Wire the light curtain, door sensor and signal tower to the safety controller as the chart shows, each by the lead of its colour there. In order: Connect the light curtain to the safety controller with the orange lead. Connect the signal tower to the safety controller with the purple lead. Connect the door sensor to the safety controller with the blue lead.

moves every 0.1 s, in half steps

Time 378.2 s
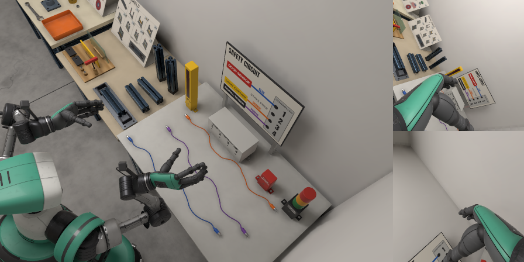C559 R500705345569499573567462436096t515488623i521606624m504606625r487607622l472604602e465801328 L416705388600502493493472404096t515512623i521394624m504394625r487393622l472396602e317748412

hold
Lm500502500
Li498500500m500519499r500511501l500502501
Li496500500m500544485r500542494l502524507
Li495500500m502555462r502563467l506554496
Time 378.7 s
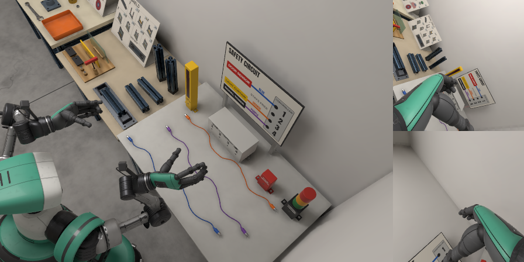C559 R500705345569499573567462436096t515488623i521606624m504606625r487607622l472604602e465801328 L416705388600502493493472404086t515512623i518395624m504428617r487423620l473411608e317748412

Lm502541456r503551448l507561468
Li498500500m502517469r502523457l505538455
Ll501510466
Lm500501494l500499484
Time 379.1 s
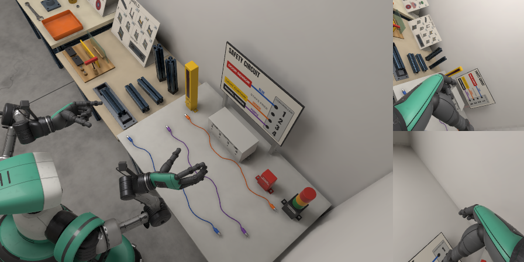C559 R500705345569499573567462436096t515488623i521606624m504606625r487607622l472604602e465801328 L416705388600502493493472404072t515512623i516395624m506456578r490461571l478461564e317748412

Lm500500496r500500498
Rm500498500 Lr500499496l501500496
Ri498500500m500481499r500489501l500498501
Ri496500500m500456485r500458494l502476507 Lr500500498
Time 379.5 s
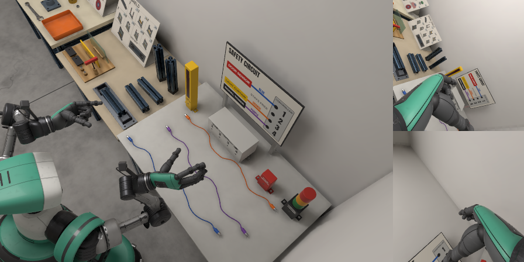C559 R500705345569499573567462436096t515488623i520606624m504594625r487599622l472602603e465801328 L416705388600502493493472404072t515512623i515395624m506456575r490460567l479461559e317748412

Ri495500500m502445462r502437467l506446496 Lr500500499
Rm502459456r503450448l507439468
Ri498500500m502483469r502477457l505462455
Rl501489465
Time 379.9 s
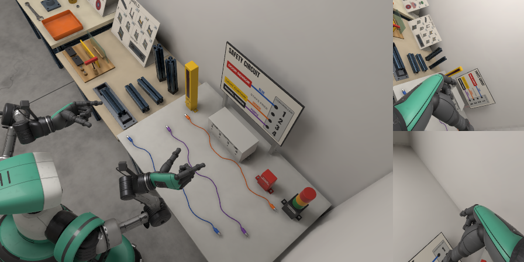C559 R500706345569499573567462436071t515488623i516605624m506544579r490540572l479538570e465801328 L416705388600502493493472404072t515512623i515395624m506456575r490460567l479461559e317748412

Rm500499494l500500486
Rm500500496r500500498l500501494
R499494498r500500498 L499494498
R498484494r500500498e485488516 L498484494e493484495
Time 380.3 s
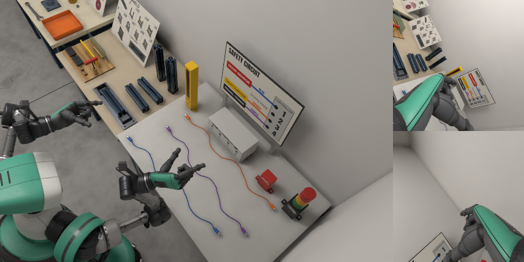C559 R500705345569499573567462436072t515488623i515605624m506544575r490539569l478539560e465800328 L416704388600502493493472404072t515512623i515395624m506456575r490460567l479461559e317748412

R496470493502500499500r500500498e471476522 L496470493502500499500e488468489
R495456491e463464521 L495456491e483454486
R495450494r500500498e463458516 L495452494e483450486
R497442497r500501499e463446516 L497444497e486444483
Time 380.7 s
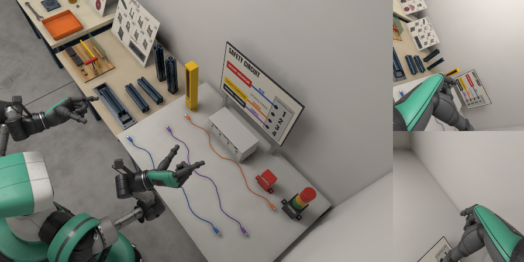C559 R499697344569498573567462436072t515488623i515605624m506544575r490539567l478539560e459793332 L415697387600502493493473404072t515512623i515395624m506456575r490460567l479461559e315740409

R499442498r500501499e465446511 L500442500e486446483
R500450500e468452506 L500448500e487448485
R500456500e472460501 L500456500e486454486
R500456500e473460499 L500458500e487456488
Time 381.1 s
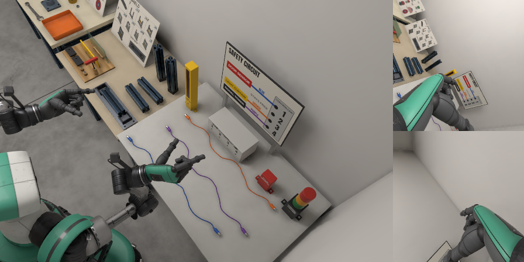C559 R499685343569498573567462436072t515488623i515605624m506544575r490540566l478539560e453782334 L415685387600502492493473404072t515512623i515395624m506456575r490460567l479461559e312729406

R500456500e472458501 L501456502e488454486
R500454500e472456501 L500454500e488454486
R500454500e473456499 L500454500e490454488
R501454502e473456499 L498456501e490454488
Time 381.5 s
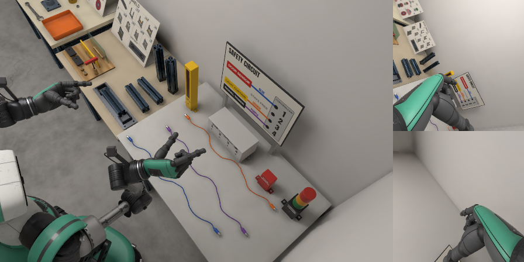C559 R499676343569498573567462436072t515488623i515605624m506544575r490540566l478539560e447773334 L415675387600502492493473404072t515512623i515395624m506456575r490460567l479461559e310719403

R501458502e473458499 L500458503e488456489
R500458503e473458499 L501458502e491456489
R500456503e474456501 L501456502e492456488
R501456502e474454501 L501456502e494456490
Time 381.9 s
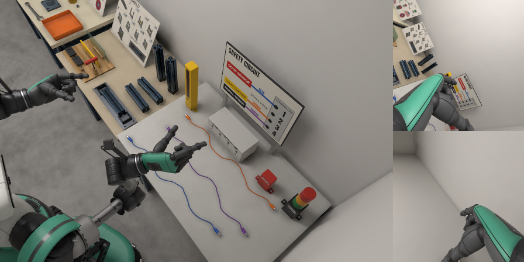C559 R500667344569498573567462436072t515488623i515605624m506544575r490540566l478539560e442764334 L415667387600502493493473404072t515512623i515395624m506456575r490460567l479461559e308710401

R501458502e473454502 L501458504e492456491
R501456502e470452505 L503456503e494456490
R501460502e468454506 L501460504e495458491
R501468504e467462504 L501468502498500501500e494462492
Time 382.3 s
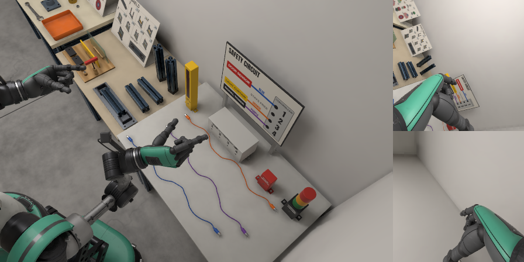C559 R500659344569498573567462436072t515488623i515605624m506544575r490540566l478539560e436755335 L415658388600502493493473404072t515512623i515395624m506456575r490460567l479461559e307701399

R501480504e470472505 L500480503e495474497
Re475484508 L501492502
hold
hold
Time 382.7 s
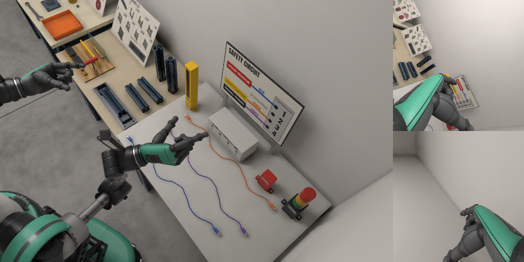C559 R500658345569498573567462436072t515488623i515605624m506544575r490540566l478539560e431751336 L416657388600502493494472404072t515512623i515395624m506456575r490460567l479461559e306698399

hold
hold
R499496498500500500500 L499496498
B501499499
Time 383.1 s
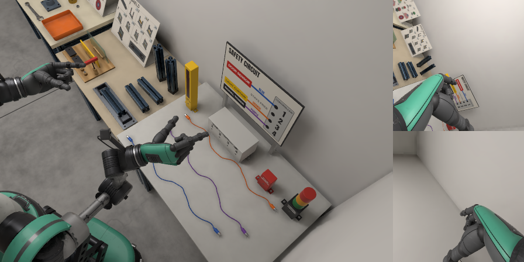C559 R500657345569498573567462436072t515488623i515605624m506544575r490540566l478539560e431751336 L416657388600502493494472404072t515512623i515395624m506456575r490460567l479461559e306698399

B505496494
B512492486
B519488478
B524483470
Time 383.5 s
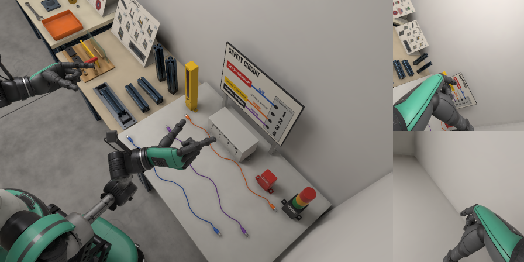C559 R507657341572498570564461433072t515488623i515605624m506544575r490540566l478539560e437751336 L425657388599502488489473404072t515512623i515395624m506456575r490460567l479461559e314698402

B529479464
B534476459
B537474455
B539471453
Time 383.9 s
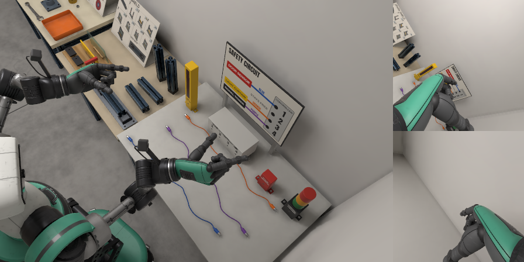C559 R527657328580498561555462426072t515488623i515605624m506544575r490540566l478539560e456751332 L451657385597502476478472406072t515512623i515395624m506456575r490460567l479461559e341698412

B539471452
B539472453
B537473454
B535475458
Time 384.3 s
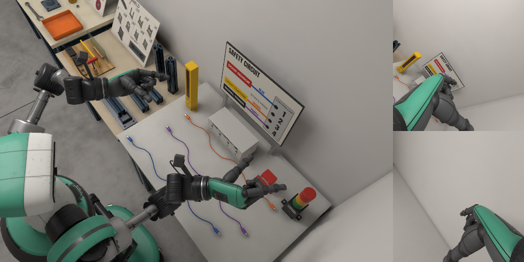C559 R548657312587498550545462420072t515488623i515605624m506544575r490540566l478539560e477751324 L480657378593502464466472410072t515512623i515394624m506456575r490460567l479461559e373698419

B530478463
B525482470
R493496498 B519486477
B513492484
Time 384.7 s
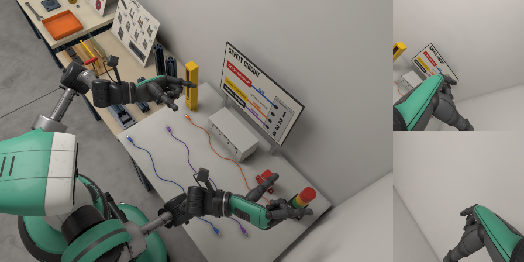C559 R559658300590499543539462416072t515488623i515605624m506544575r490540566l478539560e490751318 L497657371590503457459472413072t515512623i515395624m506456575r490460567l479461559e396698421

B506496492
hold
hold
hold
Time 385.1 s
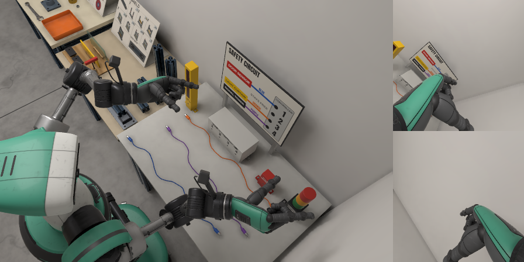C559 R559657299591498542538462416072t515488623i515606624m506544575r490540566l478539560e492751316 L497657371590502456458473413072t515512623i515395624m506456575r490460567l479461559e399698421

hold
hold
hold
L500500497499502498500
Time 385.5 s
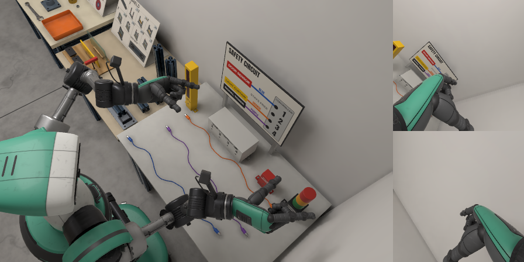C559 R560657299591498542538462416072t515488623i515606624m506544575r490540566l478539560e492751316 L497657371590502456458472413072t515512623i515395624m506456575r490460567l479461559e399698421

L502500493496506498500
L509502489492510499500
L514502486487514498500e504510502
L518504482483518496500e504516505
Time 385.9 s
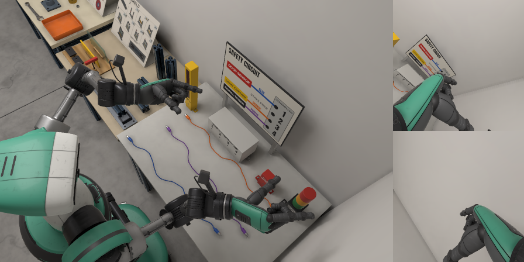C559 R559657299591498542538462416072t515488623i515606624m506544575r490540566l478539560e492751316 L499657368586498449451468419072t515512623i515394624m506456575r490460567l479461559e400700421

L520502480479522494500e508520503
L522500476475526492500e510526505
L520500475470528489500e508530506
L520498475464532489500e508534506
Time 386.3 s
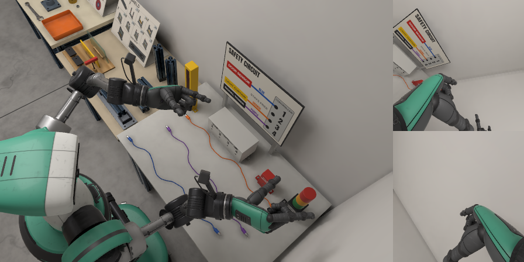C559 R559657299591498542538462416072t515488623i515606624m506544575r490540566l478539560e492751316 L503657362575482436436457436072t515512623i515394624m506456575r490460567l479461559e402705422

L519494479460534487500e511540507
L515490484456536485500e514546504
L511482491449536483500e511544504
L507480502445536481500e508548503
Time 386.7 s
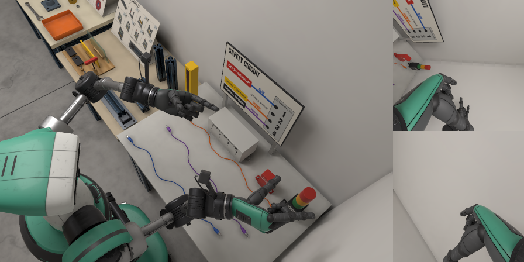C559 R559657299591498542538462416072t515488623i515606624m506544575r490540566l478539560e492751316 L506653359555453431419449470072t515512623i515394624m506456575r490460567l479461559e404713423

L505478515439536478500e510554502
L500476531435536476500e508558501
L497480552430534476500e507562499
L494480573427530473500e507560496
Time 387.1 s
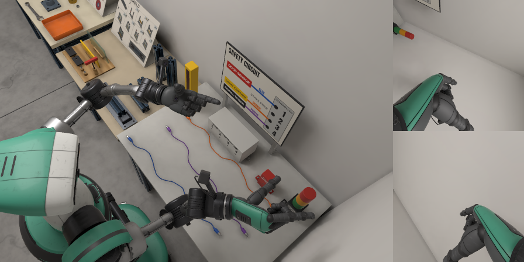C559 R559657299591498542538462416072t515488623i515606624m506544575r490540566l478539560e492751316 L505647368530418451410459513072t515512623i515394624m506456575r490460567l479461559e406724423

L491490594423526471500e503566495
L486502617420522468500e503566492
L484518635418518465500e499566490
L478542650415512465500e500568487
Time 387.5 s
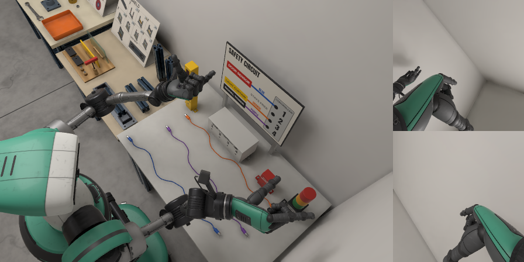C559 R559657299591498542538462416072t515488623i515606624m506544575r490540566l478539560e492751316 L502647390509401494408490538072t515512623i515394624m506456575r490460567l479461559e407736422

L474566661414506463500e497568484
L468590666415500462500e496568483
L461614664417494461500e493566480
L451640658419486461500e492566478
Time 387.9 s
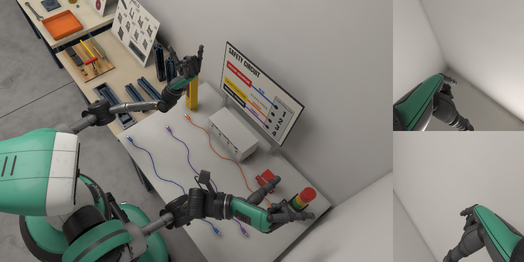C559 R559657299591498542538462416072t515488623i515606624m506544575r490540566l478539560e492751316 L493668429482419556413539529072t515512623i515394624m506456575r490460567l479461559e405750419

L443662649421480462500e489562475
L435686640416476464500e491562471
L430710628408472466500e493560467
L426736608402466468500e494558463
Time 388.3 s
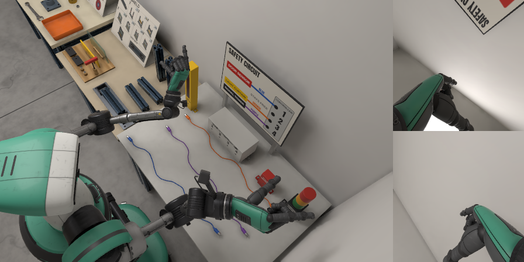C559 R559657299591498542538462416072t515488623i515606624m506544575r490540566l478539560e492751316 L479709458455470584424563482072t515512623i515394624m506456575r490460567l479461559e402762414

L421750577403462472500e493554461
L427746538404462480500e493548461
L456708501413474490500e501534467
L498648473426494497500e510516478
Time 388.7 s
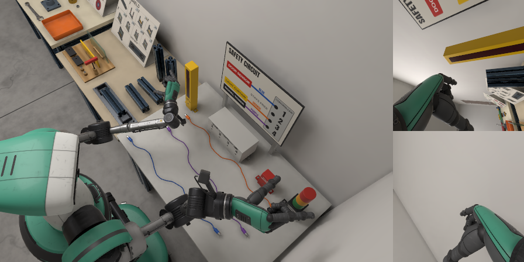C559 R559657299591498542538462416072t515488623i515606624m506544575r490540566l478539560e492751316 L466757464437526573439543433072t515512623i515394624m506456575r490460567l479461559e400772407

L530594458441510498500e515502487
L544564452450518500500e516498491
L544552452456520501500e515498493
L538544455462520501500e510498494
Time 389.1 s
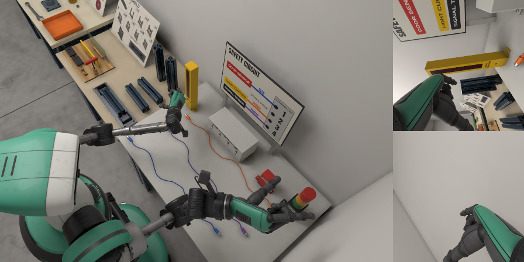C559 R559657299591498542538462416072t515488623i515606624m506544575r490540566l478539560e492751316 L473770455443547568432521429072t515512623i515394624m506456575r490460567l479461559e403772405

L530536456466518500500e509496495
L526530460470516502500e506498495
L521524463476514502500e507498496
L517518470480510501500e506500498
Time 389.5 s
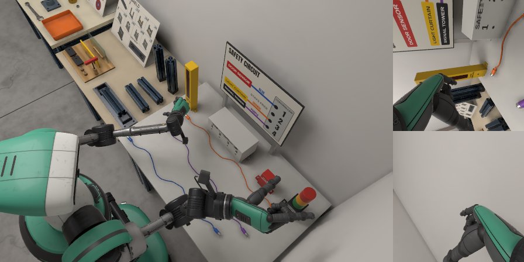C559 R559657299591498542538462416072t515488623i515606624m506544575r490540566l478539560e492751316 L480778446450560562424504435072t515512623i515394624m506456575r490460567l479461559e404772404

L512512477487508500500e503500497
L507508486492504499500e502500499
L502504493496502501500
hold
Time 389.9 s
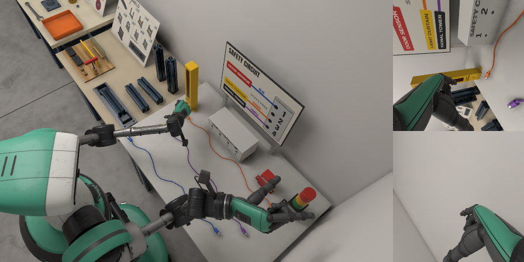C559 R559657299591498542538462416072t515488623i515606624m506544575r490540566l478539560e492751316 L481780443452563560422500437072t515512623i515394624m506456575r490460567l479461559e405772403

hold
R500504500497500500500
R501524504488498502500t500506501i500495501e510528465 L503502500t500494501i500505501
R505550509477496504500t500511501i500489501e518554429 L504506502t500489501i500511501
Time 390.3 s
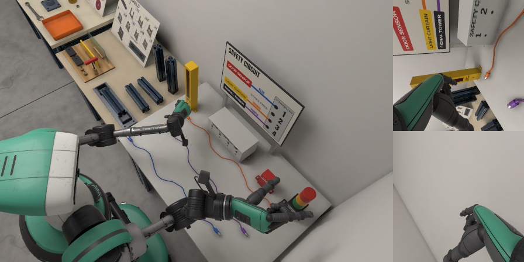C559 R559660300591501543539458418067t515491624i515602625m506544575r490540566l478539560e493753314 L481780444451563560422500437067t515509624i515398625m506456575r490460567l479461559e405772403

R509572513468494506500t500512501i500488501e518572401 L505510503t500488501i500512501
R510582515464492507500t500513500i500487500e503572408 L507512505t500487500i500513500
R510586518461490507500t500512500i500487500e486566428 L507512505t500488500i500514500
R507586520460490508500t500513500i500487500e475560443 L505512506t500487500i500513500
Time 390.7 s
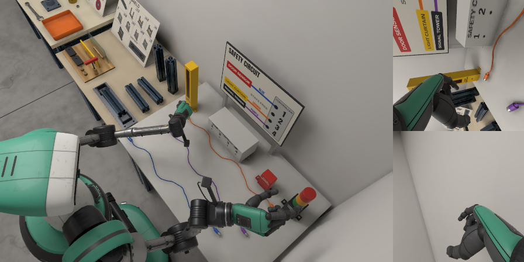C559 R561678303588517545545441433042t515507624i516584625m506544575r490540566l478539560e493767297 L482783444451563560422500437042t515493624i515416625m506456575r490460567l479461559e406772403

R507586520460492508500t500513500i500487500e472556442 L505514506t500487500i500513500
R507586518461492507500t500512500i500488500 L508514506t500488500i500512500
R509588516461492507500t500510500i500489500 L508516506t500491500i500511500
R508586519460492508500t500508500i500496500 L508516506t500492500i500504500
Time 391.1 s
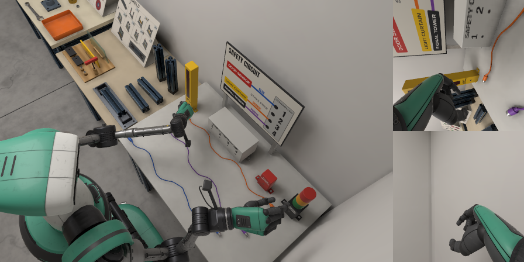C559 R563696307584533543552428455021t515521624i516570625m506544575r490540566l478539560e487778285 L484786446451563560422500437021t515479624i516430625m506456575r490460567l479461559e406771402

R508586519460492508500t500502500i500496500 L509518508t500498500i500504500
R508586519461492507500t500503500i499498500 L509520508t500497500i499502500
R508586519461492507500t500503499i500496499m500500499l501500499 L509520508t500498499i500503499
R508588519460492508500t501515496i501486496m500500497r500500498l501500498 L511520507t501485497i501514497m500500497r500500498l500500499
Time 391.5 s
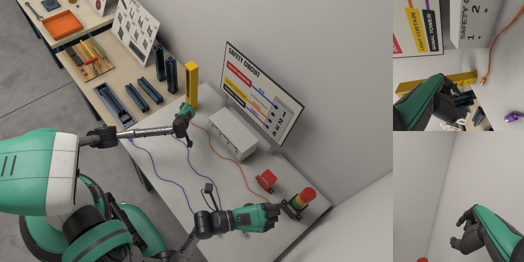C559 R564712310580547536557422476016t515525624i515568625m506544574r490540566l479539560e480785275 L486789447451563560422500437017t515476624i515432625m506456575r490460567l479461559e407771401

R507588520460492508500t500502500i500499500m500499500r500500499l501500500 L512520508t500498500i500501500m500500499r500500499l500500501
R508588522461492507500t501510498i501491498m500500499r500500498l500500499e477510446 L511520509t501489498i501510498m500500498r500500498l500500499
R508586522461492507500t499494502i499507502m500500502r500500501l500500501 L509520508t499506502i499493502m500500502r500500501l500500501
R510588521461492507500 L509518508
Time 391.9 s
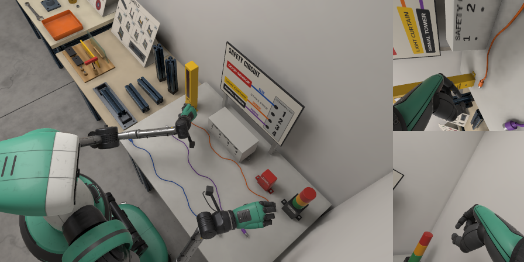C559 R566732314575562524562422504007t515531623i516563624m506543574r490540565l479539559e475787264 L488794449451563560422500437007t515469624i516438625m506456574r490460566l479461559e409771400

R508588522462492508500 L511518507t499507501
R507588520461492510500 L509518508
R508588522460492508500 L509518508
R508588522461492507500 L508516506
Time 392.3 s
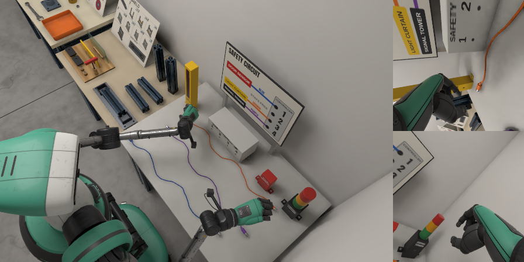C559 R568751318570570509566430528014t515527624i515567625m506544575r490540566l479539560e473787257 L490798451451563560422500437014t515474624i515433626m506456575r490460566l478461560e410770399

R508590522461492507500 L508516506
R507588520461492507500 L508514506
R507590520461492507500 L507514505
R508588522461492507500e514488488 L507514505
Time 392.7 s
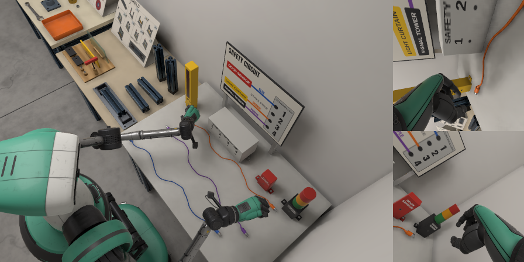C559 R569769321566574493567445549014t515527624i515567625m506544575r490540566l479539560e473786254 L492801452451563560422500437014t515474624i515433626m506456575r490460566l478461560e412770398

R508588525461490507500 L507514505
R511588525461492507500 L507514505
R515588527461492507500 L507512505
R522584532461492507500 L505510506
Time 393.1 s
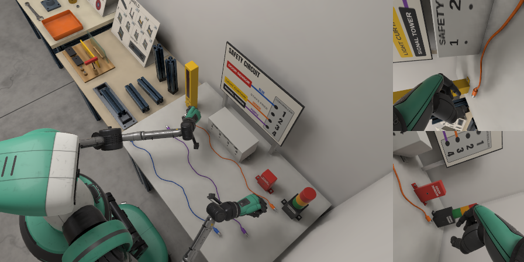C559 R571785325564574478567462564014t515527624i515567625m506544575r490540566l479539560e477784255 L493804452451563560422500437014t515474624i515433626m506456575r490460566l478461560e413769397

R532578538461492507500 L505510506
R539572543461492507500 L507510505
R546562545463492506500 L505510503
R548552544465492506500 L505508503
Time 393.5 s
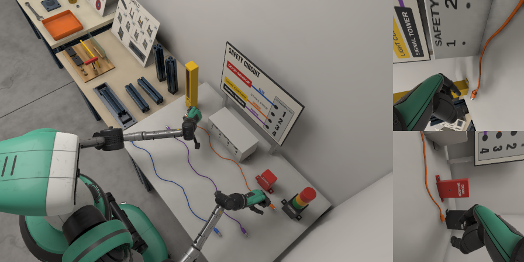C559 R581802333561568459564487575014t515527624i515567625m506544575r490540566l479539560e484781266 L494806454451563560422500437014t515474624i515433626m506456575r490460566l478461560e415768397

R541540539473492505500 L504508502
R530530529480494504500 L503506503
R518518518488496502500 L501504502
R508506509496498501500
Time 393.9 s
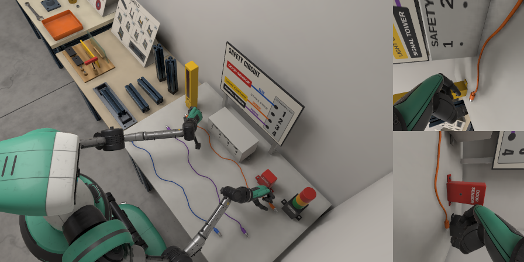C559 R586807338560564452562500578014t515527624i515567625m506544575r490540566l479539560e488778277 L495807454451563560422500437014t515474624i515433626m506456575r490460566l478461560e416767396

R503500503
R500500500500500500500
hold
hold
R511510501500498500500 L498510507
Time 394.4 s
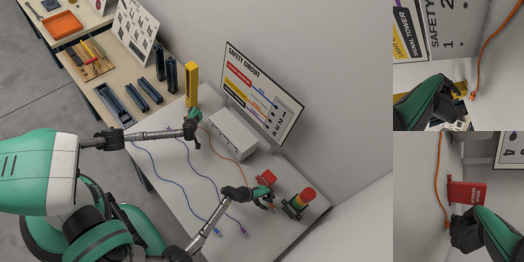C559 R586807338560564452562500578014t515527624i515567625m506544575r490540566l479539560e488778277 L495807454451563560422500437014t515474624i515433626m506456575r490460566l478461560e416767396

R523522502 L499520514499498498500
R525534502500498500500 L499528517
R518536503 L499528517
R504532499500506500500 L498530513500498500500
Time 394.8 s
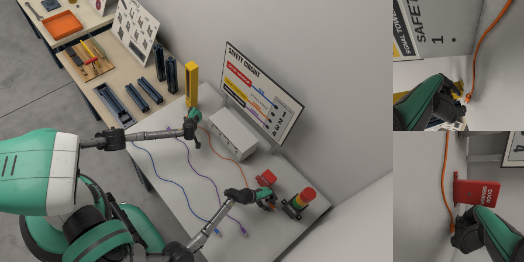C559 R591815338561564453561500579014t515527624i515567625m506544575r490540566l479539560e489777280 L494813458451564559423500436014t515474624i515433626m506456575r490460566l478461560e417766395

R493522495500516500500 L499528508
R488512495502524499500 L500522503
R488506495502526499500 L500516500
R490500498500518500500 L502510499e500492503
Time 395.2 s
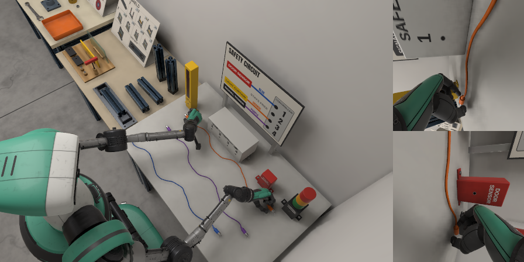C559 R588817337553564444573500568014t515527624i515567625m506544575r490540566l479539560e488778285 L494817458451564559423500436014t515474624i515433626m506456575r490460566l478461560e419765394

R493498498500510500500 Le501492507
hold
R499500498
hold
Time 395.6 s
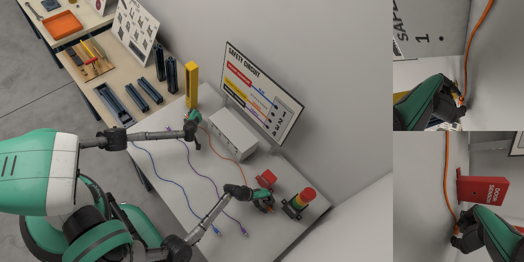C559 R588817336551564443575500567014t515527624i515567625m506544575r490540566l479539560e487778287 L494818458451564559423500436014t515474624i515433626m506456575r490460566l478461560e420764395

hold
R500500500
R503500500499504498500t500506500i500496500 Lt500495501i500506500
R504502502499512498500 L500500500
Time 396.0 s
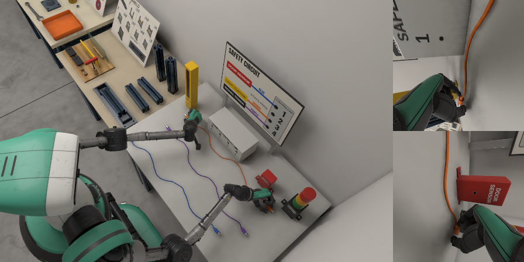C559 R588817336551563441576500565010t515529624i515565625m506543575r490540566l479539560e488777287 L494818458451564559423500436011t515472625i515436626m506456575r490460566l478461560e420764395

R504500502500514500500i500495500 Lt500495500i500507500
Rt500505500i500495500 Lt500494500i501507500
Ri500495500 Lt500494500i501507500
Rt500504500i500495500 Lt500498499i500504499
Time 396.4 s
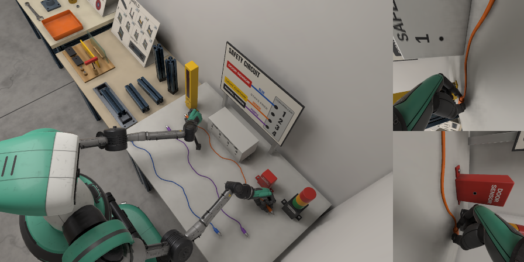C559 R588817337547564439579500561004t515534625i515561626m506543575r490540566l479539560e488776291 L495818458451564559423500436004t514467625i516441627m506456575r490460566l478461560e420764395

Rt501503499i501496499m500500499 Lt501494498i501508497m500500499r500500499l500500499
Rt501508497i501492497m500500497r500500498l500500498 Lt501489496i502512495m500500497r500500497l501500497
Rt502514495i503487495r500500497 Lt501492498i501507498
Ri502487495m500500497l501500497 Lm500500497r500500497l501499497
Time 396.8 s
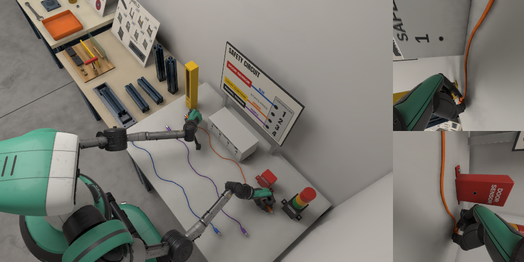C559 R588817337547564439579500561002t515535624i516559625m506544572r490540564l478539558e488776291 L494818458451564559423500436004t515468625i516442626m506456572r490460564l479461557e420764394

Rt501515495i502487495m500500497r500500497 Lm500500497r500500497l500500498
R500500500m500500497r500500497l501501497 Lm500500497r500500497l500500498
Rm500500497r500500497 Lm500500497r500500497l500500498
R500496500t502515495m500500497r500500497l500500498 L497498500
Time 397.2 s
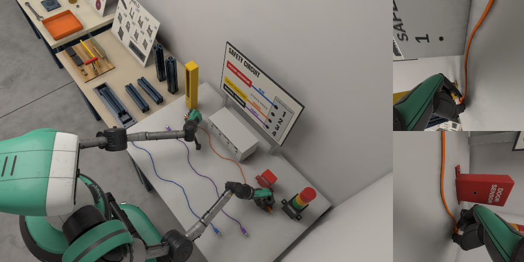C559 R588817336547564439579500561002t514535624i516559625m506544568r490540561l479540555e488776291 L494818458451564559423500436004t515468625i516442626m506456568r490460560l479460554e420764394

R497482497i502486495m500500497r500501497l500500498 L496484498m500500497r500499498l500499498
R491462492500498500500 L493468495500502500500
R479442481500488500500m500500497r500501498l500501498 L488462492500512500500
R464430473498474501500 L482466489500524500500t501492497i501508497m500500498r500499499
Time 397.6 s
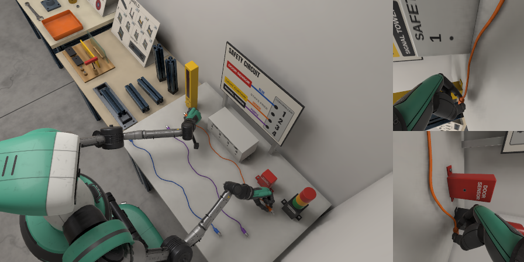C559 R586809334551564442576500565002t515535624i516559625m506544565r490541558l479540552e488778286 L493812457454564562420500440004t515468625i516442626m506456566r490459559l478459553e415767398

R444428477498464501500 L478468487502534499500l500499499
R427436491500460500500m500501498r500501499l500501499e488510403 L480470486502536499500t502490497i502509497m500500498r500499499
R414454510500460500500 L480474488500538500500t502488497i502510496r500499498
R409470525498460501500 L481476490500538500500t502487497i502512496m500499498l500500499
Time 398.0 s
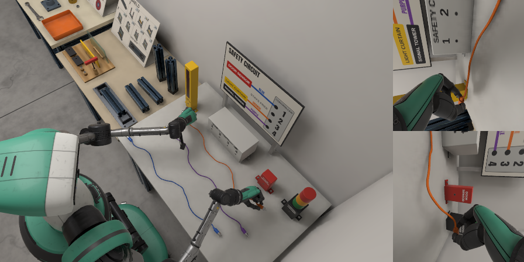C559 R572797335565563458555499584002t515535624i516559625m506545563r490542557l478542551e485780266 L490806455472564572407500463003t515467624i516442626m506456564r490458557l478458552e399774406

R406486538500460503500r499501499 L482476491500538500500t501486496i502514495r500499499
R409494544500460503500 L482476491500538500500t501485495i502515494
R411498550498460501500 L481474493500538500500r499499499
R415498554500458500500 L478474493500538500500t502485495
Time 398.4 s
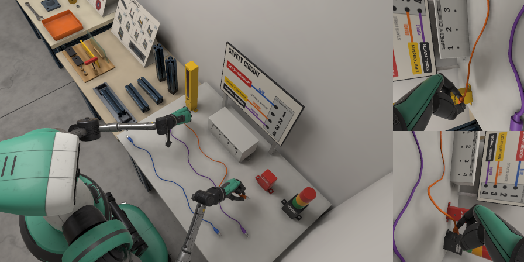C559 R556796344573563475533500594002t515535624i516559625m506545563r490542556l478542551e481781258 L487802453489564576401501486004t515467624i516443625m506455563r490457556l478459551e385774412

R420498560501458502500 L476476497500538500500
R427498565501458502500 L477478501500538500500
R434498574501458502500 L477480509500538500500e436464536
R443500578500460500500 L476482515500538500500
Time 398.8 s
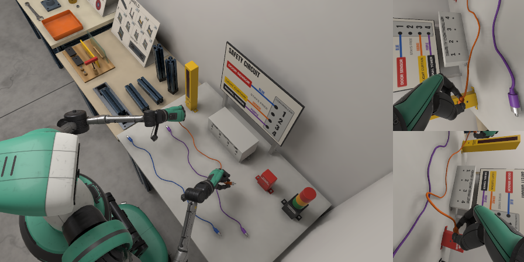C559 R540795360577563500501500600002t515535624i516559625m506545563r490542556l478542551e482781257 L483797453512563577401500516004t515467624i516443625m506455563r489457556l478459551e372770419

R451500584500460500500 L476488521500538500500
R458498586500458500500 L478494524498540501500
R466498589501458502500 L482496528498540501500
R472500590501458502500 L485498531499538498500
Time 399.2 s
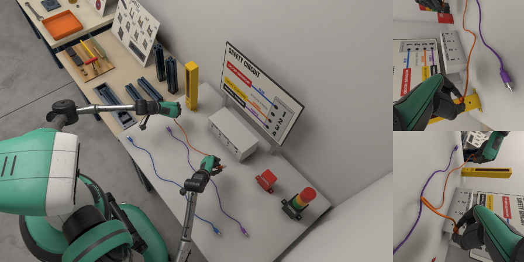C559 R533795376575563518476501597002t515535624i516559625m506545563r490542556l478542551e486779265 L480796457530563571408499539004t515467624i516443625m506455563r489457556l478459551e361760425

R476500592501458502500 L492504533499538498500
R480502591500460500500 L497506534500538500500e497458518
R490506584500462500500 L506506535500538500500e513480510
R503512571500466500500 L512510529500538500500
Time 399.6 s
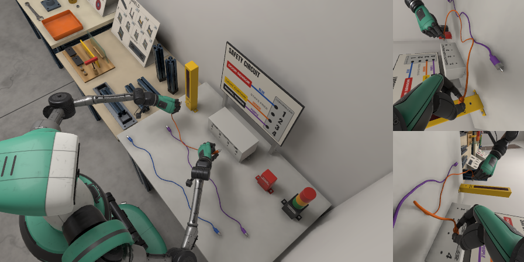C559 R529796397566564540448501585002t515535624i516559625m506545563r490542556l478542551e492774277 L480797464549564559423500564004t515467624i516443625m506455563r489457556l478459551e360753429

R516514550501474502500 L517510523499536498500
R523516530501482502500 L517508517499534498500
R520510514501488502500 L513504510499524498500t501487496i502512496
R512504505 L507502505502512499500t501492498i501508498
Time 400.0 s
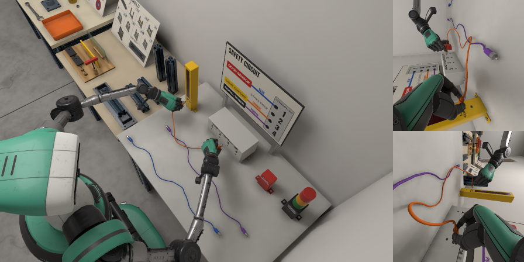C559 R533799403561564547438500579002t514535624i516559625m506545563r490542556l478542551e495770283 L484799466561564548438501578004t515467624i516442626m506455563r489457556l478459551e367756427

Lt501493498i501507498
Lm500501501r500500501l501500501
hold
Rt503515495r500501499
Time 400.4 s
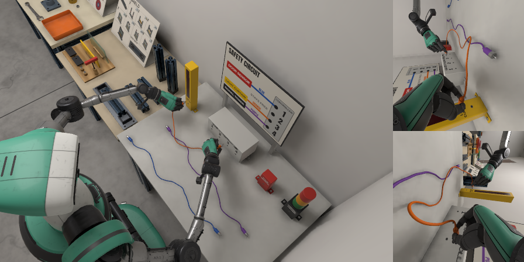C559 R533799403561564548438500579002t514535624i516559625m506545563r490542556l478542551e495770284 L484799466561563548438500578004t515467624i516442626m506455564r490457557l478459552e367757427

R500500500
R503508500 L498508501498502501500
R507522499500498500500 L498522504497504503500
R510534499 L498536507497504503500
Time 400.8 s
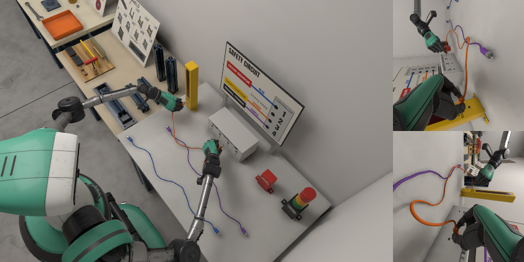C559 R534802403560564548438500578002t515535624i516559625m506545563r490543556l478542551e495770284 L483802467561565546439501580004t515467624i516442626m506456564r490457557l478459552e369757427

R513538500500498500500 L498540507498504504500
R514530504 L501534507
R515518505 L506520510498502501500
R511506507 L508510509
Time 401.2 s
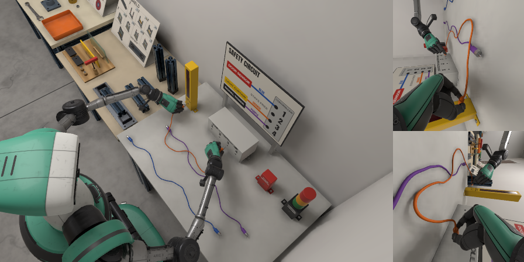C559 R537807404560564548437500578002t515535624i516559625m506545563r490543556l478542551e494771286 L484808469561566544441501581004t515467624i516442626m506456564r490457557l478459552e373760425

hold
hold
hold
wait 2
R503500500t503518493i503484494 L501500502t501491498i501509497
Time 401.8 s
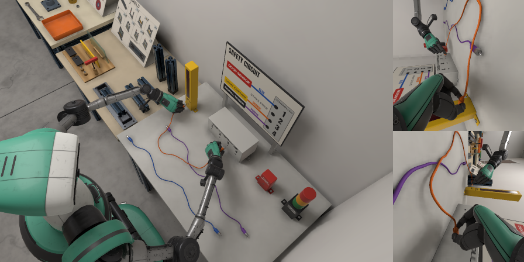C559 R537807404560564548437500578002t515535624i516559625m506545563r490543556l478542551e494770286 L484809469561566544441501581004t515467624i516442626m506456564r490457557l478459552e374760425

Rt503519493i503483494
R503498503 L504500502l500500499
R504498505 L505498503m500499499r500500499
R507500505i503482493 L507498505t501491497
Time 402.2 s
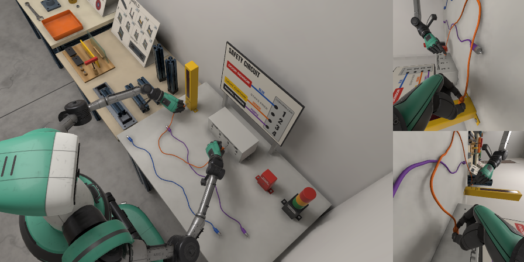C559 R538807405560564548437500578002t515536624i516560625m506545563r490543556l478542551e494770287 L485809470561566544441501581004t515467625i516442626m506455563r490457556l478459551e375760425

R507500505 L505500506
R505498503 L507500505
R504498505 L505498503
hold
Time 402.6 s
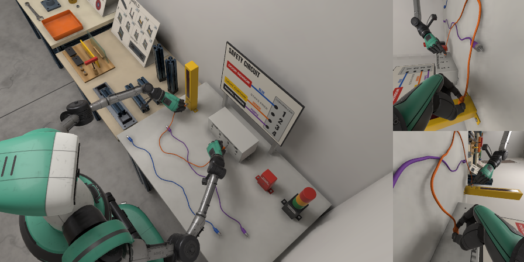C559 R539807406560564548437500578002t515535624i516559625m506545563r490543556l478542551e494770289 L486809470561566544441501581004t515467624i516442626m506455563r490457556l478459551e377760425

L501498502t501490498i502510497
Lt501491498i501509497
Lt501490497i502510496
Lt501488496i502512496
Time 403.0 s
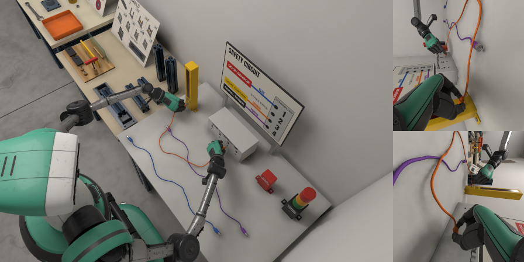C559 R539807406560564548437500578002t515535624i516559625m506545563r490543556l478542551e494770289 L486809470561566544441501581004t515467624i516442626m506455563r490457556l478459551e377760425

Lt501486495i502513495
Rt503519493i502481493 Lt501490497i501510497
R503500500t504528487i504472486 L501500502t501485495i502516494
R506500500t505531485i506470484 L504500502t502480493i504521492
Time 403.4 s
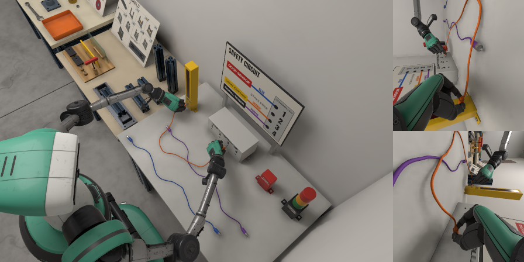C559 R539807406560564548437500578001t515536624i516559625m506545563r490543556l478542551e494770289 L486809471561566544441501581003t515467624i516442626m506455563r490457556l478459551e377760425

R507500502t505532485i506469484 L505500503t503476491i505525489
R505500503 L505500503t503473489i504527487
R508500503 L505502503t504469486i503530484
R510500505 L508500506t505467485i506531483
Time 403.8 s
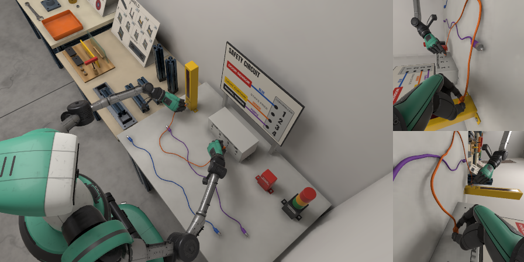C559 R540807406560564548437500578001t516536624i517559625m506545563r490543556l478542551e494769290 L487809471561566544441501581003t515466624i516443626m506455563r490457556l478459551e379760425

R511500507 L509500508i506531483
R511500507 L508500509t504468485
R514502507500500500500 L509502511
R515502508 L510502512
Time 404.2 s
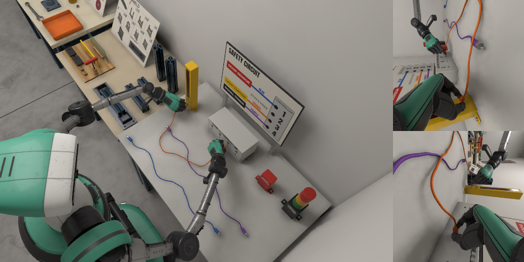C559 R540807407559564549437500577001t517536624i517559625m506545563r490543556l478542551e494769291 L487809471561566544441501581002t516466624i516443626m506455563r490457556l478459551e380760424

R518502509 L513500512
R519502510 L513500512
L513502512
hold
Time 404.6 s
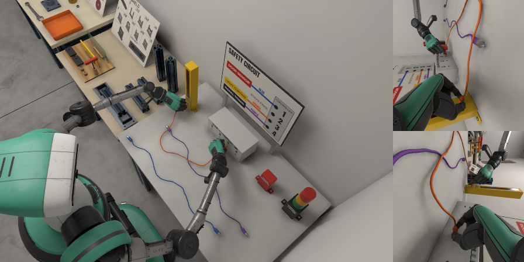C559 R541807407559564549437500577001t517536624i517559625m506545563r490543556l478542551e494769292 L488809472561566544441501581002t516466624i516443626m506455563r490457556l478459551e382760424

hold
hold
hold
R506502500 L502502506
R502502496 L496502501
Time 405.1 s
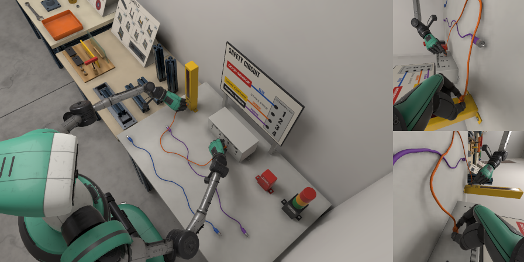C559 R541807407559564549437500577001t517536624i517559625m506545563r490543556l478542551e494769292 L488809472561566544441501581002t516466624i516443626m506455563r490457556l478459551e382760424

R499502496 L494502500
R498502494 L493502498e487494506
R498500494 Le491494505
hold
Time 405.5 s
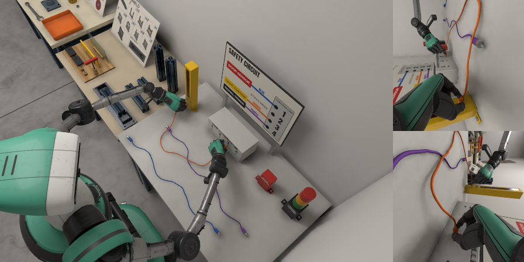C559 R541807407560564549437500578001t516536624i516559625m506545563r490543556l478542551e494769291 L488809472561566544441501581002t515466624i516443626m506455563r490457556l478459551e379759425

hold
hold
R499500496t502517494i503483494 Lt502483494i503517493
Rt500499500i500499500 Lt501500500i500501500
Ri499501500 L497498500t500501500i500499500
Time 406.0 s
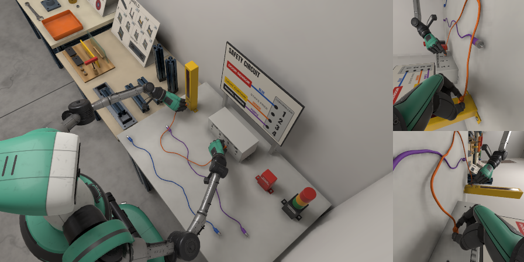C559 R541807407560564549437500578002t515536624i517560626m506545563r490543556l478542551e494769291 L488809472561566544441501581003t515466624i516442626m506455563r490457556l478459551e379759425

Rt500498500i499501500 Lt500502500i500499500
R500498497i500501499 L497496500t500502499i500499499
R497492497t500497500i500501499 L496492498t500503500i500499500
R485478489t500493500i499506499m500499504r500498504l501498502 L487482490t500507500i499492499m500502503r500501502l500500502
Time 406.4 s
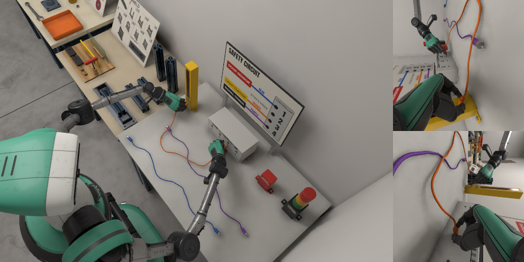C559 R541807406560564548437500578006t515533624i516563625m506545563r490543556l478542551e494769290 L487808472561566544441501581008t515469624i516439626m506455563r490457556l478459551e379759425

R471466475500504500500t500493500i499507500r500499504l501498503 L479472481500498500500t500505501i499492499m500501504r500502506l500501503
R456462461498518501500i499504500m500499508r500498507l500498505 L473470478501486502500i499494499m500501507r500501505l501503504
R452464449498532501500i500500501m500500505l500499504 L476476478501472502500i500499500m500500504l501502505
R467472436501540502500i500498500m500501504r500500504 L479484476500466500500r500500502l500500503
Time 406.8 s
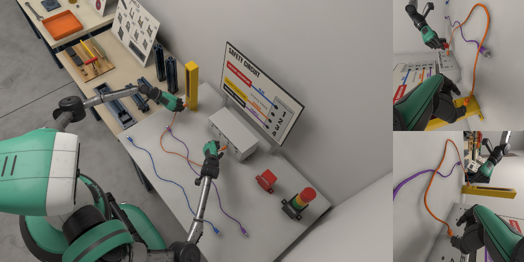C559 R533800399564565541446500584015t515527624i515569625m507544570r490541562l478539556e494771280 L483803468555566550433499574016t514474624i515431625m507456569r490459561l478461556e368756428

R493482427501542502500m500500502r500500502l501500502 L481486477499464498500m500500502r500500502l501500503
R515490422501542502500m500500502r500500502 L482488476497464500500r500500502l501500502
R528496421500542500500m500500502l501500502 L482488473497464500500m500500502r500500502
R533500422500542500500m500500502r500500502l500500502 L482490473500464500500m500500502r500500502l500500501
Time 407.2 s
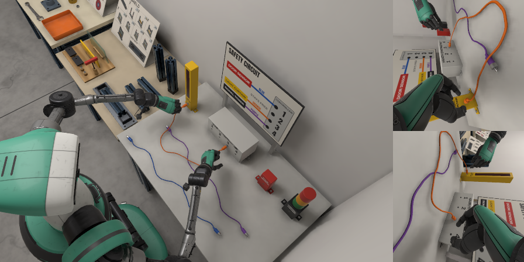C559 R534798383573565522472499596014t515526624i515567625m507544572r490541565l479539558e489777269 L478801464542566562417500556015t514474625i515432625m507456571r490459564l479461559e360751429

R534502423500542500500 L482492476500464500500m500500502l500500501
R533502425500542500500 L483490477500462500500m500500502r500501501
R536502425498542501500 L483492477500462500500m500500502r500501501
R537502424498542501500 L485492476500462500500
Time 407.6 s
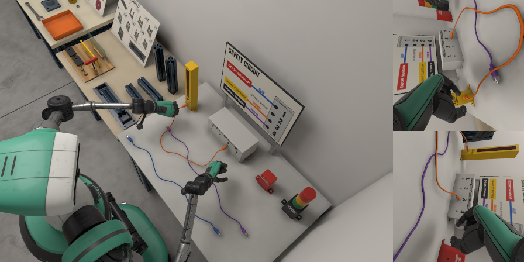C559 R540798369576564504496499600014t515526624i515567625m507544574r490541566l478539560e485780263 L475799460527566570407500536015t514474625i515432625m507457573r490459565l479461559e357757427

R537504424498542501500e476514484 L486494475500462500500
R536504425498542501500 L486496475500462500500
R536504425498542501500 L486498475501464502500
R536504422497542500500 L486500475501464502500
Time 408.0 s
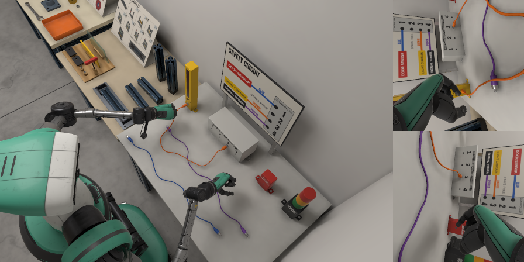C559 R547798350573565479528499596014t515526624i515567625m507544574r490541566l478539560e481782259 L470798454506566575400500508015t514474625i515432625m507457574r490460566l479461560e360763423

R536504422498542501500 L486498475501462502500e529524488
R537504424498542501500 L486502475501462502500
R537504424498542501500 L486506475501464502500
R537508424498542501500 L489514478500464500500
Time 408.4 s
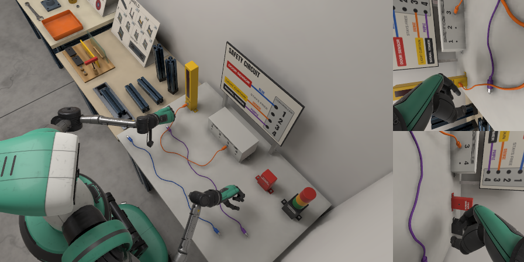C559 R554798334564565459554499584014t515526624i515567625m507544574r490541566l478539560e479783257 L467798449487566574402500483015t514474625i515432625m507457574r490460566l479461560e366768421

R533512425498542501500 L492520481500462500500
R523522428498540501500 L498526488500462503500
R511532436498538501500 L500530494500464503500
R496538456498532501500 L503530500501466502500
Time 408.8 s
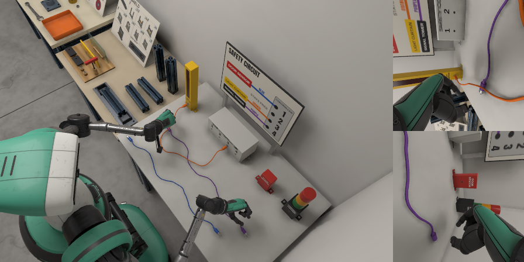C559 R558802319550566444575499566014t515526624i515567625m507544574r490541566l478539560e477784257 L465803447468566568409500458015t514474625i515432625m507457574r490460566l479461560e375773416

R488536476498526501500 L503528500500470500500
R487526490500516500500 L503518500500480500500
R493512495 L501508502500490500500
hold
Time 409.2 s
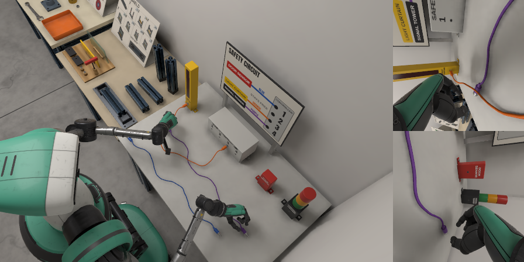C559 R556807315542566438583499556014t515526624i515567625m507544574r490541566l478539560e474786258 L465807446458566563417500445015t514474625i515432625m507457574r490460566l479461560e381776412

hold
R500500500 L502498499500500500500
hold
hold
hold
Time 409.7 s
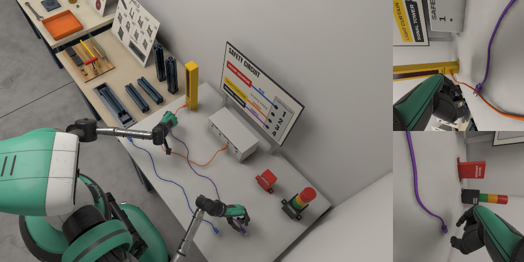C559 R556808315542566438583500556014t515526624i515567625m507544574r490541566l478539560e474786258 L465807446457566562417500444015t514474625i515432625m507457574r490460566l479461560e381776412

R502506499 L495516504
R505514496498500501500 L494532508500498500500
R508520494 L494544508
R509522492500498500500 L498542504
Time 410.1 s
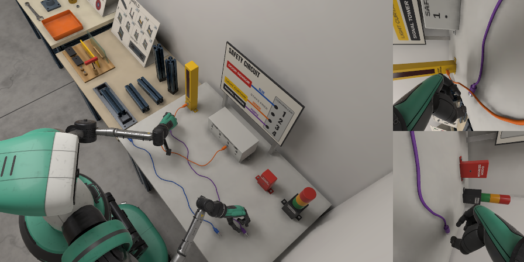C559 R557810314542566437583500556014t515526624i515567625m507544574r490541566l478539560e474786258 L464812448457566562418500443015t514474625i515432625m507457574r490460566l479461560e381777411

R508522494500498500500 L506534492502500499500
R503522495 L514522480
R502522499 L521510469e523504491
R502520499 L524504466
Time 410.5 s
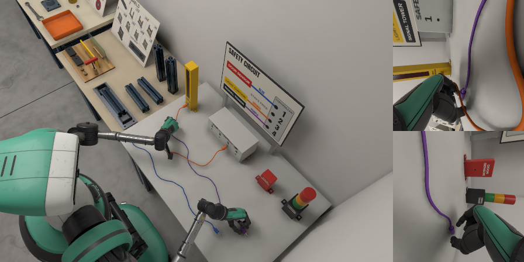C559 R558814313542565437583500556014t515526624i515567625m507544574r490541566l478539560e473786257 L467818444457565562418500443015t514474625i515432625m507457574r490460566l479461560e383778409

R500516500 L519500470i500501500
R500510500 L515500477
R499506498 L510500487t501500500
L505500493
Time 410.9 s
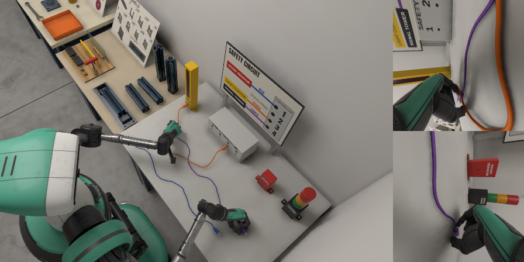C559 R558817313542566438583500556014t515526624i515567625m507544574r490541566l478539560e473787258 L470818440457565562418500443015t514474624i515432625m507457574r490460566l479461560e387779407

R500500500
Li500501500
hold
Lt502500500i500501500
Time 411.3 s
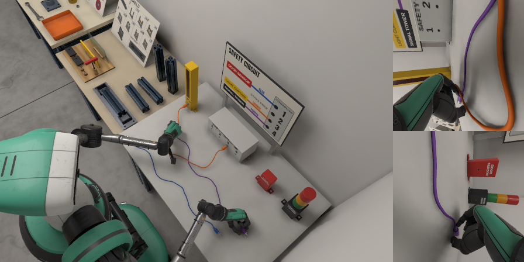C559 R558817313542566437583500556014t515526624i515567625m507544574r490541566l478539560e473787258 L470818439457565562418500443015t514474624i515433625m507457574r490460566l479461560e387779407

Rt501500501
hold
hold
hold
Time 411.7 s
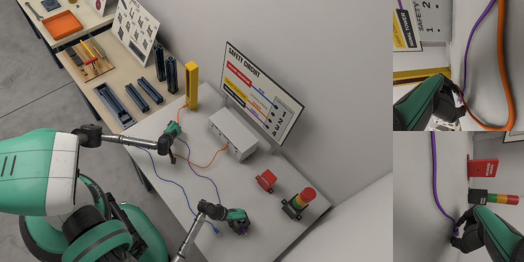C559 R558817313542566438583500557014t515526625i515567625m507544574r490541566l478539560e473787258 L470818439457565562418500443014t514474624i515433625m507457574r490460566l479461560e387779407

L509500498500494500500
Rt501504500i500498500 L516500497500490500500t502497500i500503500
R502500499t500507499i500496500 L513500497500492500500t501495500i500505500
Ri500496500 Li500505500
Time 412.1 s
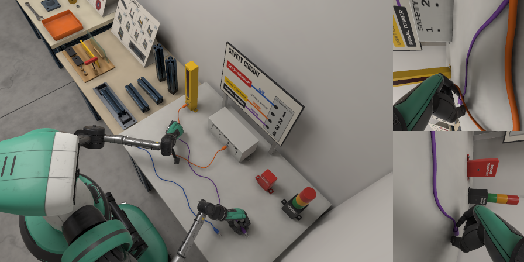C559 R558817313542566437583501556011t514529625i515566625m507544574r490541566l478539560e473787258 L472818439454565560421500439011t515472624i515435626m507457574r490460566l479461560e391779405

Rt500506499i500496500 L500500500t500495500i500505500
Ri500495500 L500500500t501495500i501506500
Rt500503500 Lt501495500i501506500
Rt500499500i500499500 Lt501495500i501506500
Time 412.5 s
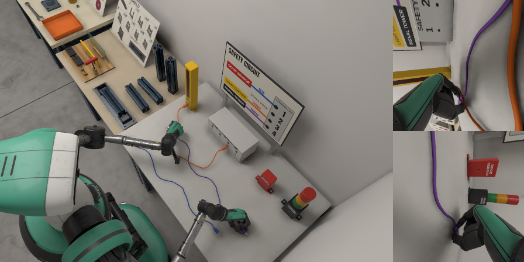C559 R558817313542566438583500556004t515534624i515562626m507544574r490541566l478539560e473787258 L472818439454565560421500439004t515467625i515440626m507457574r490460566l479461560e391779405

Rt501504499i501495498r500500499l500500499 Lt501495499i501506498
Rt502510497i502490497m500500497r500500497l501500497 Lt501488497i502513496m500500498r500500498l500500498
Rt502514495i502487495 Lt502483494i503518493m500500497r500500497l501500497
Ri502488496m500500497r500500497l501501497 Lt502484495i503517494m500500497
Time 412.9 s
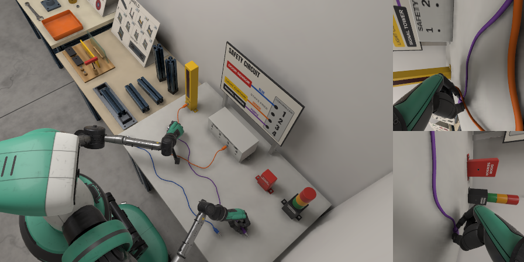C559 R558817313542566438583500556002t515535624i516560625m507544571r490541564l479539557e473787258 L472818439454565560421500439002t515466625i516441626m507456572r490460564l479461558e391779405

Rt501513496i502487496m500500497r500500497l501501497 Lt502483495i503518494m500500497r500500497l501499497
Rm500500497 Lm500500497r500500497
Rm500500497r500500497l500500498 Lm500500497l500500498
Rm500500497l500500498 Lt502483494m500500497r500500497l500500498
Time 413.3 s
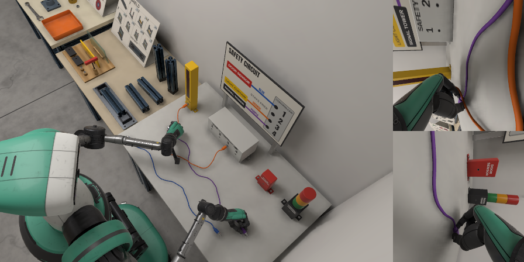C559 R558817313542566438583500557002t515535624i516560625m507544567r490541560l479540554e473787258 L472818439454565560421501439002t515466625i516442626m507456568r490460560l479460554e391779405

Rm500500497r500501497l500500498
Li503518493m500500497r500499497l500499498
Rm500500497r500501497l500501498
Lm500500497r500499498l500499498
hold
Rm500501499r499501499l500501500
Lm500499499r500499499l500499499
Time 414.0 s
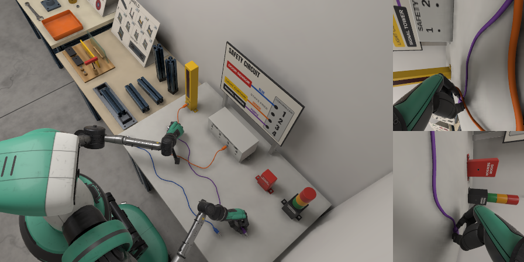C559 R558817313542566438583500556002t515535624i516560625m507545563r490542556l478541551e473787258 L472818439454565560421501439002t515466625i516442626m507456564r490459557l478459551e391779405

R500492500 L497492503
R501480502 L491476508t502482494i503519493r500498499
R504470502499496498500e513490494 L473464502500502500500t502484495i503517494
R505466506496490501500 L447462487500506500500t501489497i502512496
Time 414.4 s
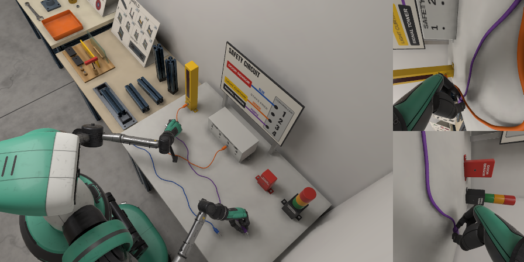C559 R559813313544565438581501558002t515535624i516560625m507545563r489542556l478542551e474786257 L469813439455566561420500440003t515466625i516442626m507455563r490457556l478458550e388778407

R505466506493482501500 L422470467500512500500t501490497l501500501
R505466506493476501500 L407478453501522502500t501488497i502513496
R507472505491472502500 L403486441501528502500t502486496i503515495e386488526
R507472505491470502500 L406488430501530502500t502484495i503516494e390478522
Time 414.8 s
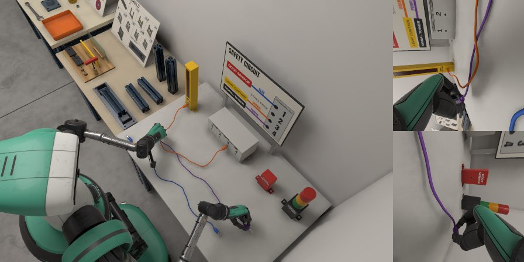C559 R560807315553562442570506571002t515535624i516560625m507545563r489542556l478542551e477783253 L451809430466565568411501454003t515466625i516442626m507455563r490457556l479458551e368778412

R510474505490470501500 L430488418498530501500t502483495i503517494
R511476504490470501500 L462488403498530501500t502482494i502519493
R514478504490472501500 L500490395500530503500
R517480504491472502500 L531492397501530502500i503519493
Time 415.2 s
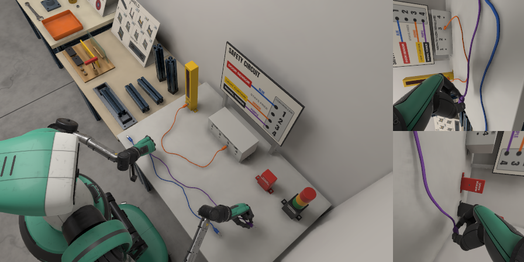C559 R563801316564558450555511583002t515535624i516560625m507545563r489542556l478542551e480778247 L445807411480565573403500474003t515466625i516442626m507455563r490457556l479458551e358777412

R521482506491472502500 L555492404500530500500
R522484505491470502500 L565492410500530500500t502483495i503517494e561524477
R524486503491470502500 L567492412500532500500t501488497i502513496r499500500l500500499e566520478
R527488504491470502500 L568492413500532500500t501489497i502511496e564518477
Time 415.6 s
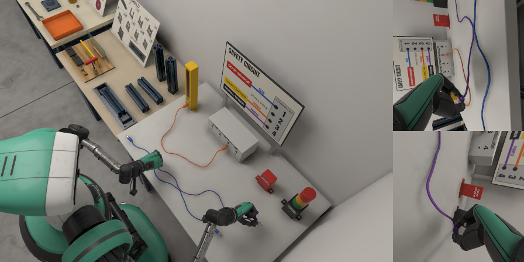C559 R568798318572557460536518592002t515535624i516560625m507545563r489542556l478542551e483772243 L459805392496565576400500495003t514467625i516442627m507455563r490457556l478458551e369782407

R527492504490470501500 L568494413498532501500r500500501l500500501e563516472
R528492502490470501500 L571492413500532500500t501487496i502513496l500500501e563510470
R527496501490472503500 L574490421499532498500t501486495i502514495e563506472
R528496502490472503500 L582490430499532498500t502484495i503516494r500500499e563500475
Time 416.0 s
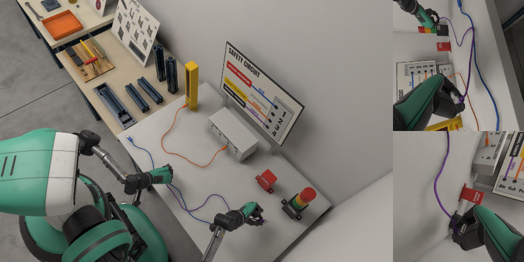C559 R574797319578555472517525595002t515535624i516560625m507545563r489542556l478542551e487765240 L474804375513565575401500517003t514466625i516442626m507455563r490457557l478458552e382785401

R527500504491470502500 L591490449499532498500t502483495i503518494l500500499e562492484
R530496501491470502500 L600486470499532498500t502481494i503519493e560482493
R530500501491470502500 L604486496499532498500e552474506
R528498502490470501500 L605484518499532498500
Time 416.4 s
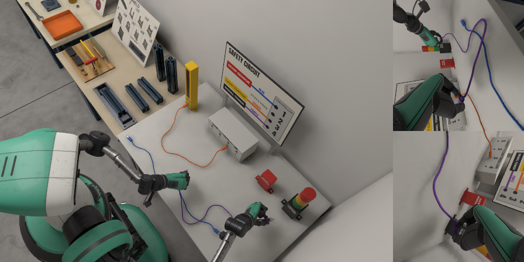C559 R580797319582555485497532595002t515535624i516560625m507545563r489542556l478542551e491759239 L495801370528565571407499538003t513466625i516442626m507455563r490457556l478458551e395782399

R528500502490470501500 L602484537499532498500t503482494
R529500504491470502500 L600484546499532498500
R529498504491472502500 L599484552499532498500
R528500505490472501500 L599486555499532498500
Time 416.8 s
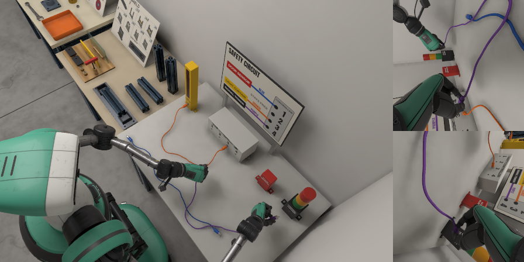C559 R585796320583555496480537591002t515535624i516560625m507545563r489542556l478542551e494756241 L513799376541565564416499555003t514466625i516442626m507455563r490457556l478458551e403774403

R528502505488470502500 L597488552497532500500
R529504507490470501500 L591490551497530500500
R528504511490470501500t502513495i502487495 L581494549499528498500
R526508512490470501500 L570500545499524498500
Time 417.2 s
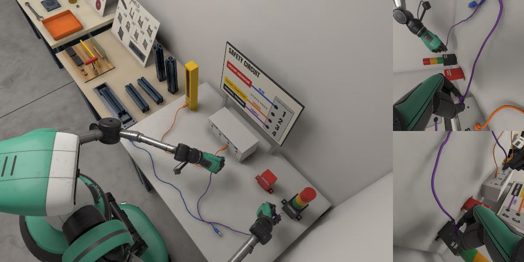C559 R591797322582556509462543582002t515535624i516560625m507545563r489542556l478542551e498756248 L533798385553565554429499571003t514466625i516442626m507455563r490457556l478458551e412763404

R522508513490472501500 L555506540499520498500
R520510512490474501500 L539510533499514498500
R515506511493480501500 L524510525499510498500
R508502506496488501500 L510506515t503484495i503517494
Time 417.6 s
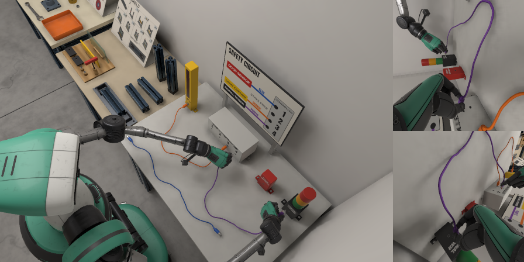C559 R595800325579558521446547570002t515535623i516560625m507545563r489542556l478542551e501757257 L542800392559565547438499578003t514466625i516442626m507455563r490457556l478458551e418757403

L504502507t502489497i502512496
Lt502490497i502510496l501500501
R500500500500500500500 Lm500500501r500500501
R500500500 Li502511497l501501501
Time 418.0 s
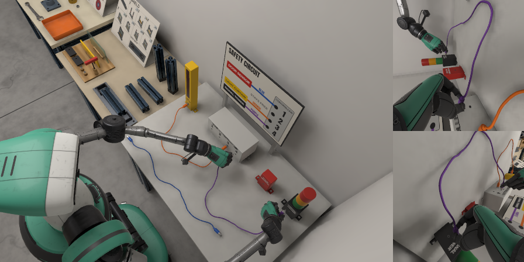C559 R595800325578558522446547569002t515535623i516560625m507545563r489542556l478542551e501756258 L542800392559565547438500578003t514467625i516442626m507455564r490457556l478458551e418756403

hold
hold
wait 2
R499498498
hold
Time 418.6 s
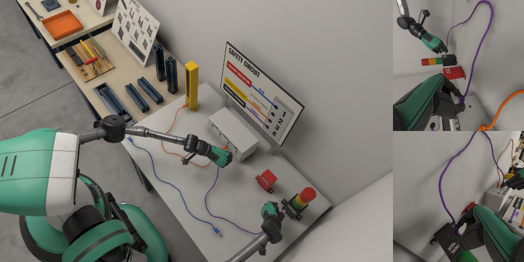C559 R595800325578558522446547569002t515535623i516560625m507545563r489542556l478542551e501756258 L542800392559565547438500578003t514466625i516442627m507455564r490457557l478459552e418757403

hold
hold
R507512496498498501500 L503514503498500501500
R516524494497496503500 L504530507497500503500
R519532494497494503500 L505540509497500505500
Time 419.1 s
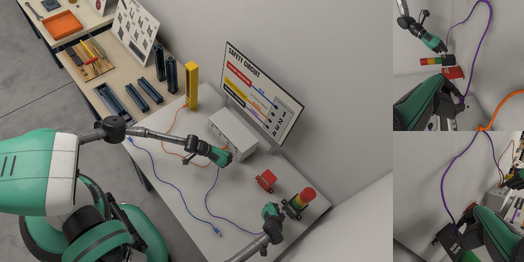C559 R597802325578559523444547568002t515535623i516560625m507545563r489542556l478542551e502757261 L543803393559566546438500578003t514466625i516442627m507455564r490457557l478459552e419757402

R520530496 L506536510497500505500
R518522500498498501500 L509524508
R517510504 L508512509
L507504505
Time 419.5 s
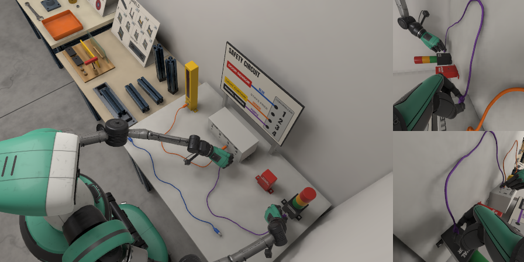C559 R600807325576560524442547567002t515535623i516560625m507545563r489542556l478542551e503756268 L544808395557569545438500578003t514466625i516442627m507455564r490457557l478459552e422757398

hold
hold
hold
hold
R501500502t501515495i502485495r500501500 L500500503i501512496
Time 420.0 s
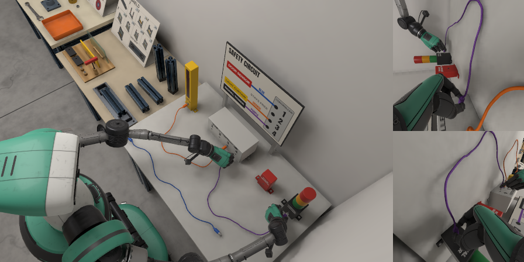C559 R601807325576560523442547567002t515535623i516560625m507545563r489542556l478542551e504756268 L545809395557568546438500578003t514466625i516442627m507455564r490457557l478459552e422757398

R503500503t501517494i503484494 Lt502489497i501513495
R504500505i503483494 L501498504l500499500
R504498505 L504498505t502488497m500500499r499500499
R504498505 L505498503i502512496l500499499
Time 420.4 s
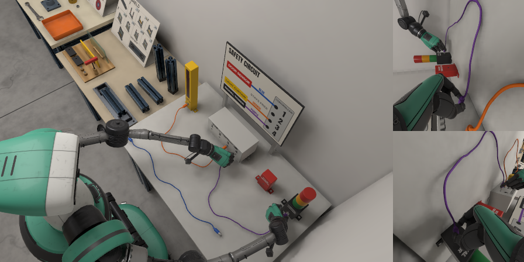C559 R601807325576560523442547567002t515536623i516560625m507545563r490543556l478542551e504755270 L545809396557568546438500578003t514467625i516442626m507455564r490457557l478458552e423756397

R505500506 L505498503
R507500505 L505500506
R508498506 L505500506
R505498506 L504500505
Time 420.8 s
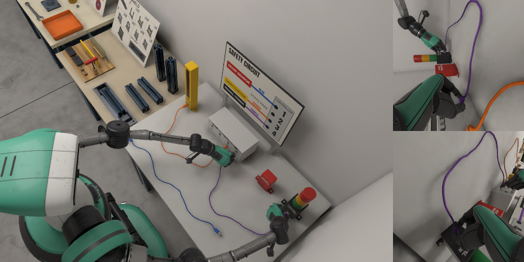C559 R602807326576560523442547567002t515536623i516560625m507545563r490543556l478542551e504754272 L546809397557568545438500578004t514467625i516442626m507455563r489457556l478458551e424756396

hold
hold
Lt501485495i502514495
Lt502483495i503516494
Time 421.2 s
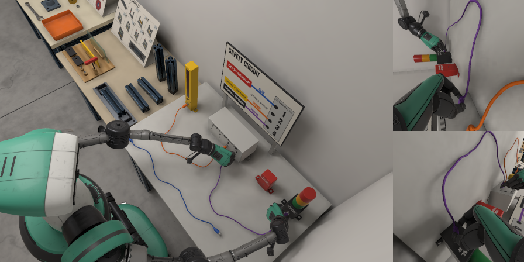C559 R602807326576560523442547567002t516536623i516560625m507545563r490543556l478542551e504754273 L546808397557568545438500578003t514467625i516442626m507455563r489457556l478458551e424756396

Rt502525489i504475488 Lt502476491i504523490e503492503
R505498506t503529487i506470485 L504502502t504467486i506532484l500501501
Rt503530486 L505502503t504469487i505531485
R506498508 L507502502t505467485i505532483e508492494
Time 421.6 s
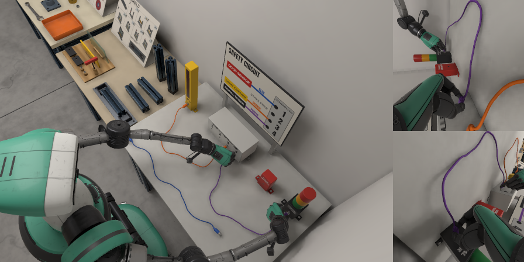C559 R602807326576560523442547567001t516536623i516559625m507545563r490543556l478542551e505754273 L546808397557568546438500578002t514466625i517443626m507455563r489457556l478459552e425755395

R509498508i506470485 L507502505t505464483i506535481l501500499e507488496
R509498508 L508502506e509490495
R511500509 L508502509e508492494
R512500511 L509502511e509494492
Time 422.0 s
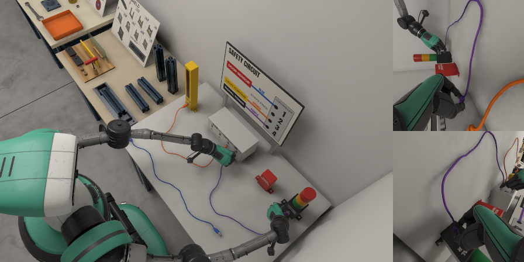C559 R603807326576561523442547567001t516536623i516559625m507545563r490543556l478542551e505753275 L547808397557569545438500578002t514466625i516443626m507455563r489457556l478459551e426753395

R513498510 L510502512e509494489
R515498511 L510504512
R516500513 L512502514
R515500511 L513504515
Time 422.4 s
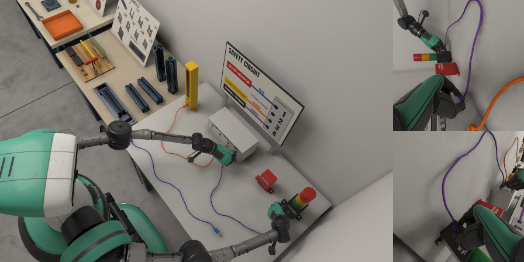C559 R603807327576561523442547566001t516536623i516559625m507545563r490543556l478542551e505752278 L548808398557569545438500578002t515466625i516443626m507455563r489457556l478459551e427752393

R513500510
hold
hold
hold
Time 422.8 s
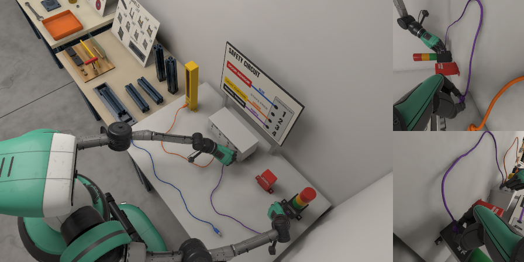C559 R603807327576561523442547566001t517537623i516559625m507545563r490543556l478542551e506751279 L548808398557569545438500578002t515466625i516443626m507455563r489457556l478459551e428752392

R507500502 L504502507
R499500498 L497502503
R496502495 L494502500
R496500495 L492502499
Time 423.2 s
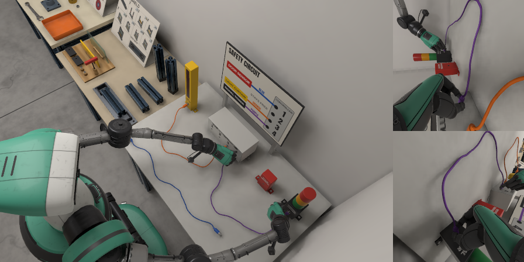C559 R603807327576560524442547567001t516536623i516559625m507545563r490543556l478542551e505753274 L548809398557568546438500578002t514465625i516443626m507455563r489457556l478459551e426752395

hold
hold
hold
Rt502516494i503484494 Lt503482494i503520492
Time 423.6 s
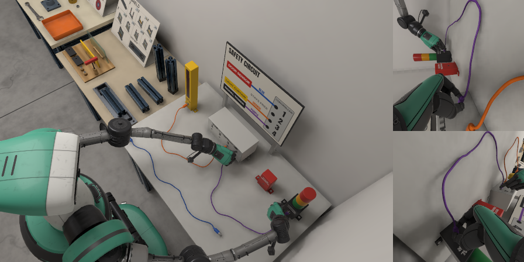C559 R603807327576560524442547567001t515536623i516559625m507545563r490543556l478542551e505754274 L548809398557568546438500578002t513465624i516442626m507455563r489457556l478459551e426752396

R499498498t501500500i500499500 L498500501t501500500i500501500
Rt500499500i500501500 Lt500501500i500499500
Rt500499500i500501500 L500498500t500501500i500499500
R500496500t500498499i500501499 L500496500t500502499i500499499
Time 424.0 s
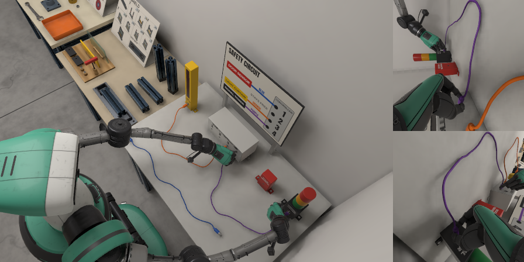C559 R603807326576560523442547567005t515534624i515562626m507545563r490543556l478542551e505754274 L547809398557568546438500578005t512467625i515440627m507455563r489457556l478459551e426752395

R499494498t500498500i500502500 L499492498i500498499
R492484494t500493500i500506499m500498503r500498503l501498502 L488482492t502507500i500492499m500502503r500500503l500500502
R483476486i500506500m500498505r500499503l501498503 L477474483i500491499m500503505r500501504l500501503
R476474481503506500500t500495501m499499508r500498507l501498506 L465472472500494500500i500495499m499501507r501503505l501502506
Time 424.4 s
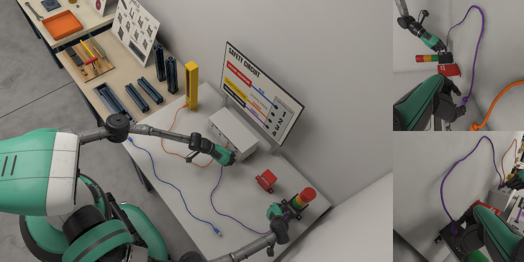C559 R602804325576560523442547567012t515529623i515567625m507543566r490542559l479540553e504755269 L546806397557568546438500578013t514473624i516433626m507457566r490458558l478459552e424751400

R472478479504512499500i500500501 L459472467499486498500t501501500m499500506r500502505l500501504
R469480479507516499500m500500506r500500503 L448474470500478497500m499499506r500500504l500500502
R463482479508520501500m500500502r500500502l500500502 L430480483502470493500r500500504l500500502e438556532
R456484479511524501500m500500502r500500502l500500502 L416486503502464490500r500500502e424570525
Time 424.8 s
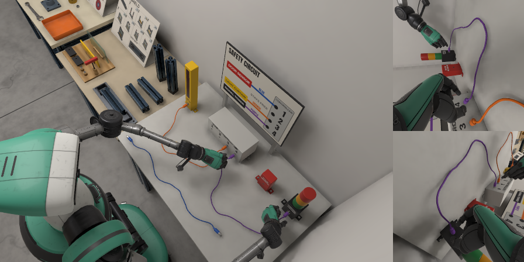C559 R595800320579559516452544576014t515527624i516568626m506543573r490541564l479539558e500757255 L532801391551566555426501567015t515474624i516432625m506457573r490460565l478460557e414755408

R450488485511526501500m500501501 L409492523501460486500r500500502e420568521
R448490492510526499500 L409496535503460485500r500500501l501500502
R448498500510526499500e480482446 L410506540501460486500
R447500506511526501500m500500501 L414508541501460486500
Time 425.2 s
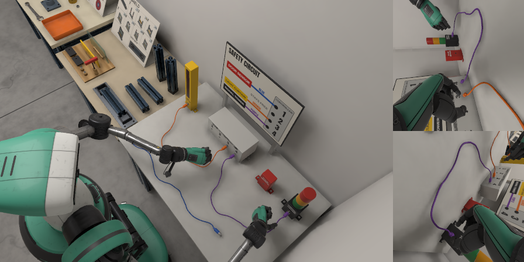C559 R584798319582558505468539586014t515527624i516567626m507544574r490541565l479539559e495755241 L514800399541561568411510545015t515474624i516432625m506457574r490460566l479461559e398767412

R447502509511526501500 L416508543501460486500
R447504509511526501500 L413508543500462487500
R448502510510526499500 L413508543498462488500
R448502510511528501500 L416508543499462490500e444518503
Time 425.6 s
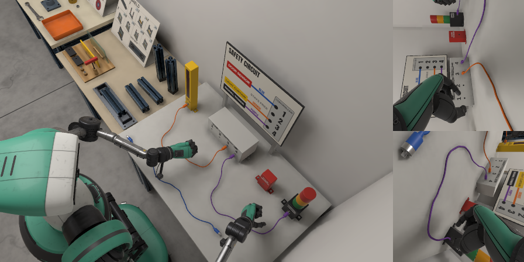C559 R574799321582557494484532593014t515527624i516567626m507544574r490541565l479539559e492753235 L496800407528559576404519520015t515474624i516432625m506457574r490460566l479461559e385774413

R448504513511528501500 L416508543498462491500
R449504512511528501500 L417508544496464493500
R449504512510526499500 L419508543493466495500
R449502512510526499500 L420506542493468498500
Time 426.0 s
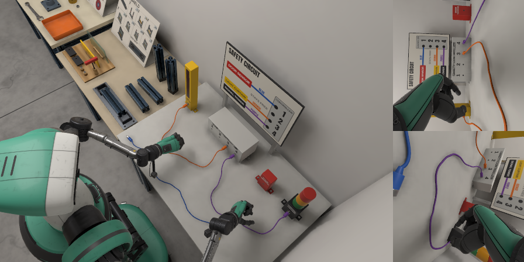C559 R563800323580558484502525597014t515527624i516567626m507544574r490541565l479539559e488757234 L479801416513560579403525497015t515474624i516432625m506457574r490460566l479461559e374776413

R449502512510528499500 L421506543493468501500
R449502512508528501500 L421506543493468501500e460492508
R451504510508528501500 L423506545493468504500
R450504509510526499500 L423506545491470505500
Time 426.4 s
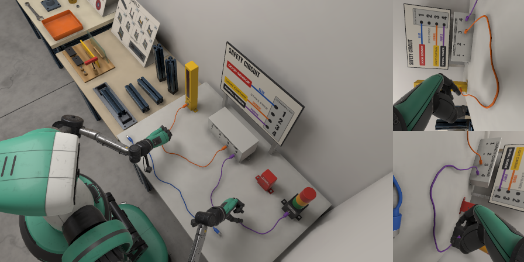C559 R554800324576560474518519596014t515527624i516567626m507544574r490541565l479539559e484766236 L465802424499564577406525477015t515474624i516432625m506457574r490460566l479461559e364775415

R451506505510526499500 L424506544489472509500
R450506500510528499500 L424506541491472511500
R449506496510528499500 L422506535489472512500
R451508492508528501500e475528508 L422510522489472512500
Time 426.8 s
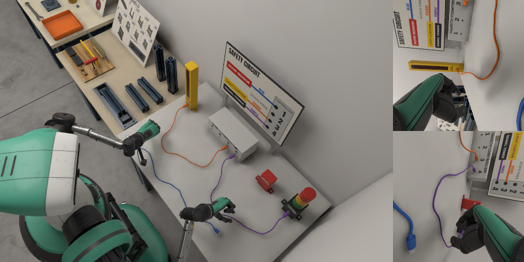C559 R543802324570562464538511592014t515527624i516567626m507544574r490541565l479539559e478773239 L447803432478569569412517456015t515474624i516432625m506457574r490460566l479461559e356772416

R454508486508526501500 L423510505492474512500
R456510479510526499500 L429512487493476514500e482496500
R460512474510528499500 L436514471493476514500e493504495
R463512471508528501500 L448514463493478514500
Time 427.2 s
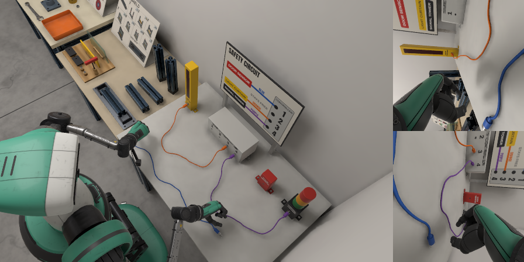C559 R534805320562565456555505583014t515527624i516567626m507544574r490541565l479539559e473778239 L432805429462570561420508441015t515474624i516432625m506457574r490460566l479461559e351771416

R465512472507526499500 L456514461493482514500
R468512475507522499500 L465512465495484512500
R473508478507520499500 L471510472497486508500
R481506484506514500500 L480508480498490504500
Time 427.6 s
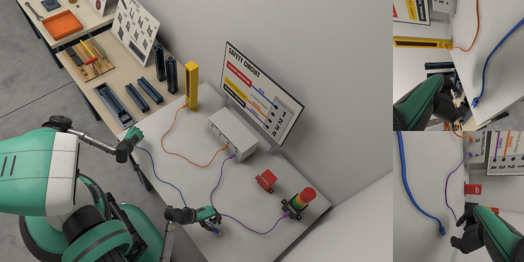C559 R528807315556567451566500575014t515527624i516567626m507544574r490541565l479539559e467781238 L425807423452569555425501434015t515474624i516432625m506457574r490460566l479461559e352774414

R489504491501508502500 L488504489500494503500
R496502498500504500500 L493502495
L499500498
R500500500
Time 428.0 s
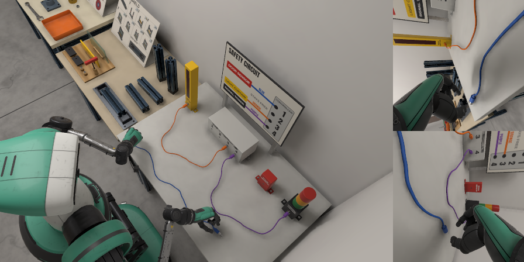C559 R526807314554567449569500573014t515527624i516567626m507544574r490541565l479539559e466782238 L423808422450568554427500432015t515474624i516432625m506457574r490460566l479461559e352775413

hold
hold
R505514496 L495514504500498500500
R510526494 L494528508
R513536494498500501500 L492536509
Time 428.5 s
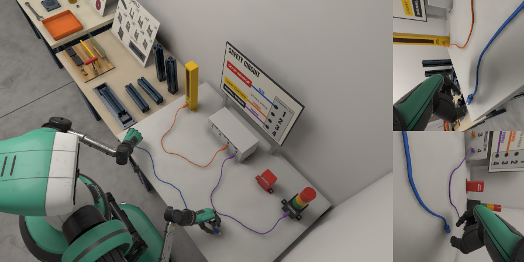C559 R528811313554567449569500573014t515527624i516567626m507544574r490541565l479539559e465781238 L422811423449568553428500431015t515474624i516432625m506457574r490460566l479461559e351775413

R510534497 L495534507499498498500
R504530499 L497530503
R499522498 L500522500
R497514500 L500514500
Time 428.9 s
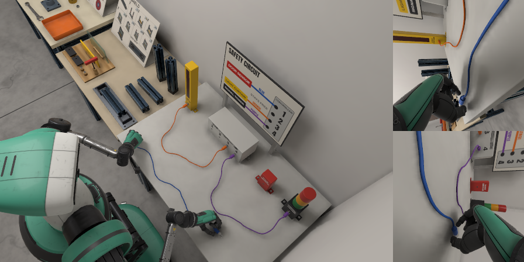C559 R528816313553567449569501573014t515527624i516567626m507544574r490541565l479539559e464782238 L422816423449569552428500430015t515474624i516432625m506457574r490460566l479461559e350776411

R500506500 L500506500
hold
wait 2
Rt500505500i500494500 L500500500t500495500i499503500
R501500502 L500502500
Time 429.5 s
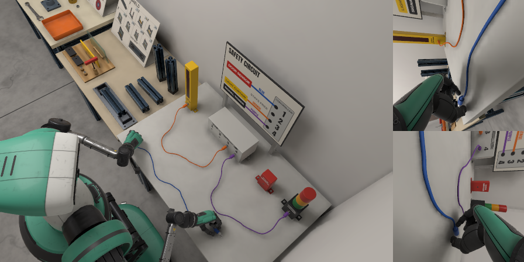C559 R528817313553567449569501573014t515527624i516567626m507544574r490541565l479539559e464782238 L422817423449569552428500430015t515474624i516432625m506457574r490460566l479461559e350776411

Rt500505500i500493500 Lt500495500
Rt500504500i501493500 Lt501495500i500504500
Rt500504500i501493500 Lt501495500
Rt500502500i501495499 Lt501495500i500504500
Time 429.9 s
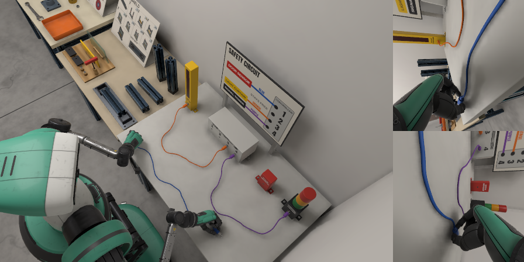C559 R529817313554567449569500573004t515532625i516560627m506544574r490541565l479539559e464782238 L422817423449569552428500430006t514467625i515435625m506457574r490460566l479461559e350776411

Rt500505498i501492497m500500499 Lt501495500i500505500
Rt501510496i502488495m500500497r500500497l500500498 Lt501495500
Rt501509497i501491497l501500497 Lt501499500i501506500
Rt501507498i501494498m500500497r500500497 Lt501495498i501506498
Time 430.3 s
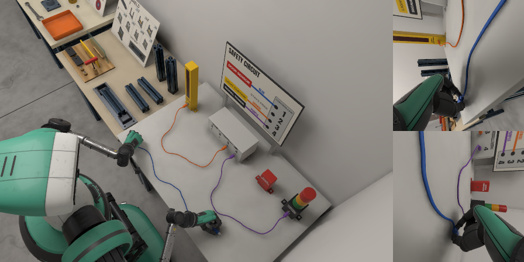C559 R529817313554567449569500573003t515532624i516557626m507544572r490541563l479539558e464782238 L422817423449569552428500430003t514464625i515437626m506457574r490460566l479461559e350776411

Rm500500497r500500497l501501497 Lt502489496i502511496m500500498r500500497l500500498
Rm500500497 L497502500t502484494i502514494m501500497
Rm500500497r500500497l500500498 Lr500500497l501500497
Rm500500497r500501498l500501498 Lm500500497r500500497
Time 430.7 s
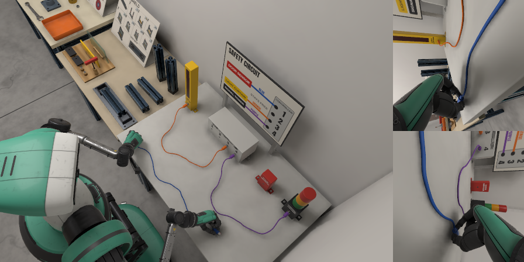C559 R529817313553567449569500573004t515532624i516558626m507544569r490541560l479540555e464782238 L422817423449569552428500430000t514463624i515438625m507457571r490460563l479460557e350776411

Li502514496m500500497l501499498
Lm500500497r500500497l500500498
hold
Lm500500497r500499497l500500498
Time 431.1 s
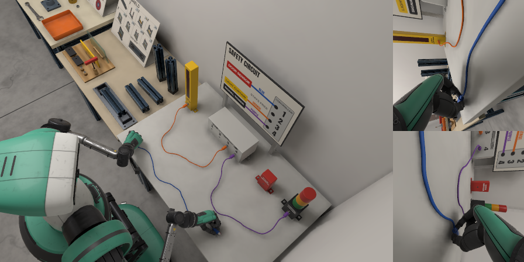C559 R529817313553567449569500573004t515532624i516558626m507544567r490542559l479541553e464782238 L422817423450569552428500430000t514463624i515438625m507456567r490460559l479460554e350776411

Rm500500499r500501499
Lm500500497r500499498l500499498
hold
R503494503 L503494503i503515495m500499498r500499498l500499498
R505482506 L509482508
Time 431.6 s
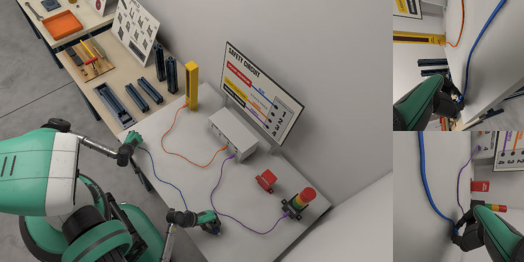C559 R529817313553567449569501573004t515532624i516558626m507544566r490542558l479541553e464782238 L422817423449569552428500430000t514463624i515438625m507456564r490459557l478459552e350776411

R515472511500496500500 L523470520500506500500t502488496i502513496m500499498l500499499
R524472519500490500500 L539466533500518500500t501493498i500508497r499499499
R531474524500480500500 L551468541500528500500t501494499i500507498r499499500
R532476525500472500500 L555472545500534500500t501493498i501508498m500500501l501500501e502468530
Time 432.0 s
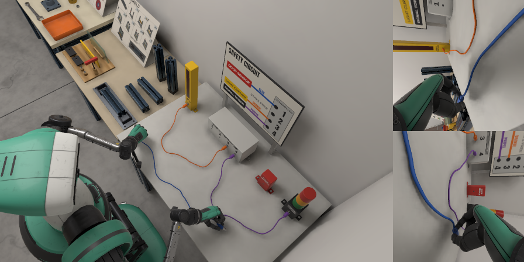C559 R534811317558567454562501579004t515532624i516558626m507544566r490542558l479541553e468781239 L431811430456568558420500441002t514464625i515438625m507455563r490457556l478458551e352773414

R532478525500468500500t501508498i501493498m500500499r500500499l500500499 L558474543502538499500t501491497i501509497
R532480525502468499500t501510497i501491497m500501498 L559474539502540499500t502489496i502511497
R532480525503466500500t501511497i501490497r500500498l500501499 L563476531502540499500t502488496i502512496l500500499
R534480524501466502500t502513496i502488496m500501498l500501499 L568478524500540500500t501486496i502513496m500500499
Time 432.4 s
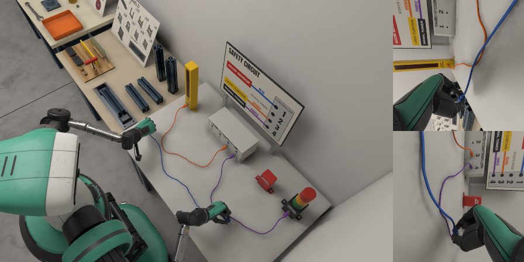C559 R541806323567567469542500591004t515533624i516558626m507545564r490542557l478541552e474775236 L444806438473568568407500464002t515463624i516438625m507455564r490457556l478458551e352768419

R533482527500466500500t501514496i502486495r500501499 L573478514499540498500t501485495i502515495
R533484527500466500500t502515495i503485494 L575480505499540498500
R532484528500466500500 L574482495500540497500
R532482528501466502500 L575486489500542497500
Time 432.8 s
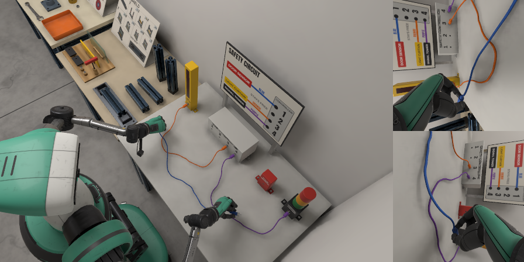C559 R548803329572567485520501598003t516533624i517558626m507545563r490543556l478542551e480768234 L459802438493568573400500490001t514463624i515439625m507455563r490457556l478458551e356766421

R530484529501466502500 L572486483500542497500
R532484528501466502500 L571488479500540500500
R530486529500466500500 L571488476500540500500
R532486531500466500500 L574488476499540498500e535488510
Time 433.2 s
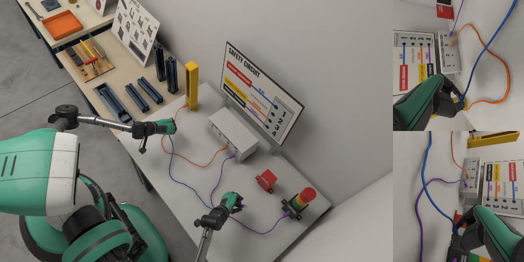C559 R555800336574567502497501600003t516534624i517558626m507545563r490543556l478542551e487760234 L475800434513568572402500518001t514463624i515439625m507455563r490457556l478458551e362765422

R532486531501466502500 L573488477499540498500e536484511
R532486531501466502500 L571490476500540497500
R533488532501466502500 L571490476502540499500
R533490532500466500500 L573490477500542500500
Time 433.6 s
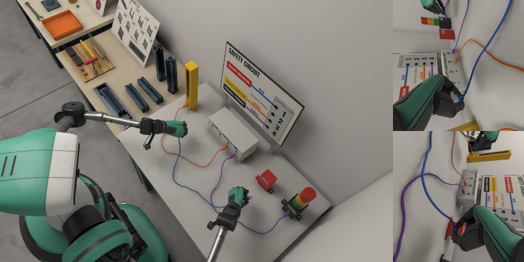C559 R561797343571568519474501596003t516534624i517558626m507545563r490543556l478542551e493754238 L490798429532568566410500544001t514463624i515439625m507455563r490457556l478458551e370762424

R533490532500466500500 L574492479500542500500
R534492534500466500500 L574494482499540498500
R534496534502466499500 L572498489499538498500
R534504531502466499500 L568502497497538500500
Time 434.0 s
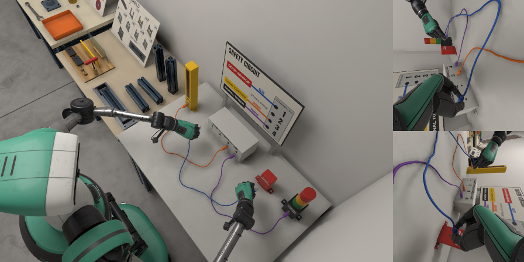C559 R568796350565568535452501588003t516534624i517558626m507545563r490543556l478542551e497756248 L506797426549568555425500567001t514463624i515439625m507455563r490457556l478458551e381757425

R532508528500470500500 L556508507500532500500
R528510524500474500500t502512497i501487496 L541510517500526500500
R519510516500482500500t501508498i500492497r499500499l500500499 L524512516499518498500
R508504506500490500500t501506498i500493498l501500500 L512506511
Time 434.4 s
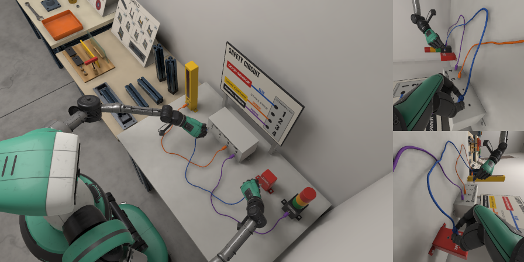C559 R573798354558568545439500579003t516533624i516558626m507545563r490543556l478542551e500760260 L513799428556568546436500577001t514463624i515439625m507455563r490457556l478458551e390752425

R501500502m500499501r500500501 L503504503500504500500t502488496i502513496
R500498500l501499501 Lt501492498i501508498r500499499
Lt501494498i501507498m500500501r500499500
Lr500500501l501500501
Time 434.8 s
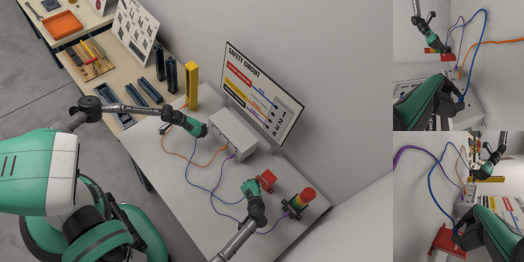C559 R573798354558568545438500579003t516533624i516558626m507544564r490543557l479541552e500760261 L514800429557568545438500578002t514464624i515438625m507455563r490457556l478458551e390753425

Lm500500502
R500502500500498500500t500507498m500500501r500499500 L500502500t501492498
R503514500498494501500t500508498i501491497 L501514502498500501500i501508498
R507526499497492503500m500501500r500500499 L503530503497502503500t501491497m500500499r500500499
R511534501495490504500m500501499 L504538507495502504500
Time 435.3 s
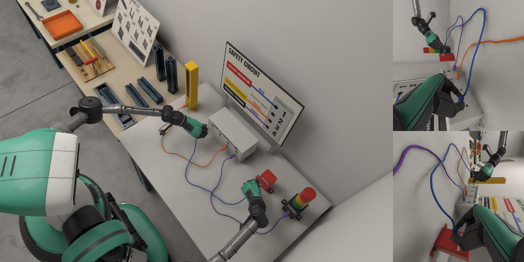C559 R574800354556568546436500577003t516533624i516558626m507544565r490542557l479541552e500760264 L514801429557569545438500578002t514464625i515438625m507455564r490457557l479458552e391754424

R511532504497490505500l500501499 L505538506
R509522508 L508526509498500501500l500500499
R509512508m500500499 L509516508t501492498i502509497
hold
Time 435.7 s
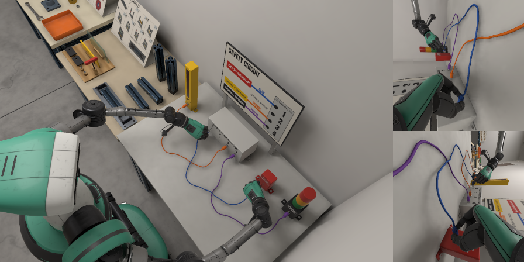C559 R576806356552571548432499573004t516533624i516558626m507545563r490543556l478542551e501761271 L516809431556571543439501579002t515463624i515438626m507455563r490457556l478458551e394756422

hold
hold
hold
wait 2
R502498499
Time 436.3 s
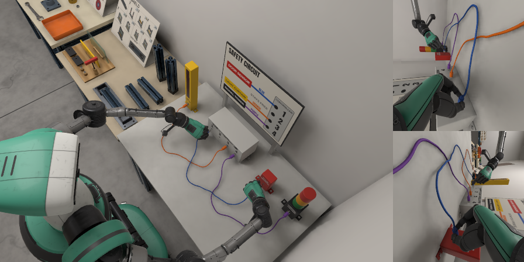C559 R576807356552571548432500574004t516533624i516558626m507545563r490543556l478542551e501760272 L516809431556571543439501579002t515464625i516439625m507455563r490457556l478458551e395756421

hold
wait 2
R501500502t500509498i502490497 L501500502t501490497
R504500505t500510497 L503498503i501510497
R504500505 L504498505
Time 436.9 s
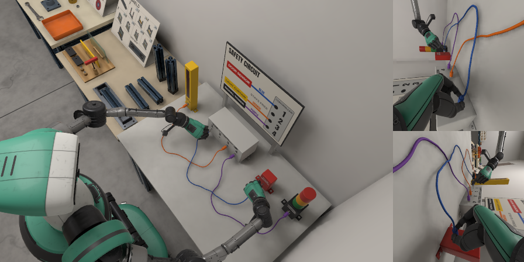C559 R577807356552571548432500574004t516533624i516558626m507545563r490543556l478542551e502760272 L516809431556571543439501579002t515464625i516439625m507455563r490457556l478458551e395756421

R504500505 L504498505t502489496
R504500505i501489496 L504500505
R507498505 L504500505
R507498505 L505500503t501490497
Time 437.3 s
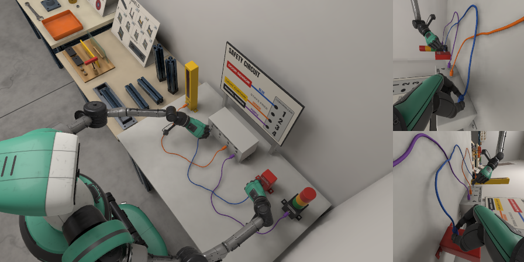C559 R578807357552571548432500573003t516533624i516558626m507545563r490543556l478542551e502760275 L517809432556571543439501579001t515463624i516438625m507455563r490457556l478458551e396757421

R507498505t500511497i502489496 L507498505
Rt500514496i502486495
Rt501516495i503484494 Lt500489496i501511496
Rt501518494i503482493 Lt501486496i502513496
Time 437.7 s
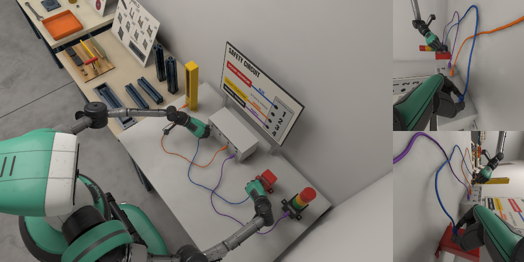C559 R578806357552571548432500573003t516533624i516558626m507545563r490543556l478542551e502759276 L518808432556571543439501579002t515463624i516439625m507455563r490457556l478458551e397757420

Rt501520493i504480492 Lt501484495i503515495
Rt501522492i504478491 Lt501482493i503517494
R504500505t502530487i504470485 Lt502474488i504527488
R501502507t503531486i502469483 L504502505t503469485i505531485
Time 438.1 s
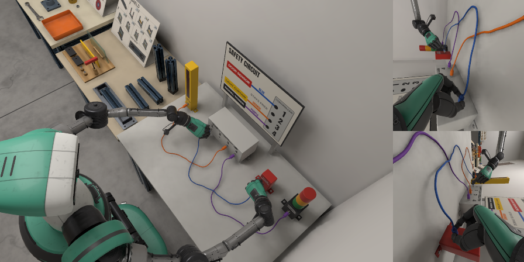C559 R578806357552571548432500574002t516534624i519557626m507545563r490543556l478542551e502759276 L518808432556571543439501579000t516462624i516439625m507455563r490457556l478458551e397757420

R502500509 Li505532484
R505500509t503531485 L505502506t502472487i504529486
R506500508 L506502508t503469484i506531484
R509500508 L508502509
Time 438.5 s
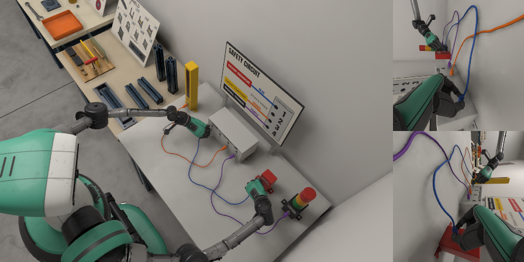C559 R578807358552571548432500574002t517535624i516557626m507545563r490543556l478542551e502759277 L518808432556571543439501579000t516462624i516439625m507455563r490457556l478458551e398757420

R509500508 L509502511500500500500
R512500508 L509502511i506531485
R513502510 L510502512
R515502511 L512502514
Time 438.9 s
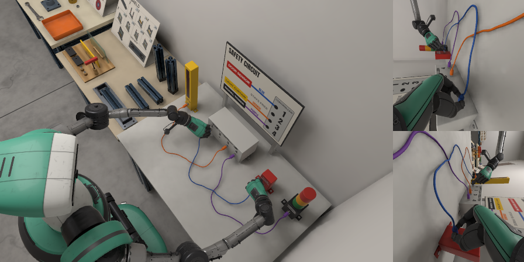C559 R579806358551571548432499573001t517535623i516558626m507545563r490543556l478542551e502758279 L518809433556571543439501579000t516461624i516439625m507455563r490457556l478458551e399757419

R515502511 L513502515
R515502511 L513502515t501470485
R513502510499500498500t501529486i507467482 L513502515
hold
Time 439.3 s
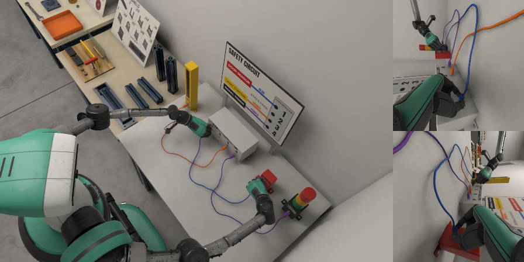C559 R579807359551571548432500573001t518535623i516558626m507545563r490543556l478542551e503757281 L519808434556571542439501579000t517461624i516439625m507455563r490457556l478458551e400757418

hold
hold
R505502503502502499500 L502504506
R499502498 L497504503
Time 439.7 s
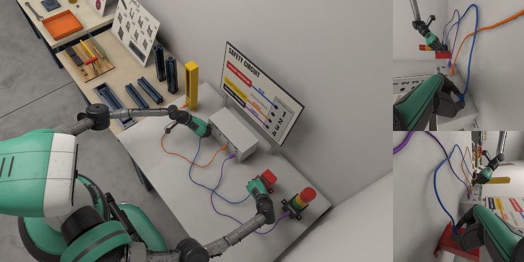C559 R579807358551571548432500573001t517535623i516558626m507545563r490543556l478542551e503758280 L519808434556571543439501579000t516461624i516439625m507455563r490457556l478458551e400757418

R496502495 L494504500
R496500495 L494502500
R496500495 L494502500
Rt501527488i506470484r499501499
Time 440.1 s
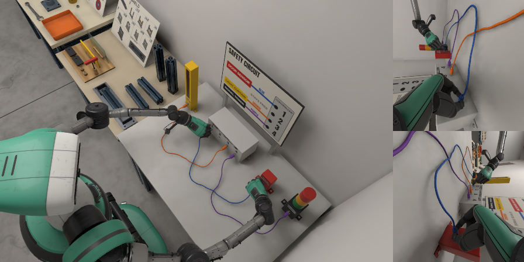C559 R579807358552571548432500573002t516535623i516558626m507545563r490543556l478542551e502759277 L519809433556571543439501579000t514461624i516438625m507455563r490457556l478458551e398757420

Rt502530486i507467482
hold
Lt504471486i506532484
Rt501516495i503482493 Lt502485494i503517494
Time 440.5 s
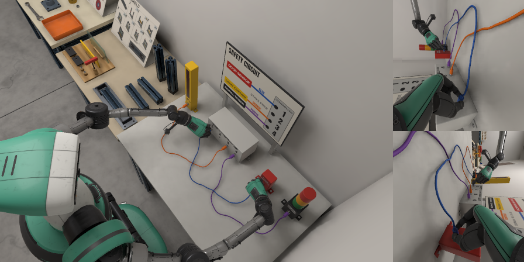C559 R579807358552571548432500574002t515535623i516558626m507545563r489543556l478542551e502759277 L519809433556571543439501579000t514461624i516438625m507455563r490457556l478458551e398757419

R499498498t501500500i500499500 L497498500t501500500i500501500
Rt500499500i500501500 Lt500501500i500499500
Rt500499500i500501500 Lt500501500i500499500
R499498498t500499499i500501499 L500498500t500501500i500499500
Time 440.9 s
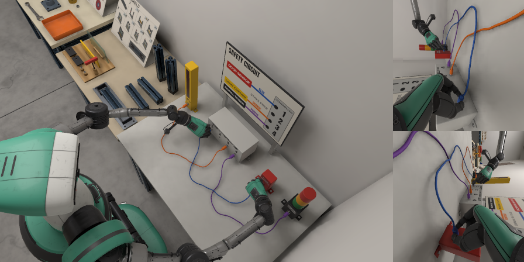C559 R579807358552571548432500574005t515532624i516560626m507545563r489543556l478542551e502759277 L518809433556571543439501579003t513463624i516436626m507455563r490457556l478458551e398757419

R500496500t500498499i500502499 L500496500t500502500i500498500
R492486497t500493500i499508499m500498503r500498503l500499503 L493486495t501510500i500494499m500501504r500501502l500501503
R478474490m500499504r500499503e499498453 L482474489m499500506r500502506e476480521
R457464484502506499500t500496501m499499508r500498506l501498506 L466464479503496500500i499498500m499500506r500501505l501502506
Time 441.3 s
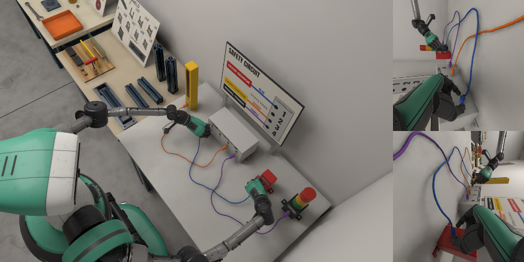C559 R578805358552571548432500574011t515528623i515565625m507544564r490542557l478541552e502759273 L518807433556571543439501579010t514469624i516432625m507456565r490458557l478459552e396755421

R436460486503514497500i500501501m499501505r500499504l500499503 L451460471504490499500i500502500m500500506l500501504
R417460489505522496500i500499500m500500503l500500503 L439460463503482497500i500503500m500500502r500500502l500500503
R407458493505528493500m500500502r500500502l500500502 L432458461503476495500i500502500m500500502r500500502l500500502
R401458495506530492500m500500502 L432458461505472493500m500500502r500500502
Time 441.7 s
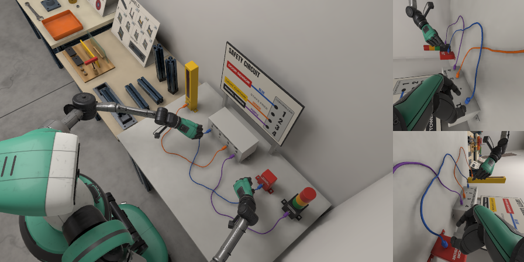C559 R563796354561568540444502583015t515526624i515567625m506544570r490541562l478540557e498758251 L506798426552568551431499572014t514473624i515432625m506456571r490459563l478460557e383751428

R407460498508530494500m500500502r500500502 L439460465508472494500r500500502
R416464498507526496500m500500502r500500502l501500501 L446464470506474495500m500500502l501500501
R431470499505522496500m500500502 L454470474506478495500
R445474497505518496500m500500502 L462476480505482496500r500501501
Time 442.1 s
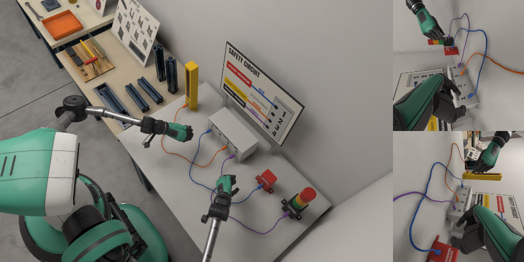C559 R548789354570564531459501591014t515526624i515567625m506543572r490541565l478540558e495752240 L495791421546564561420500560014t514473624i515432625m507456573r490459565l478460559e372756427

R457480499505516496500r500499501l500499501 L469482485503484497500
R470484499503512497500 L478486490502488499500r500501501l500501501
L489492493
Rl501500500 L497498497
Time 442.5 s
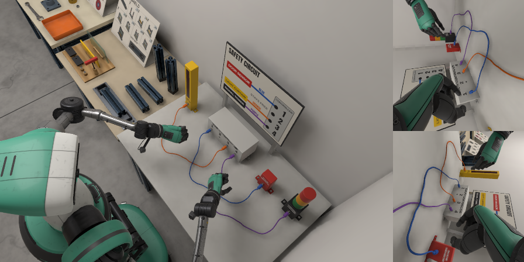C559 R540786354575561526468500595014t515526624i515567625m507543574r490540566l478539560e493754238 L489787418541562567415501552014t514473624i515432625m506456574r490460566l479461560e370758427

hold
R500500500
hold
hold
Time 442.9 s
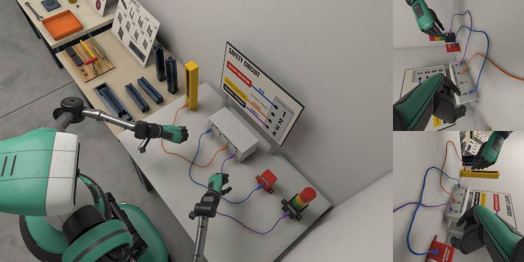C559 R540786354575561526468500595014t515526624i515567625m507543574r490540566l479539559e493754238 L489788418541562567415500552014t514473624i515432625m506456574r490460566l479461560e370758427

hold
R499500498
hold
hold
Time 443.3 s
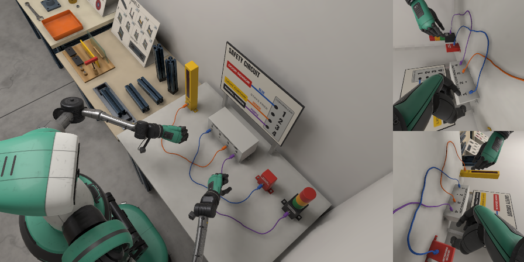C559 R540786353575561526468500595014t515526624i515567625m507543574r490540566l479539559e493754238 L489788418541562567415500552014t514473624i515432625m506456574r490460566l479461560e370758427

hold
hold
hold
hold
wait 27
done
